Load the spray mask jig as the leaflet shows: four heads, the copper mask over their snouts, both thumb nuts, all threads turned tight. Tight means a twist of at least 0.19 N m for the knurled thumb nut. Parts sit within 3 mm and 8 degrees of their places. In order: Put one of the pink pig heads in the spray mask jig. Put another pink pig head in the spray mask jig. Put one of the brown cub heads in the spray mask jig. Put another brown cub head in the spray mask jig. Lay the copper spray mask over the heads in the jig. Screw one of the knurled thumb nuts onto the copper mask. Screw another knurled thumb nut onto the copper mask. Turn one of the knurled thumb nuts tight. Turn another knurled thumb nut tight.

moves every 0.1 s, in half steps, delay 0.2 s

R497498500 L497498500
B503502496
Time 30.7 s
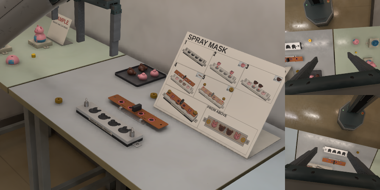C527 R469610541500600500426500567128e461540456 L405626658500600500426500567128e321571655

B510506485
B520512470
B530518456
B539522444
B545525435
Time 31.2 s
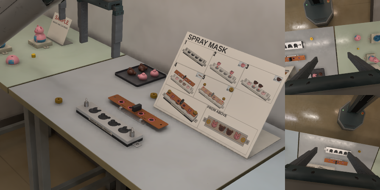C527 R472610538500600500430500571128e459540455 L416625659500600500430500571128e329571660

B548526430
B549526429
B547525431
B543524436
B537521444
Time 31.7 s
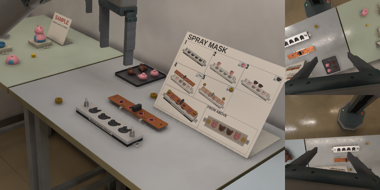C527 R484610528500600500450500587128e451540450 L460626659500600500450500587128e374571680

B530517456
B520512470
B510506485
hold
hold
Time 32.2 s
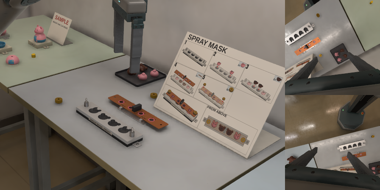C527 R491611520500600500465500594128e444540447 L489626653499600500465500594128e411571688

hold
hold
hold
hold
hold
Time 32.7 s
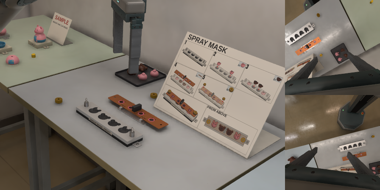C527 R490610519500600500465500594128e443540447 L489626652500600500465500594128e412571688

hold
hold
hold
R507508502500498500460 L505510506500498500460
R518522504500496500460 L511526514500498500460
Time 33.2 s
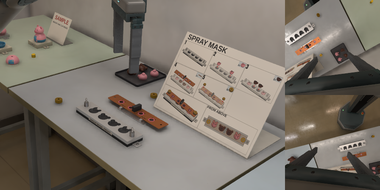C527 R490610519500600500465500594128e443540447 L488626652500600500465500594128e412571688

R542552508500490500460 L526556528500494500460
R564578511499486498460 L542584541500490500464
R582598515499482498460 L553604553500488500500
R589606515499482498488 L558616559500486500500e531566491
R591610516502480499500 L559618561500486497500e537568486
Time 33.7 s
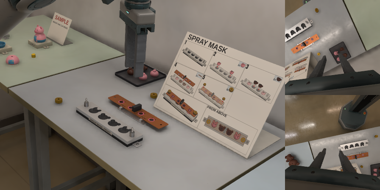C527 R498619520500600500460500592046e448542450 L493635657499600500462500592054e415576688

R589610515502480499500 L558618559500486497500e538570481
R591610513502480499500 L558618559500486497500e542574473
R592612515500480497500 L559620558502486499500
R593612517500480497500 L557628557502488499500
R593612517500480497500 L550630552503490498500
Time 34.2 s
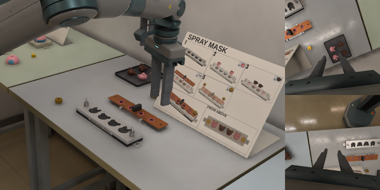C527 R517642523499600500448500585044e463553458 L506659669499600499453500588054e422589686

R593610517500480497500 L534602537502492496500
R591608516500480497500 L519564521
R584600514500482497500 L507528510
R573586512500484497500
R549558508 L498500501500500500500
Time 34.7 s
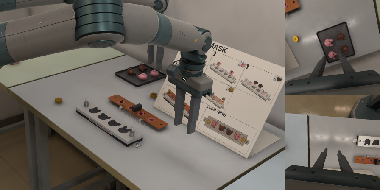C527 R536665527499600500436500577044e476567470 L515681677500600500447500585054e429604679

R526532505500494497500
hold
L494498499
hold
R498498501
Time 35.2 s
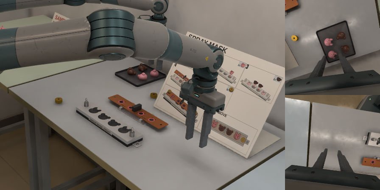C527 R544675528499600500432500573044e482577477 L515681677500600500447500585054e429605678

hold
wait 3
R496494501 L494496499
L493496500
hold
hold
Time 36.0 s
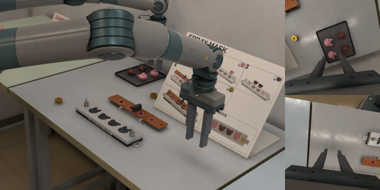C527 R544675528500600500432500573044e482577477 L515681677500600500447500585054e429605678

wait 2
L497508500
L499518498
L497530500
L497534500
L497530500
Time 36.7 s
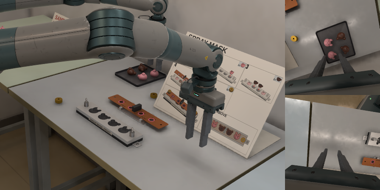C527 R544675528500600500432500573044e482576477 L514682677500600500447500585054e429606679

L497522500
Re503504508 L497512500e509506488
L497506500
hold
hold
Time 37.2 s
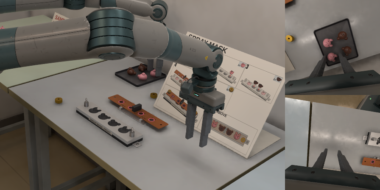C527 R544675528500600500432500573044e482576477 L515688677500600500447500585054e429609678

hold
L496498501500500500484
hold
hold
hold
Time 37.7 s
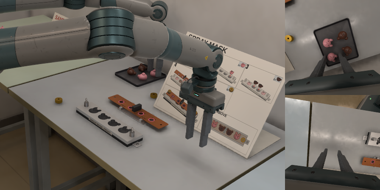C527 R544675528500600500432500573044e482576477 L515689677500600500447500585042e430609678

L497496500
L497486500502500499495
L496472498
L492442493
L488420484500504500500
L470420455498510501500
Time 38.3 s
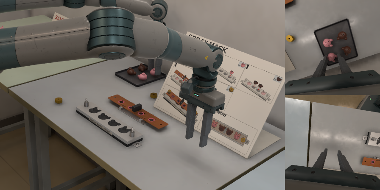C527 R544675528500600500432500573044e482576477 L515687677500600500447500585042e429608678

L452438424498520501500e475456527
L436464398498526501500
L425482383498530501500
L421494374498530501500
L420496373498532501500
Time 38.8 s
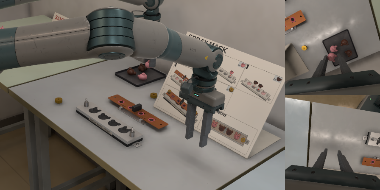C527 R544675528500600500432500573044e482576477 L507674664501600501457500590042e425599684

L420498373498532501500e500490500
L421500371498532501500e507486490
L420500370498532501500
L420500370498534501500
L420498370498534501500
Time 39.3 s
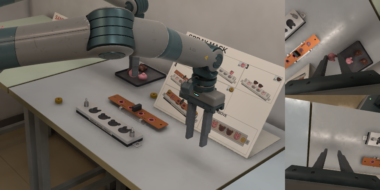C527 R544675528500600500432500573044e482576477 L492674639501600501478499598042e422595687

L421500371498532501500
L421500371500532503500
L421500371500532503500e538494448
L421504371498532501500e541494441
L422512376498532501500
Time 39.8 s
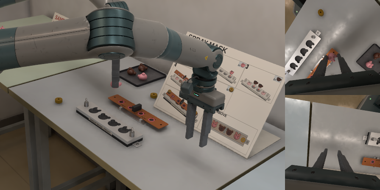C527 R544675528500600500432500573044e482576478 L477674613501600501501499600042e426593681

L431534394498528501500
L445552416498522501500
L464550447498514501500
L481536472
L491518492
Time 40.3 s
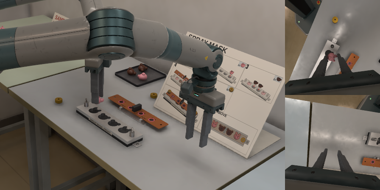C527 R544675528500600500432500573044e482576478 L463680590500600501520499598042e434594669

R496496501
hold
hold
hold
hold
hold
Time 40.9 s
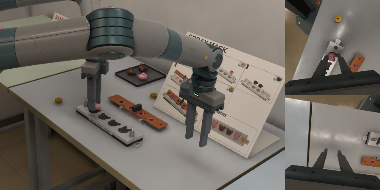C527 R544675528500600500432500573044e482576477 L462683588500600500522500598042e436598667

L498498501
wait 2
L500502503
L500508503
L498514501
L498518501
L498516501
L498512501
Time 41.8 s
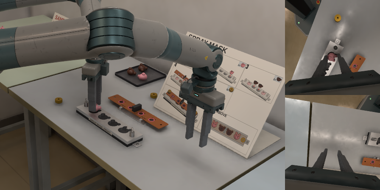C527 R544675528500600500432500573044e482576477 L462684588500600500522500598042e436598667

hold
L497502500500500500510
L497500500500500500507
hold
hold
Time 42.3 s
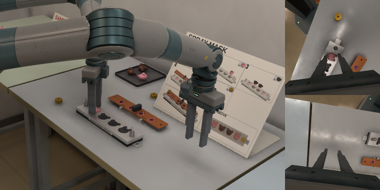C527 R544675528500600500432500573044e482576477 L462687588500600500522500598052e436600667

L497496502
L498480504500498500500
L504462512500492500500
L518444537499470498500
L534436567499446498497e469456544
L547448597500420500500
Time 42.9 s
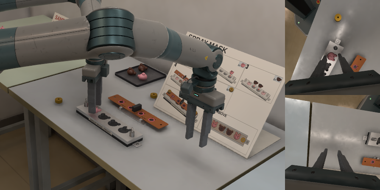C527 R544675528500600500432500573044e482576477 L462686588500600500522500598049e436599667

L557468617500406500500
L565488627500396500500
L567496630500394500500
L568498632500392500500
L567498633502392499500e469500539
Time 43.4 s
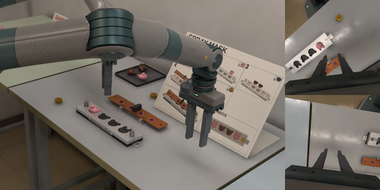C527 R544675528500600500432500573044e482576477 L471676604500600500476500597046e428593678

L567498633502392499500
L567498633502392499500
L566498631500394497500
L567500633502394499500
L566506631502394499500e501514502
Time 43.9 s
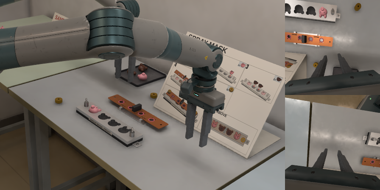C527 R544675528500600500432500573044e482576477 L487676634499600500412500547046e422594687

L565512627502396499500e510518493
L553522605502412499500e511520489
L539528581502434499500
L521524547502462499500
L510514523
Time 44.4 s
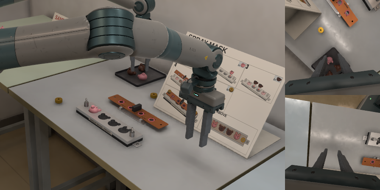C527 R544675528500600500432500573044e482576477 L500678660499600499403499475046e421596688

hold
hold
hold
hold
hold
hold
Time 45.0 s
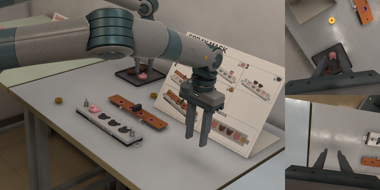C527 R544675528500600500432500573044e482576477 L503681666500600500409500459046e422599687

L498496497
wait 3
L497508500
L497520500
L497532500
L497536500
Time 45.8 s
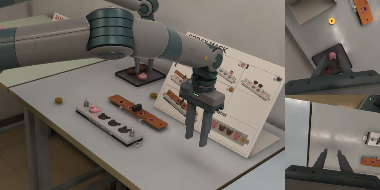C527 R544675528500600500432500573044e482576477 L503681665500600500409500460046e422599687

L497530500
L497522500
L498512501
hold
hold
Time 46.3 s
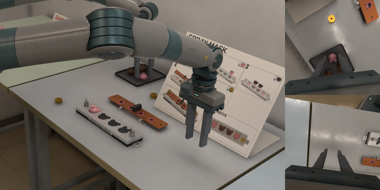C527 R544675528500600500432500573044e482576477 L503688665499600500409500460046e422602687

L497500500
L497500500499500498484
hold
hold
L497498500
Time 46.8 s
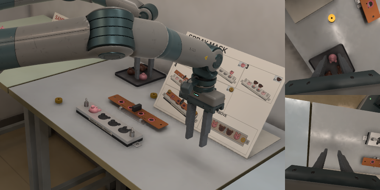C527 R544675528500600500432500573044e482576477 L503689665500600500409500460035e422603687

L497492500
L497482500
L498458497
L497428490502502499500e502460493
L494416466502510499500
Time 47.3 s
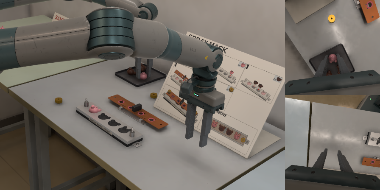C527 R544675528500600500432500573044e482576477 L503687665500600500409500460035e422603687

L488426431501522502500
L482452395501534502500
L480474372500542503500
L478488360500546500500e534492456
L478494356498548501500e538492448
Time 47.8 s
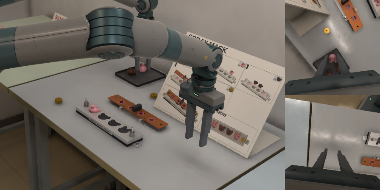C527 R544675528500600500432500573044e482576477 L502674653500600501404500472035e423595686

L476498354500548500500e541492441
L476498354498548501500e542500437
L477500351498548501500e543502432
L478498353498548501500e544504426
L476500354500548500500e545506420
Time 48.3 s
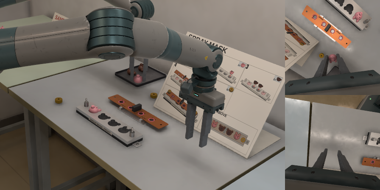C527 R544675528500600500432500573044e482576477 L498674624500600501400500505035e430592676

L476498354499548498500e544506416
L476498354499548498500e543504409
L476498354497550500500
L476498354498550501500
L476498354498548501500
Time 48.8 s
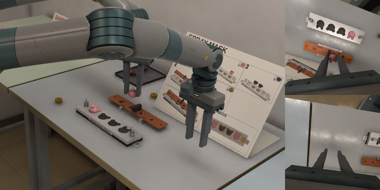C527 R544675528500600500432500573044e482576477 L494674594500600501408500538035e438592660

L479508357500546500500
L479526365499544498500e529522390
L482542388499538498500e522534407
L486550423499526498500e514536436
L491544459
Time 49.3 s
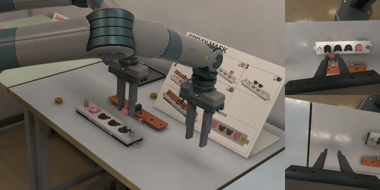C527 R544675528500600500432500573044e482576478 L490675567499600501423499564035e446594638

L495526484499506498500
hold
hold
hold
hold
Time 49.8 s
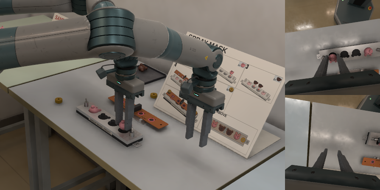C527 R544675528500600500432500573044e482576478 L489683557500600500432500573035e448599630

hold
hold
L497498502
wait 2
L497502502
L496508501
L496514501
L496516501
L497514502
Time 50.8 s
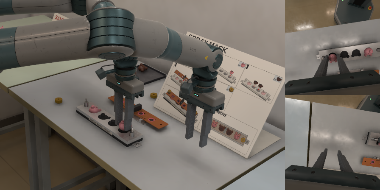C527 R544675528500600500432500573044e482576478 L489684557500600500432500573035e448600630

L498512501
hold
L498504501500500500510
L498500501500500500507
hold
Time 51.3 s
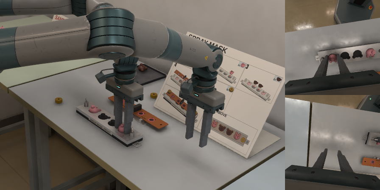C527 R544675528500600500432500573044e482576478 L489687557500600500432500573035e448602630

hold
L496496501
L497480502
L497462512
L502442542500498500500
L506434576500496500503e486462561
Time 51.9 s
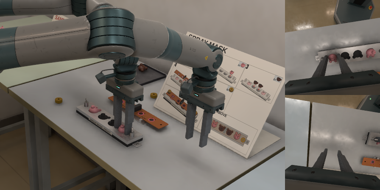C527 R544675528500600500432500573044e482576478 L488686557500600500432500573042e448602630

L510448611500494500500e479464587
L510470631500492500500
L511486643500492500500
L512494647500492500500
L511496648500492500500
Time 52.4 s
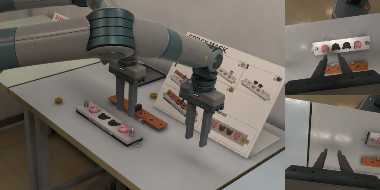C527 R544675528500600500432500573044e482576478 L490676573500600500430500571045e445594644

L512498650500492500500e459504597
L511498648501492502500e459504587
L511498648501492502500e455506585
L512498647500492500500e457504576
L512498650500490500500
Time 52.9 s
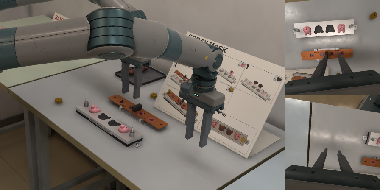C527 R544675528500600500432500573044e482576477 L493676600500600500426501567045e436595665

L512498650502490499500
L512498650502490499500
L511498648502492499500
L512498647500492500500
L512498647500492500500e468508540
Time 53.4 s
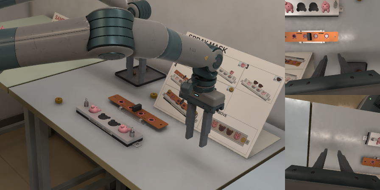C527 R544675528500600500432500573044e482576477 L496676630500600500422500563045e426596681

L512500647500492500500
L512498650502492499500
L511500648502492499500
L511512643502492499500
L511524633503492500500
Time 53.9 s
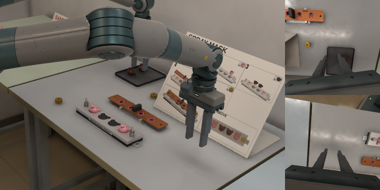C527 R544675528500600500432500573044e482576477 L499676663500600499418501558045e418598691

L507530601e503524498
L504526565502496499500
L502514532502498499500
hold
hold
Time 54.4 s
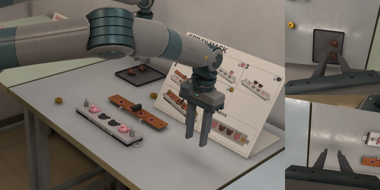C527 R544675528500600500432500573044e482576477 L501680686500600499416500554045e416602693

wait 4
L498498497
hold
hold
hold
L497508500
L497518500
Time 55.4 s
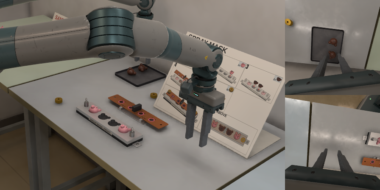C527 R544675528500600500432500573044e482576477 L502681688500600500415500553045e417602693

L497530500
L497534500
L499530498
L497522500
L497512500
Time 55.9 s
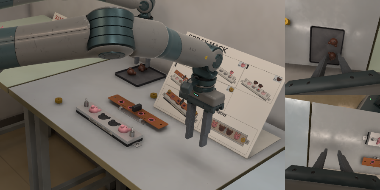C527 R544675528500600500432500573044e482576477 L502686688500600500415500553045e417605693

L497506500500500500483
hold
hold
hold
L497498500500500500495
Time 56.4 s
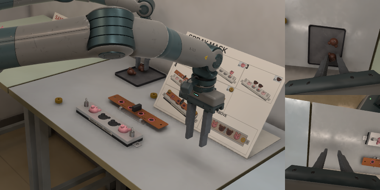C527 R544675528500600500432500573044e482576477 L502689688500600500415500553032e417607693

L497488500
L497474500
L496442495500506500500
L493420488500514500500
L487420467500542500500e497460500
L481438446500570500500e497464500
L477464424500596500500e497478500
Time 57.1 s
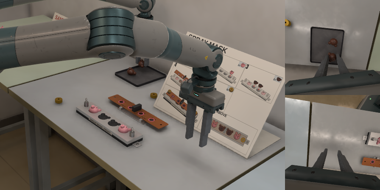C527 R544675528500600500432500573044e482576477 L502682688500600500417500556032e416603693

L474482414500610500500e503490498
L473492409500616500500e505498496
L472496408498618501500e505500494
L471498406498618501500
L470498405498620501500
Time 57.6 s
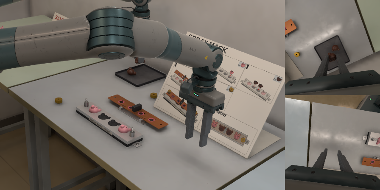C527 R544675528500600500432500573044e482576477 L498674674501600501466500594032e415598695

L471498406500620500500
L471498406500620500500e519504483
L472498408500620500500e520498480
L472498408500620500500
L471498406500620500500
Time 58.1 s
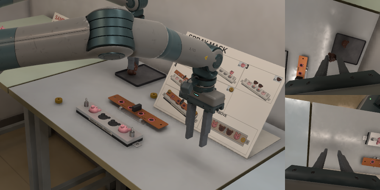C527 R544675528500600500432500573044e482576477 L493674656500600500540500591032e416598693

L471498406500620500500
L469498408498618501500e530506470
L471498406500618503500e530504467
L472498408500620500500e534500462
L472500408500620500500
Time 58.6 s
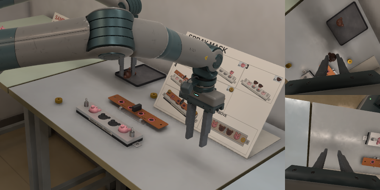C527 R544675528500600500432500573044e482576477 L487674635500600500598500522032e420598689

L472498408500620500500
L471498406500620500500
L472498408498620501500
L471498406498620501500e535504450
L471498409498618501500
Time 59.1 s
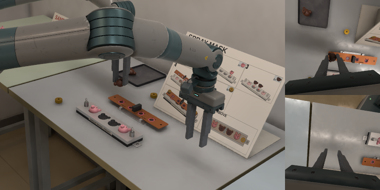C527 R544675528500600500432500573044e482576477 L482674616500600501581500441032e427598681

L471498409499618498500
L471498409499618498500
L472500408499620498500
L472502408500620500500e534506436
L472510411500618500500
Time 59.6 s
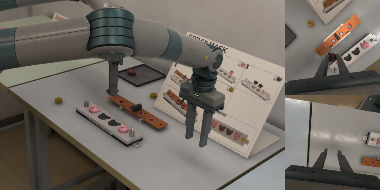C527 R544675528500600500432500573044e482576477 L476674597500600500510500400032e434599671

L473530419500604500500
L477548434498586501500
L486550458498556501500
L491538479
L497520492
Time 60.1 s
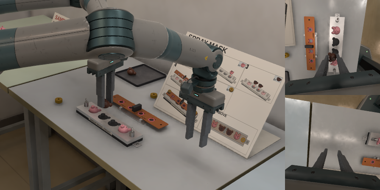C527 R544675528500600500432500573044e482576477 L471678580500600500437500422032e440603658

L496508498499504498500
hold
hold
hold
hold
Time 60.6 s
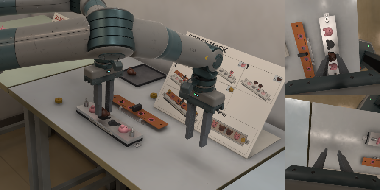C527 R544675528500600500432500573044e482576477 L471683577500600500427500432032e441607656

hold
L497498502
L498498504
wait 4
L498502501500496500500
L498508501500494500500
L498514501
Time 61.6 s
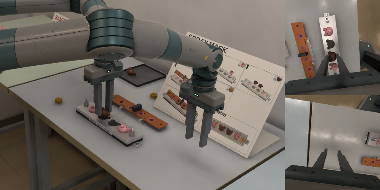C527 R544675528500600500432500573044e482577477 L471683577500600500427500432032e441607657

L497516500
L497514500
L497512500
hold
L498504501500500500510
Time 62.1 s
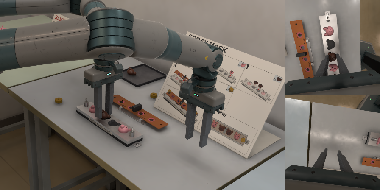C527 R544675528500600500432500573044e482577477 L471686577500600500429500430032e441608657

L498500501500500500506
hold
hold
L497494502
L498480504502498499500
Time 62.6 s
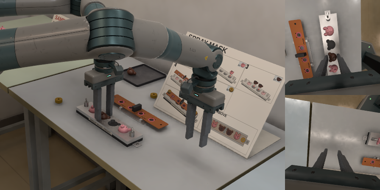C527 R544675528500600500432500573044e482576477 L471687577500600500429500430038e441609656

L499462511502496499500
L503444540500486500500e486460531
L509436574500474500508
L517448608500462500500
L519470627500456500500
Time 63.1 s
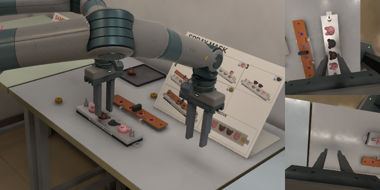C527 R544675528500600500432500573044e482576477 L471684578500600500430500429038e441606658

L520488638500452500500
L521496643500450500500
L522498644500450500500
L522498644500448500500e443502577
L522498644500448500500e442498572
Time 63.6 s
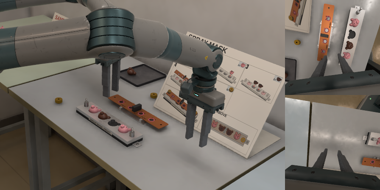C527 R544675528500600500432500573044e482576477 L475676604500600500455500411046e431602676

L522498644502450499500
L522498644502450499500
L521498643502450499500
L522498644500450500500
L524498643500450500500e456500539
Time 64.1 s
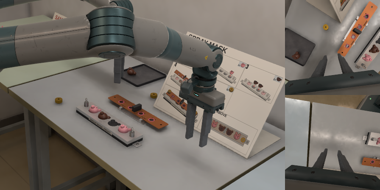C527 R544675528500600500432500573044e482576477 L480676630500600500486500401046e418602691

L524500643502450499500
L522504640502450499500
L518518625502454499500
L515532605502462499500
L509530571502476499500
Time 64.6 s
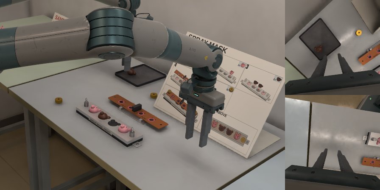C527 R544675528500600500432500573044e482576477 L485676659500600499522500402046e409602700

L506518538
L501506514
L500500503502498499500
hold
hold
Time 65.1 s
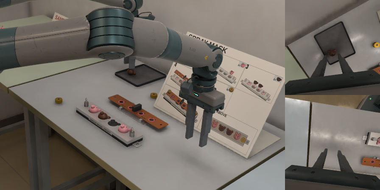C527 R544675528500600500432500573044e482576477 L488681676500600500541500409046e407606702

hold
hold
hold
L498498497
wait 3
L497508500
L497518500
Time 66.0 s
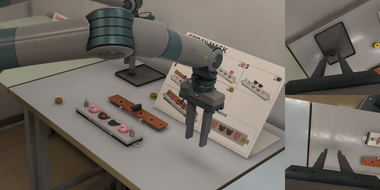C527 R544675528500600500432500573044e482576477 L488681676500600500542500409046e407606702

L497530500
L500534500
L500530500
L498522501500500500500
L497514500
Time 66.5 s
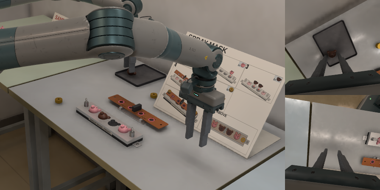C527 R544675528500600500432500573044e482576477 L488685676500600500542500409046e407608702

hold
hold
hold
L499498498500500500484
hold
hold
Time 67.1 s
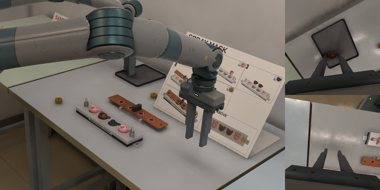C527 R544675528500600500432500573044e482576477 L488689676500600500542500409046e407610702

hold
L497492500e505490496
L497480500e505486496
L498456497
L495430491
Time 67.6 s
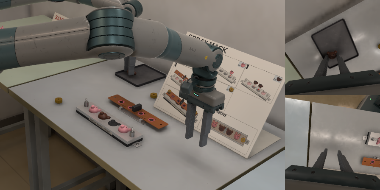C527 R544675528500600500432500573044e482576477 L488688676500600500542500409035e407610702

L494418466500498500500
L492428430500494500500
L488452393500490500500e532474473
L487474371501488502500e540480464
L484488358500488503500e547486456
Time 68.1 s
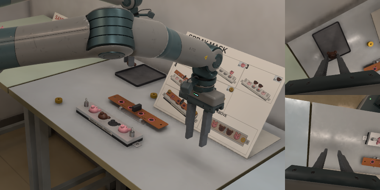C527 R544675528500600500432500573044e482576477 L488676669501600500544500410035e407603701

L484494354498488501500
L484496354498488501500
L484498354498488501500
L484500354498488501500
L484500351499488498500e560500431
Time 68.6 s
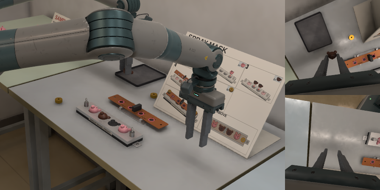C527 R544675528500600500432500573044e482577477 L485674641500600501551501414035e416600693

L484498351499488498500e563494421
L484498351499488498500
L482500352498488501500
L484498354498488501500
L484498354500488500500
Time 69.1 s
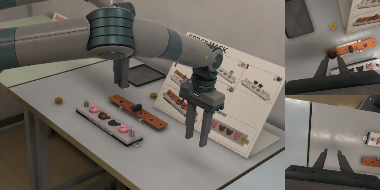C527 R544675528500600500432500573044e482576477 L483674610500600501559500419035e429599679

L484498354500488500500e552500394
L483506357499488498500e549500389
L484520361499488498500
L487536381499490498500
L490550415
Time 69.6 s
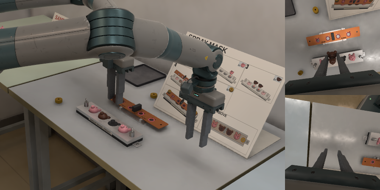C527 R544675528500600500432500573044e482576477 L480674583499600501565501424035e440599658

L492546450
L493532478
L497514492
hold
hold
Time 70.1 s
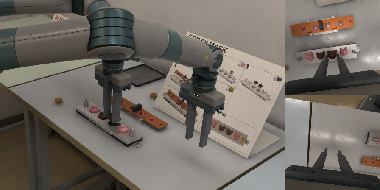C527 R544675528500600500432500573044e482576478 L478683566500600500568500427035e445604644

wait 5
L497498502
L495498504500498500500
hold
hold
hold
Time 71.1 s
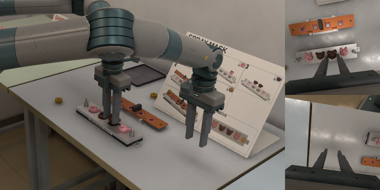C527 R544675528500600500432500573044e482576478 L478683566500600500568500427035e445604644

hold
L498502501
L497508500
L497514500
L497516500
L498514501
L498512501
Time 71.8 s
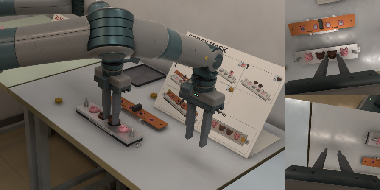C527 R544675528500600500432500573044e482576478 L478684566500600500569500427035e445605644

hold
L498502501500500500510
L498500501500500500507
L497496502
L498480504
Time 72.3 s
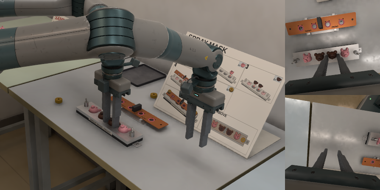C527 R544675528500600500432500573044e482576478 L478687566500600500569500427045e445607643

L503462510
L521442534
L542436561499500498491e490464533
L561448589e485474547
L574472607e483490551
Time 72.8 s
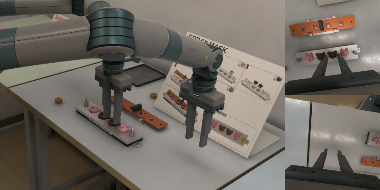C527 R544675528500600500432500573044e482576478 L479684567500600500569500427042e445604645

L578500614500500500500e484508548
L576520608e486518538
L557526585
L535524556
L516514528
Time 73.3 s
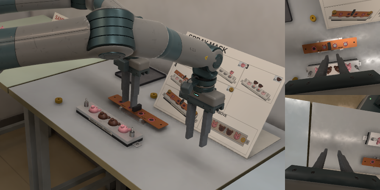C527 R544675528500600500432500573044e482576478 L494678588500600500569500427033e442602655

hold
hold
hold
hold
L498506501
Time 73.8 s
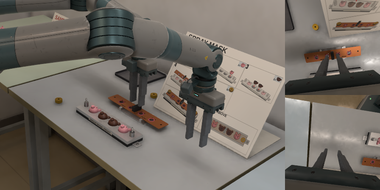C527 R544675528500600500432500573044e482576477 L499681594500600500569500427033e441604657

L498514501
L498524501
L498526501
L498524501
L498516501
L497510500
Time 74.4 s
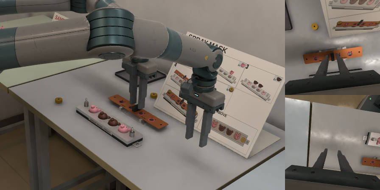C527 R544675528500600500432500573044e482576477 L499684595500600500569500427033e441606657

hold
hold
hold
L497498502500500500468
hold
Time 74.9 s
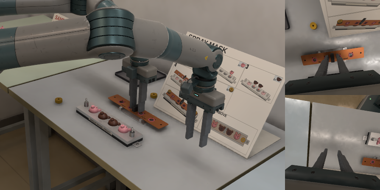C527 R544675528500600500432500573044e482576477 L499687595500600500569500427033e441608656

hold
hold
L498490501
L497476500
L488452491
L472426476
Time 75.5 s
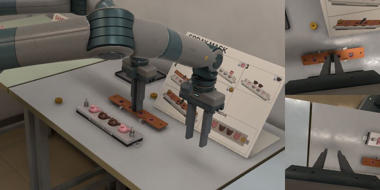C527 R544675528500600500432500573044e482576477 L499687595500600500569500427014e441608657

L449424456e499452496
L423442433
L405470416
L395492406
L408502417
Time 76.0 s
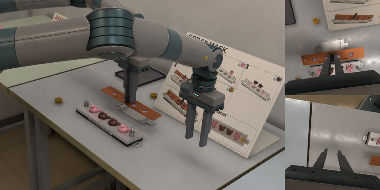C527 R544675528500600500432500573044e482576477 L491675587501600500569500427014e441601656

L428506436e511502469
L454506463e507500480
hold
L489500496
hold
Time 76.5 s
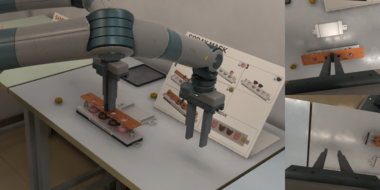C527 R544675528500600500432500573044e482576477 L476676573500600500569500427014e443599651

hold
L497498500
L497500500
L497504500
L498508501
L498510501
L498512501
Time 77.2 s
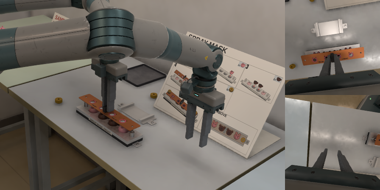C527 R544675528500600500432500573044e482576477 L475677572500600500569500427014e443600651

L497512500
L497512500
L497512500
L497510502
L497508502500500500510
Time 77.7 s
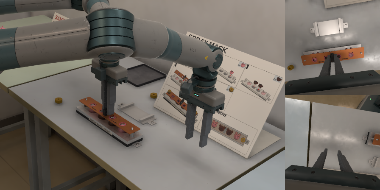C527 R544675528500600500432500573044e482576477 L475680572500600500569500427014e443602650

L497504502500500500508
hold
hold
hold
hold
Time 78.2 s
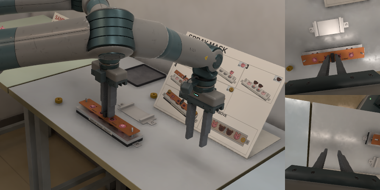C527 R544675528500600500432500573044e482576477 L475682572500600500569500427022e443603650

hold
L497486500
L497476500
L498468501
L499468506499498498522
L501476527499484498500
L504484555500464500500
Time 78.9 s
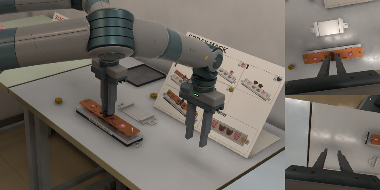C527 R544675528500600500432500573044e482576477 L475678572500600500569500427022e443601650

L514492590500436500500
L523496616500416500500e465492580
L536498632500402500500
L547498633500396500500
L557498627500394500500
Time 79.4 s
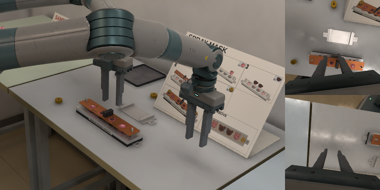C527 R544675528500600500432500573044e482576478 L478676587500600500590500456044e439599660

L567500620500392500500
L579500613500392500500e485504527
L592500606500394500500e500502503
L603502598502394499500
L608508588502396499500
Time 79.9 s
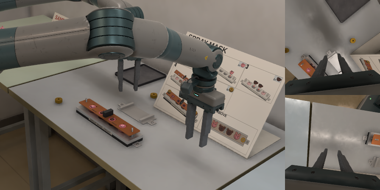C527 R544675528500600500432500573044e482576477 L492676612500600499595500530044e433600673

L600530572502410499500
L584550554502428499500
L554554531502456499500
L528544516
L509526505502492496500
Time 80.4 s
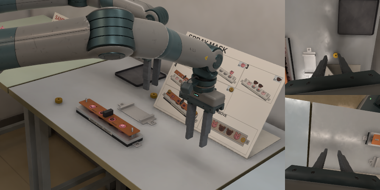C527 R544675528500600500432500573044e482576477 L512682627499600499558501582044e436603667

hold
L497502500500500497500
L497500500
hold
hold
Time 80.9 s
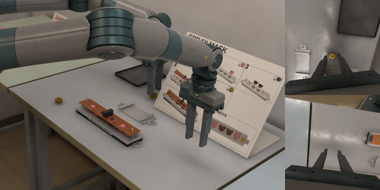C527 R544675528500600500432500573044e482576477 L514686629500600500553500585044e437607665

hold
L498504501
L498512501
L498520501
L497522502
L496520501e505508491
L496514501e507506490
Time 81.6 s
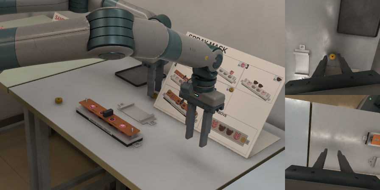C527 R544675528500600500432500573044e482576477 L514688628500600500553500585044e437609665

L497508500
L498504501500500500460
L498502501500500500460
L498498501500500500461
hold
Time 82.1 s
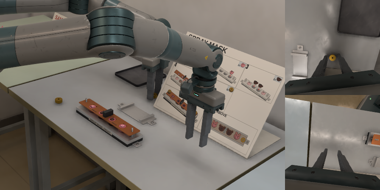C527 R544675528500600500432500573044e482576477 L514691628500600500553500585040e438609664

L496496501
L496486501
L496470501
L498440497500496500500
L495418486500490500500
L487416457500468500500
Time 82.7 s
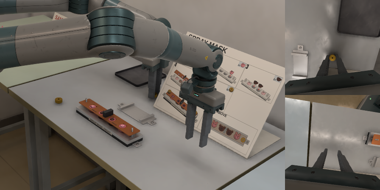C527 R544675528500600500432500573044e482576477 L514691628500600500553500585026e438609664

L479430423500444500500e511460471
L470458389500420500500e519466453
L467476372500406500500
L464492361498398501500
L464494358498396501500
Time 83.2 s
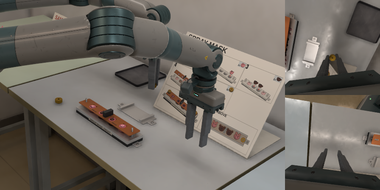C527 R544675528500600500432500573044e482576477 L512676618500600500529500596026e439600662

L463498357497394500500e529494420
L463498357499394498500e527490414
L463498357499394498500e525488408
L463498357500394500500e522490400
L463498357498394501500e519496397
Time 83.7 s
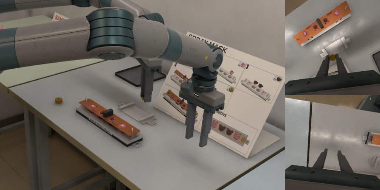C527 R544675528500600500432500573044e482576477 L506675589500600500458500591026e444597647

L464500358497394500500e517496394
L467504369499402498500
L471508386499414498500
L477508421499440498500
L486506455499466498500
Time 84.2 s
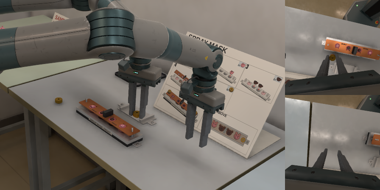C527 R544675528500600500432500573044e482576478 L499676560500600500408499538026e447594627

hold
hold
hold
hold
hold
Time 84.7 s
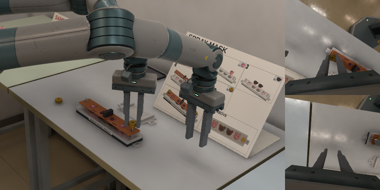C527 R544675528500600500432500573044e482576478 L496677550500600500401500512026e448595619

L498500501
L498504501
L498508501
L497510500
L496512501
L496512501
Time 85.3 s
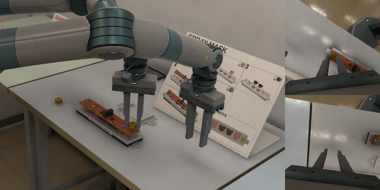C527 R544675528500600500432500573044e482576478 L496678550500600500401500513026e448596619

L497514500
L498508501500500500510
hold
hold
hold
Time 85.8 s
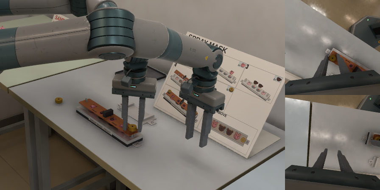C527 R544675528500600500432500573044e482576478 L496681550500600500401500513036e448597618

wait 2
L497488500
R497498502500498500496 L497478500
R492498503500488500500 L497470500
R485496507502474499500 L495470504500500500508
R470496513502446499500 L486478511
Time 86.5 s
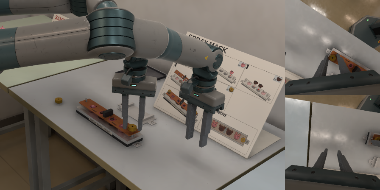C527 R544675528500600500432500573042e482576478 L496680549500600500401500513036e448597618

R457496520500418500500 L471486522500504500500e496484531
R447498523500396500500 L444494545500508500500e493478563
R444498525500386500500 L418496568500512500500
R441498525500382500500 L397498586498514501500
R441496528500380500500 L388498594498516501500
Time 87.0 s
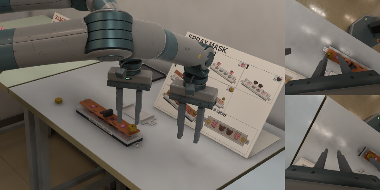C527 R538675531500600500405500532040e481576475 L491676554501600500401501515044e448593623

R439496526500380500500 L385498596500518503500
R441496528500380500500 L382498596500518503500e464480614
R441498525500380500500 L382498596501518502500
R441498528500380500500 L382498596501518502500
R441498525500380500500e498490504 L383498597501518502500
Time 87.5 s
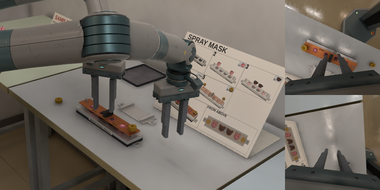C527 R526675536500600500413500450040e480576471 L469676572501600500404501527044e442588648

R441498528500380500500e499492506 L383500597500516503500
R442498527500380500500 L383498597500516503500
R441498528500382500500 L382498596500518503500
R441498525500382500500 L383498595501518502500
R441498525500380500500e503496510 L388500591501516502500e430494589
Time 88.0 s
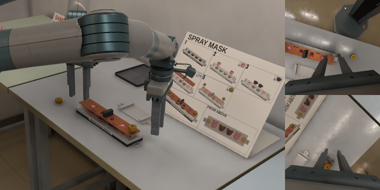C527 R514675541501600500480500402040e479575470 L446676592501600499407501538044e432584670

R439498526500380500500e502488516 L410500574501514502500
R441498528500380500500 L436500552
R441502525498384501500 L464508528
R447508523498390501500 L483520513501502502500
R458510517500416503500 L494542505
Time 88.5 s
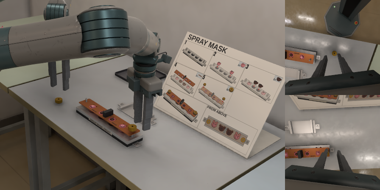C527 R504675546501600500553500415040e479574471 L429676606501600499412501547044e419583687

R471510512501444502500 L496558501
R485506507501470502500 L497552500
L497536500
R496500501500496500500
hold
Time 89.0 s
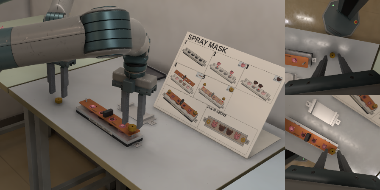C527 R496677550500600500591500458040e480575473 L427685608500600500412500547044e420589688

R497498500
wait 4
L499500498
hold
hold
hold
L498506501
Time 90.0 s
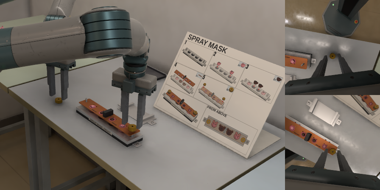C527 R496677550500600500591500458040e480575473 L427686608500600500412500547044e420591688

L497512500
L497520500
L497522500
L498520501
L498516501
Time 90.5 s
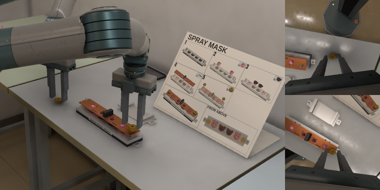C527 R496677550500600500591500458040e480575473 L427689608500600500412500547044e421593688

hold
hold
hold
L499500498500500500460
L499500498500500500460
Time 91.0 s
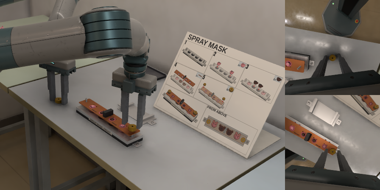C527 R496677550500600500591500458040e480575473 L427691608500600500412500547044e421596687

L497500500500500500473
hold
L498498501
L498488501
L498472501
L502442499500498500500
L510418493500496500500e490434493
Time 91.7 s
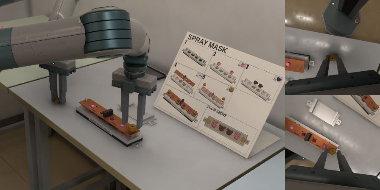C527 R496677550500600500591500458040e480575473 L427691608500600500412500547026e421596687

L535416480500484500500
L567432466500474500500
L597458453500462500500
L613482446500456500500
L610498446500456500500
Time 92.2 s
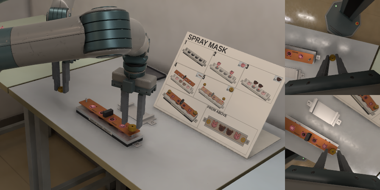C527 R496677550500600500591500458040e480575473 L432678605500600500409500541026e421585685

L593508454499462498500
L562508470500474497500
L533506484
hold
hold
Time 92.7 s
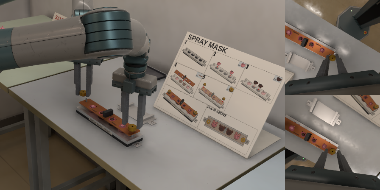C527 R496677550500600500591500458040e480575473 L452677596499600500401499515026e430585674

hold
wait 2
R498500501 L497500500
R498504501 L497504500
R498508501 L497508500
R498510501 L498510501
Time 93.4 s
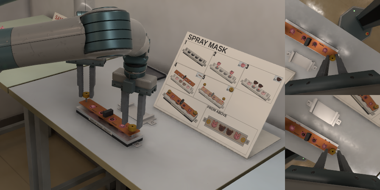C527 R496677550500600500591500458040e480575473 L454677595500600500401500512026e430586672

R498510501 L498512501
R498510501 L498512501
R497510500 L498512501
R497508500 L498508501
R498506501
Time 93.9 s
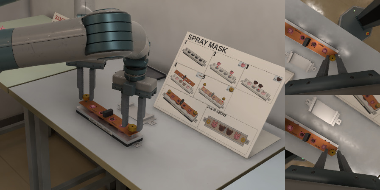C527 R496679550500600500591500458040e481576474 L454680595500600500401500512026e431587672

R498502501
hold
hold
R498498501500500500460
hold
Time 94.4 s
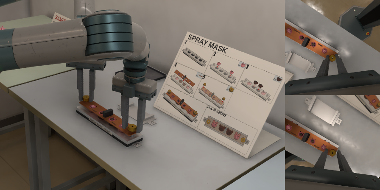C527 R496681550500600500591500458040e481577474 L454681595500600500401500513026e431588672

hold
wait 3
R497498500500546500500 L497500500499546498500e500502500
R497498500500590500500 L497500500499592498500
R497498500500626500500e499490508 L497500500500628500500
R497498500500638500500 L498500501500640500500
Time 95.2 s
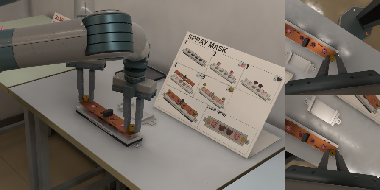C527 R496681550500600500589500454025e481577474 L454681595500600500402500517026e431588672

R497498500500644500500 L500500500500644500500e501514502
R497498500500644500500 L500500500500646500500
R497498500500646500500e498484514 L500500500500646500500
R497498500500646500500 L500500500500646500500
R497498500500646500500 L500500500500646500500e501512502
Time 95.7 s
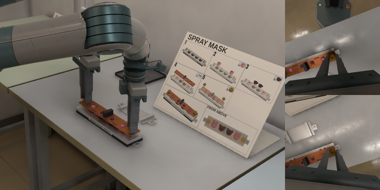C527 R496681550500600500525500403025e480573476 L454681595500600500448500585026e431590673

R497498500500644500500 L499500498500646500500
R497498500500644500500 L499500498500646500500e501508502
R497498500500644500500 L499500498500646500500
R497498500500646500500e497482520 L499500498500646500500
R497498500500646500500e498490514 L499500498500648500500
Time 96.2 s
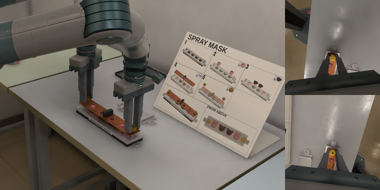C527 R496681550500600500423500436025e479568479 L454681595500600500555500583026e431592673

R497498500500646500500e500498507 L499500498499648498500
R497498500500644500500e502502506 L499500498500648500500
R497498500500644500500e502504503 L499500498500646500500
R497498500500644500500e502504503 L499500498500646500500
R497498500500646500500e502506503 L499500498498646501500
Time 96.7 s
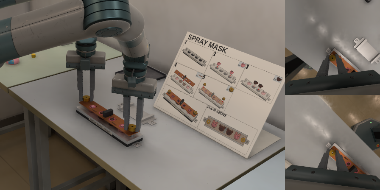C527 R496681550500600500405500532025e479565482 L454681595500600500600500495026e431593674

R497498500500646500500e502504503 L499500498498646501500
R497498500500646500500e502504503 L499500498500646500500
R497498500500644500500e502504503 L497500500500646500500
R497498500500644500500e502504503 L497500500500646500500
R496498501500644500500e504506502 L497500500500648500500
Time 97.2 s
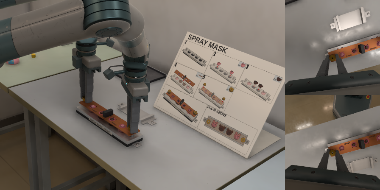C527 R496681550500600500478500598025e479565482 L454681595500600500547500412026e431594674

R496498501500646500500e503504500 L497500500500648500500
R497498500500646500500e503504500 L497500500500646500500
R497498500500646500500e502504503 L497500500500646500500
R497498500500638500510e502504503 L497500500500638500510
R497498500500600500500 L497500500500600500509
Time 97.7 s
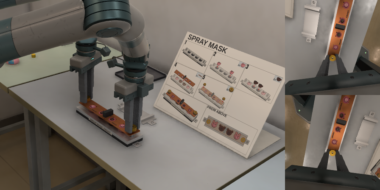C527 R496681550500600500572500570025e479565482 L454681595500600500448500414026e431595674

L497498500500556500500
L498498501
hold
L498498501500502500500
hold
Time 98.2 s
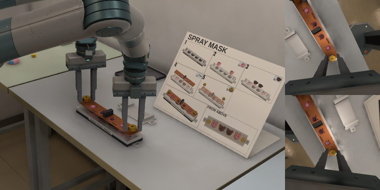C527 R496681550500600500599500513035e479565482 L454681595500600500407500463036e431596674

hold
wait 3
R497498502500454500500 L497500500500454500500
R497498502500408500500e507526487 L497500500500408500500e503498500
R498498501500372500500 L497500500500370500500
R497498500500360500500 L498498501500358500500
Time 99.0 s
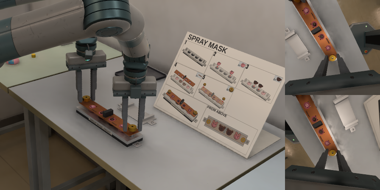C527 R496681550500600500598500518035e479565482 L454681595500600500409500459035e431596674

R499498498500356500500 L498498501500354500500e498496504
R497498500500354500500 L498498501500352500500
R498498501500352500500e509532488 L498498501500352500500
R498498501500352500500 L497498500500352500500
R498498501500352500500 L497498500500352500500e500494497
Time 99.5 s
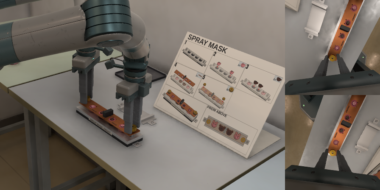C527 R496681550500600500543500590035e480570478 L454681595500600500482500402035e431595674

R497498500500352500500 L497498500502352499500
R497498500500352500500e505526491 L498498501502352499500
R497498500500354500500 L498498501500352500500
R497500500500354500500 L498498501500352500500e500496497
R498498501500354500500 L498498501500352500500
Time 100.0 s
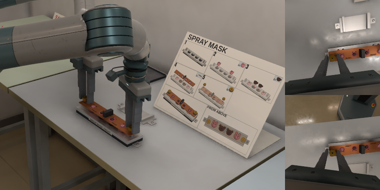C527 R496681550500600500443500582035e481575475 L454681595500600500576500435035e431594674

R497498502502352499500 L497498500500352500500
R498498501502352499500e502502503 L497498500500352500500e500494497
R497498500499352498500 L497500500500352500500
R498498501499352498500 L498498501500352500500
R498498501499352498500 L497500502500352500500e500496497
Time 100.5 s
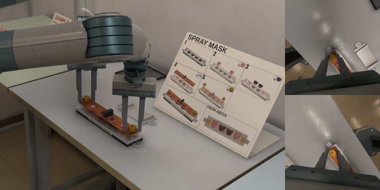C527 R496681550500600500400500493035e481578474 L454681595500600500594500533035e431593674

R498498501500352500500e501502502 L497498502500352500500
R497498500500354500500 L496498501500352500500
R497496500500354500500 L497498500500352500500
R496498501500352500500e501500504 L498498501500352500500e500492497
R498498501500352500500 L498498501500352500500
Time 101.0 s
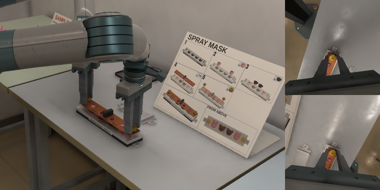C527 R496681550500600500456500410035e481577474 L454681595500600500519500598035e431591673

R498498501500352500500 L498498501500352500500
R498498501500354500500e502502503 L497498500500352500500
R497498500500352500500 L497500500500352500500
R497498500500360500500 L497498500499360498500e499490498
R497498500500398500500e501500504 L498498501499398498500
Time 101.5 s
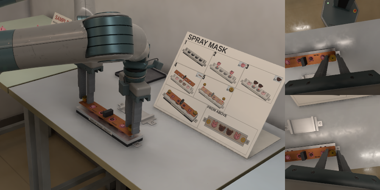C527 R496681550500600500546500411035e481578474 L454681595500600500432500573035e431589673

L498498501
L498498501500478500500
R497498502500494500465 L497498502500494500465
hold
R498498501 L497498500
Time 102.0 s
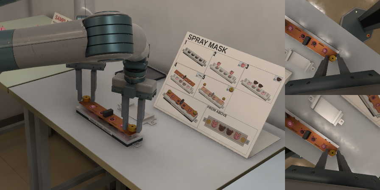C527 R496681550500600500594500466035e481577474 L454681595500600500400500507035e431588672

hold
hold
hold
R497498502500546500500 L498498501500546500500
R497498502500592500500 L498498501500592500500
R497498502500628500500e499488511 L498498501500630500500e502512506
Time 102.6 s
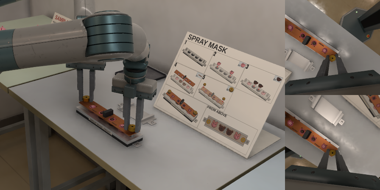C527 R496681550500600500594500467026e481577474 L454681595500600500400500507025e431588672

R497498502500642500500 L498498501500642500500
R498498501500646500500 L500498500500646500500
R498498501500648500500 L500498500500648500500e501510502
R498498501500646500500 L500498500500648500500
R498498501500646500500e498482517 L500498500500648500500
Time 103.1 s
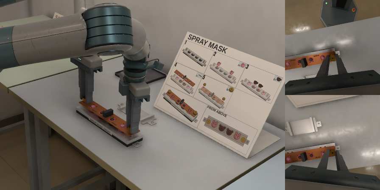C527 R496681550500600500533500406026e481574476 L454681595500600500443500582025e431590673

R498498501500648500500 L500498500500648500500
R498498501500648500500 L499498498500648500500e499508506
R497498500500648500500 L499498498500648500500
R497498500500648500500e496478521 L499498498500648500500
R497498500500648500500e498484517 L499498498500648500500
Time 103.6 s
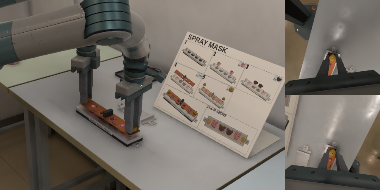C527 R496681550500600500435500424026e480569479 L454681595500600500542500591025e431592673

R497498500500648500500e500492513 L499498498500648500500
R497498500500646500500e502500509 L499498498500648500500
R497498500500646500500e502504506 L499498498500648500500
R497498500500648500500e502506503 L499498498500648500500
R497498500500648500500e504506505 L499498498498648501500
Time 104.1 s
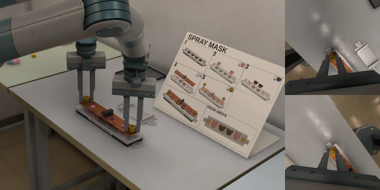C527 R496681550500600500401500517026e479565482 L454681595500600500600500509025e431593674

R497498500500648500500e502504503 L499498498498650501500
R497498500500648500500e502504503 L499498498500650500500
R496498501500648500500e502504503 L499498498500648500500
R496498501500648500500e504504505 L499498498500648500500
R496498501500646500500e504504502 L497498500500648500500
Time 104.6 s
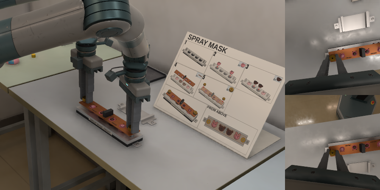C527 R497681550501600500465500594026e479565482 L454681595500600500557500418025e431594674

R496498501501646502500e503504500 L497498500500648500500
R496498501501646502500e503506500 L497498500500648500500
R496498501501648502500e503506500 L497498500500648500500
R496498501500648500500e502506503 L497498500500648500500
R496498501500640500510e502504503 L497498500500640500510
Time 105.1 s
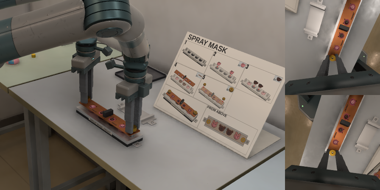C527 R497681550500600500563500578026e479565482 L454681595500600500458500409025e431595674

R496498501500602500500 L497498500500602500500
L497498500500558500500
hold
hold
hold
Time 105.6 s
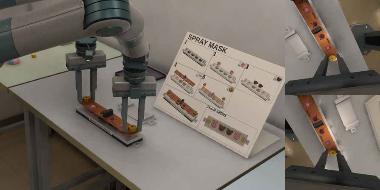C527 R496681550500600500599500514036e479565482 L454681595500600500407500462035e431596674

hold
R498498501500454500500 L498498501500454500500
R498498501500408500500e509526485 L498498501500406500500e500496500
R498498501500372500500 L498498501500370500500
R498498501500358500500 L497498500500358500500
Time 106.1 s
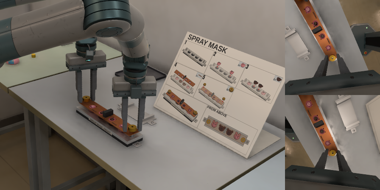C527 R496681550500600500597500525036e479565482 L454681595500600500412500453035e431596674

R497498500500354500500e508532481 L497500500500354500500e500496500
R497498500500354500500 L497500500500352500500
R497498500500354500500 L498498501500352500500
R498498501500354500500e506528488 L498498501500352500500
R498498501500352500500 L498498501500352500500e498492501
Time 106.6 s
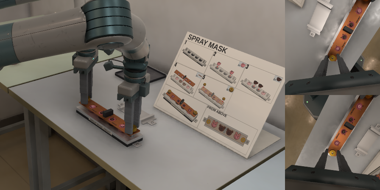C527 R496681550500600500532500595036e480571478 L454681595500600500492500400035e431595674

R498498501500352500500 L497498500500352500500
R498498501500352500500 L497498500500352500500
R497498500500352500500e505522494 L497498500500352500500
R497498500500352500500 L498498501500352500500
R497498500499352498500 L498498501500352500500
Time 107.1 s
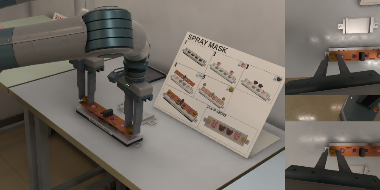C527 R496681550500600500435500576036e481575475 L454681595500600500582500443035e431594674

R498498501502354499500 L498498501500352500500e500494497
R498498501502354499500e501502502 L496498501500352500500
R497498500500354500500 L496498501500352500500
R497498500499352498500 L497500500500352500500
R497498502499352498500 L498500501500352500500e502496496
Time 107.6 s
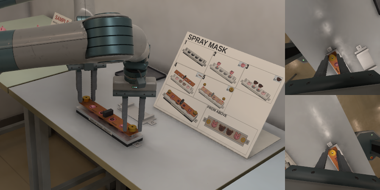C527 R496681550500600500400500493036e481578474 L454681595500600500594500533035e431593674

R498498501500352500500e502502506 L498500501500352500500
R498498501500352500500 L498498501500352500500
R497498500500352500500 L497498500498352501500e500496497
R497498500500352500500e501500502 L498496501498352501500
R497498500500354500500 L498498501500352500500
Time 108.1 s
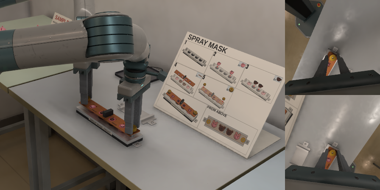C527 R496681550500600500466500406036e481578474 L454682595500600500509500600035e431591673

R498498501500354500500 L498498501500352500500
R498498501502352499500e501500504 L497498500500352500500e500492497
R498498501500352500500 L497498500500352500500
R497498500500360500500 L496498501500360500500
R497496502500400500500 L497500502500398500500
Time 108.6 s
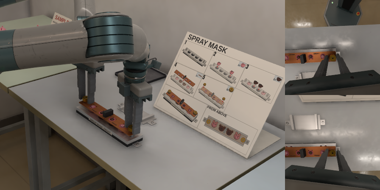C527 R496681550500600500564500423036e481578474 L454681595500600500418500557035e431590673

R498498501500444500500
L498498501
R497498500500492500464 L497498500499494498465
hold
hold
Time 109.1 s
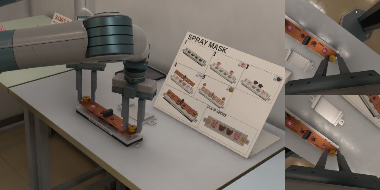C527 R496681550500600500595500468036e481578474 L454682595500600500400500506033e431589672

L498498501500500500500
hold
hold
hold
hold
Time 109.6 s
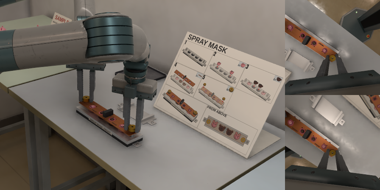C527 R496681550499600500595501468026e481578474 L454682595500600500400500506026e431589673

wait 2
R498498501500548500500 L498498501500546500500e500500500
R498498501500594500500 L498498501500592500500
R497498500500630500500 L498498501500630500500
R497498500499642498500 L498498501500642500500e501510502
R497498500499646498500 L498498501500646500500
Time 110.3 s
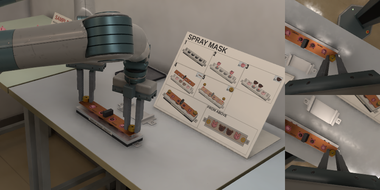C527 R496681550500600500590500457026e481577474 L454682595500600500402500517026e431589673

R497498500500646500500 L500498500500648500500
R497498500500646500500 L500498500500648500500e501510502
R497498500500648500500 L500498500500648500500
R497498500500648500500e497482520 L500498500499648498500
R497498500500648500500 L500498500499648498500
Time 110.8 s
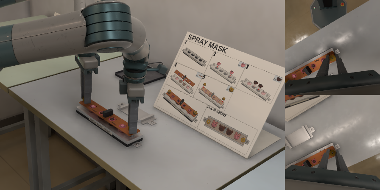C527 R496681550500600500513500401026e480572477 L454682595500600500461500592026e431591673

R497498500500648500500 L499498498499648498500e500508503
R497498500500648500500 L499498498499648498500
R497498500500648500500e497484520 L499498498499648498500
R497498500500648500500e500494513 L499498498500648500500
R497498500500648500500e502502506 L499498498500648500500
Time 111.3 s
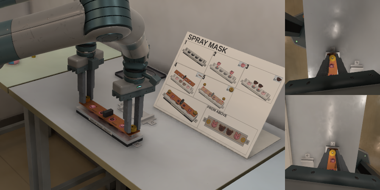C527 R496681550500600500415501447026e479567480 L454682595500600500568500573026e431592674

R497498500500648500500e504504505 L499498498500648500500
R497498500501648502500e502506503 L499498498500648500500
R497498500501648502500e502506503 L499498498500648500500
R497498500500648500500e502506503 L499498498500650500500
R497498500500648500500e504506502 L499498498500650500500
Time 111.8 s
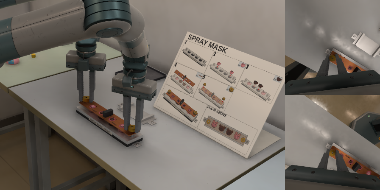C527 R496681550501600500412500547026e479565482 L454682595500600500598500478026e431594674

R497498500500648500500e504506502 L499498498500648500500
R496498501500646500500e504504505 L497498500500648500500
R496498501500646500500e502504503 L497498500500648500500
R496498501500648500500e502504503 L497498500500648500500
R496498501500648500500e502504503 L497498500500648500500
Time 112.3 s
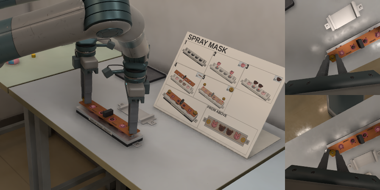C527 R496681550500600500496500600026e479565482 L454682595500600500530500404026e431595674

R496498501500648500500e503504500 L497498500500648500500
R496498501502648499500e503504500 L497498500500648500500
R496498501502640499510e503504500 L497498500500640500510
R496498501502602499500 L497498500500602500509
L497498500500558500500
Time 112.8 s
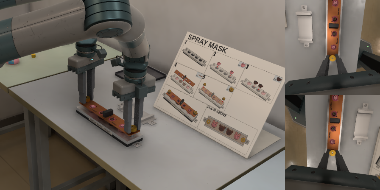C527 R496681550500600500584500554026e479565482 L454682595500600500432500426026e431596674

R498498501500522500500
hold
hold
hold
R498498501500454500500 L498498501500454500500
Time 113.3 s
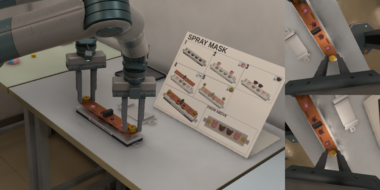C527 R496681550500600500599500512036e479565482 L454682595500600500407500464035e431596675

R498498501500408500500 L498498501500406500500
R499498498500372500500e508534481 L498498501500370500500e502498499
R497498500500358500500 L498498501500358500500
R497498500500354500500 L497498500500354500500
R498498501500352500500e509532485 L497498500500352500500e500496497
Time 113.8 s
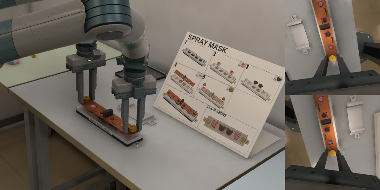C527 R496681550500600500587500549036e479567481 L454682595500600500428500431035e431596675

R498498501500352500500 L497500500500352500500
R498498501500352500500 L498500501500352500500
R497498500500352500500e505526491 L497500500500352500500e500496497
R497498500500352500500 L497498502500352500500
R497496500500352500500e505526491 L497498502500352500500
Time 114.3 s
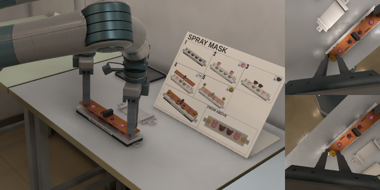C527 R496681550500600500502500600036e481573477 L454682595500600500523500403035e431595674

R498498501500352500500 L498496501500352500500
R498498501499352498500 L497498500500352500500e502494493
R498498501499352498500 L497498500500352500500
R498498501500352500500e502504503 L497498500500352500500
R497498500500352500500 L497498500500352500500
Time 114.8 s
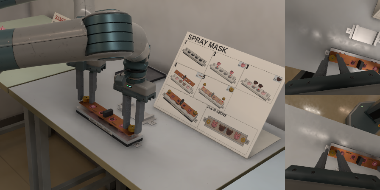C527 R496681550500600500421500561036e481577474 L454682595500600500592500461035e431594674

R497498500500352500500 L498498501500352500500
R498498501502352499500 L498498501500352500500e500492497
R498498501500352500500e501500502 L498498501500352500500
R497498500500352500500 L497498500500352500500
R497498500499352498500 L496498501500352500500
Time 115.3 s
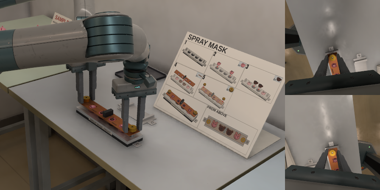C527 R496681550500600500412500452036e481578474 L454682595500600500573500568035e431593674

R497498502500352500500e502500506 L497498502500352500500
R498498501500352500500 L498498501500352500500
R498498501500352500500 L498498501499352498500e498494501
R498498501502352499500e501502502 L498498501499352498500
R497498500500352500500 L498498501499352498500
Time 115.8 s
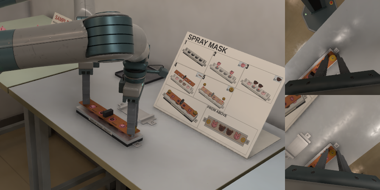C527 R496681550500600500497500400036e481577474 L454682595500600501477499597035e431591673

R497496500500352500500 L497500500498352501500e500496497
R496498501500360500500e501500504 L497500500498360501500
R498498501500400500500 L498500501500398500500
R498498501500444500500
hold
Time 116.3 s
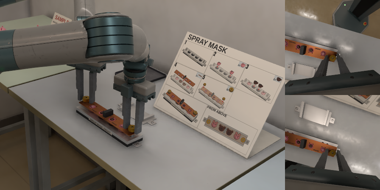C527 R496681550500600500585500447036e481578474 L454682595500600500405500530035e431589673

R498498501500494500464 L497498500500494500465
hold
hold
hold
hold
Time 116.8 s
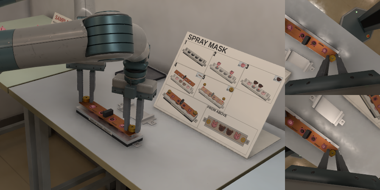C527 R496681550500600500595500469026e481577474 L454682595500600500400500506026e431589672

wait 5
R498500501500546500500 L498498501499546498500
R498500501500592500500 L498498501499592498500
R498500501500628500500 L498498501499630498500e500508503
R498500501500642500500 L498498501500642500500
R498500501500646500500e499486511 L500498500500646500500
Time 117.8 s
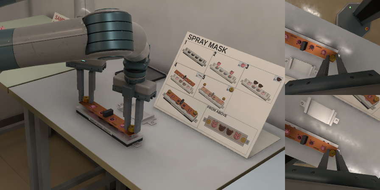C527 R496681550500600500582500443025e481576475 L454682595500600500406500534026e431590673

R498500501500648500500 L500498500500648500500
R498500501500648500500 L500498500500648500500
R498500501500648500500 L500498500500648500500e499508506
R498500501499648498500 L500498500500648500500
R498500501499646498500e497480520 L499498498500648500500
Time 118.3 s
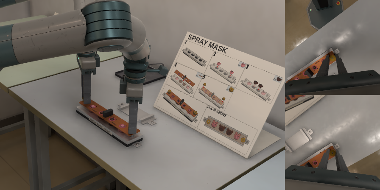C527 R496681550500600500493500400025e480572477 L454682595500600500481500598026e431591673

R498500501500646500500 L499498498500648500500
R498500501500648500500 L499498498499648498500e500508503
R498500501500648500500e499486516 L499498498499648498500
R498500501500648500500e500494510 L499498498500648500500
R498500501500648500500e502502506 L499498498500648500500
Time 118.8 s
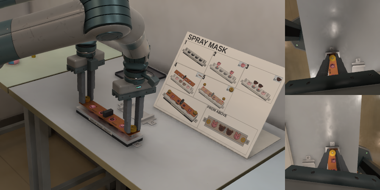C527 R496682550500600500410500455025e479567481 L454682595500600500575500566026e431593674

R498500501500648500500e502504503 L499498498500648500500
R498500501500648500500e504506505 L499498498498648501500
R498500501500648500500e504506505 L499498498498648501500
R498500501500648500500e502506503 L499498498498648501500
R498498501500648500500e503506500 L499498498500648500500
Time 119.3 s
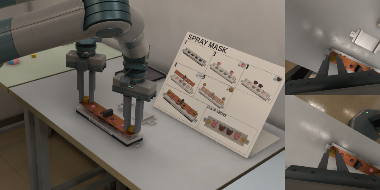C527 R496682550500600500417500555025e479565482 L454682595500600500595500468026e431594674

R498498501500648500500e503506500 L499498498500648500500
R498500501500648500500e504506502 L497498500500650500500
R498500501500648500500e502504503 L497498500500650500500
R498500501500646500500e502504503 L497498500500648500500
R498500501500646500500e502504503 L497498500500648500500
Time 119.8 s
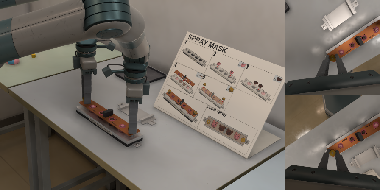C527 R496682550500600500506500600025e479566482 L454682595500600500519500402026e431595674

R498498501500648500500e504506505 L497498500500648500500
R498498501500648500500e504506502 L497498500500648500500
R498498501500640500510e504506502 L497498500500640500510
R498498501500602500500 L497498500500602500509
L497498500500558500500
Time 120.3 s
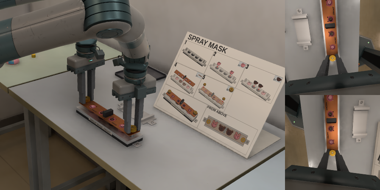C527 R496682550500600500589500546025e479566482 L454682595500600500425500434026e431596674

hold
hold
R497498500500502500500
hold
L498498501
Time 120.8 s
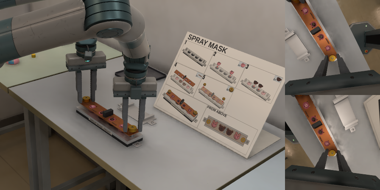C527 R497682550500600500599500513035e479566482 L454682595500600500407500464035e431596674

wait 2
R496498501500454500500 L498498501500454500500
R496498501500408500500 L498498501500406500500
R497500500500370500500e509532483 L497498500500370500500e500498500
R498498501502358499500 L497498500500358500500
R500498500500354500500 L497498500500354500500
R498498501500352500500e507530487 L497500500500352500500e500496500
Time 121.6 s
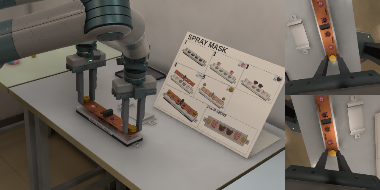C527 R496682550500600500587500550035e480568480 L454682595500600500428500430035e431596674

R498498501499352498500 L498500501500352500500
R498498501500352500500 L498498501500352500500
R497498500500352500500e506528488 L498498501500352500500
R497498500500352500500 L497498500500352500500
R497498500500352500500 L497498500500352500500e500494497
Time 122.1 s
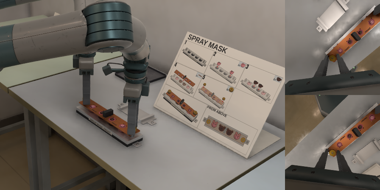C527 R496682550500600500501500600035e481573477 L454682595500600500523500403035e431595674

R497498500500352500500 L497498500500352500500
R498498501500352500500 L497498502500352500500
R498498501502352499500 L497498502500352500500e500494497
R497498502502352499500e502506503 L498498501500352500500
R497498502500352497500 L498498501500352500500
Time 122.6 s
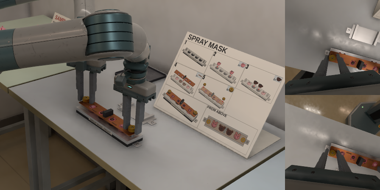C527 R496682550500600500414500551035e481577475 L454682595500600500596500471035e431594674

R498498501499352498500 L497498500500352500500
R498498501499352498500 L497498500500352500500e502496496
R498498501500352500500e502500506 L497498500500352500500
R497498500500352500500 L498500501500352500500
R497498500500352500500 L497500502500352500500
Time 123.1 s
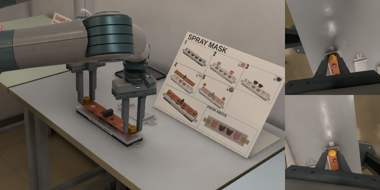C527 R496682550500600500413500451035e481578474 L454682595500600500573500568035e431593674

R497498500500358500500 L497498502498358501500e498496501
R498498501500398500500e502500506 L498498501498398501500
R498498501500442500500 L498498501500442500500
hold
R497496502502494499465 L497498500500494500465
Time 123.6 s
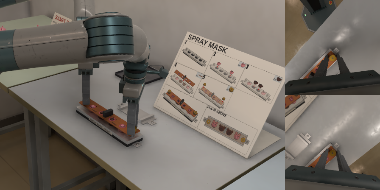C527 R496682550500600500492500400035e482578474 L454682595500600500483500599035e431591673

hold
hold
R498498501500500500500
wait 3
R497498502500544500500 L499498498499540498500
R497498502500588500500 L499498498499582498500
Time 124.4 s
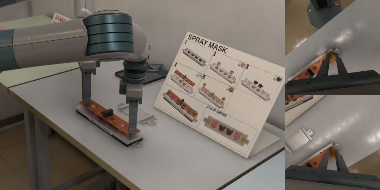C527 R496682550500600500502500400025e481577475 L454682595500600500474500597026e431591673

R497498502500622500500e500488513 L499498498499614498500
R497498502500634500500 L499498498500626500500
R497498502500638500500 L499498498500630500500e499506506
R497498502500640500500 L499498498500632500500
R497498502500640500500e499486516 L499498498500632500500
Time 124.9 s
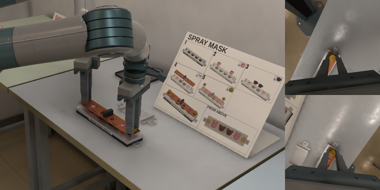C527 R496682550500600500449500414025e481575476 L454682595500600500525500597026e431592673

R497498502500640500500 L499498498498632501500
R497498502500640500500 L499498498498632501500e500506503
R498498501500642500500 L499498498497632500500
R498498501500642500500 L499498498497632500500
R498498501500642500500e497480522 L499498498499632498500
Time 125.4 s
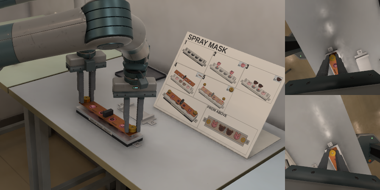C527 R496682550500600500400500494025e480571478 L454682595500600501592500539026e431593673

R498498501500640500500e498486517 L497498500500632500500
R498498501500640500500e500494510 L499498498500632500500
R498498501500640500500e500498507 L499498498500630500500
R498498501500640500500e502502506 L499498498500630500500
R498498501500640500500e502504503 L499498498500630500500
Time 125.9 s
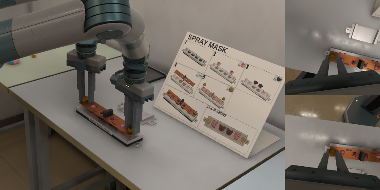C527 R496682550500600500440500580025e479566482 L454682595500600500587500450026e431595674

R498498501500638500500e502504503 L499498498500630500500
R498498501500628500500e502504503 L499498498500620500500
R498498501502614499500e502504503 L499498498500606500500
R497498502502592499500 L499498498500588500500
R497498502502572499500e503504500 L497498500497568500500
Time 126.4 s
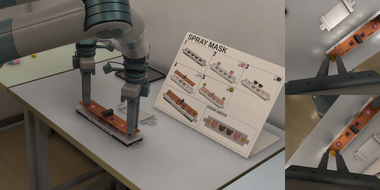C527 R496682550500600500532500595025e479566482 L454682595500600500516500401026e431595674

R498498501500546500500 L497498500497544500500
hold
R498498501500510500500 L497498500500510500500
hold
hold
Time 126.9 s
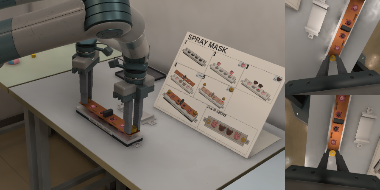C527 R496682550500600500571500570026e479566482 L454682595500600500472500404026e431596675

hold
R498498501500530500500e501504502
R498498501500554500500e501504502
R498498501500552500500
hold
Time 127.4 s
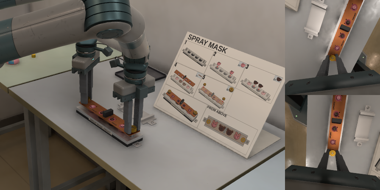C527 R496682550500600500577500563026e479566482 L454682595500600500471500404025e431596674

hold
hold
hold
hold
R498498501502502499519 L497498500500502500519
R498496501 L497496500
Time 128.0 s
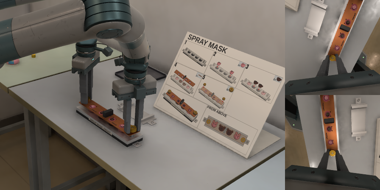C527 R496682550500600500587500549025e479566482 L454682595500600500471500404025e431596674

R497484500 L497486500
R498466497499502498500 L497466502
R503428490 L490430507e486450508
R508394481 L480396513
R523374457e461460436 L456374529
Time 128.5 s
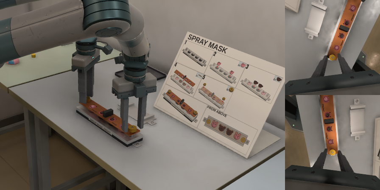C527 R497679550500600500588500548044e478565481 L454679595500600500470500405044e431595674

R532374437 L436374542
R536402429 L428402548
R533438434 L434438546
R523470455 L453470531
L475488519
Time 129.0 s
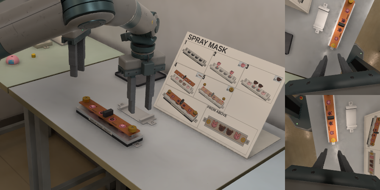C527 R501658541501600501588499548044e470557469 L446658600501600500470500405044e422580681

hold
hold
L496498501
hold
hold
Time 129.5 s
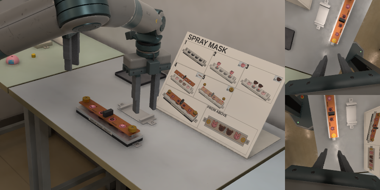C527 R505655535500600500588500548044e468557464 L440655604500600500470500405044e418578686

hold
hold
hold
hold
hold
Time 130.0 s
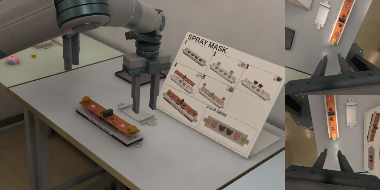C527 R505655535500600500588500548044e468557464 L440655604500600500470500405044e418578686

done
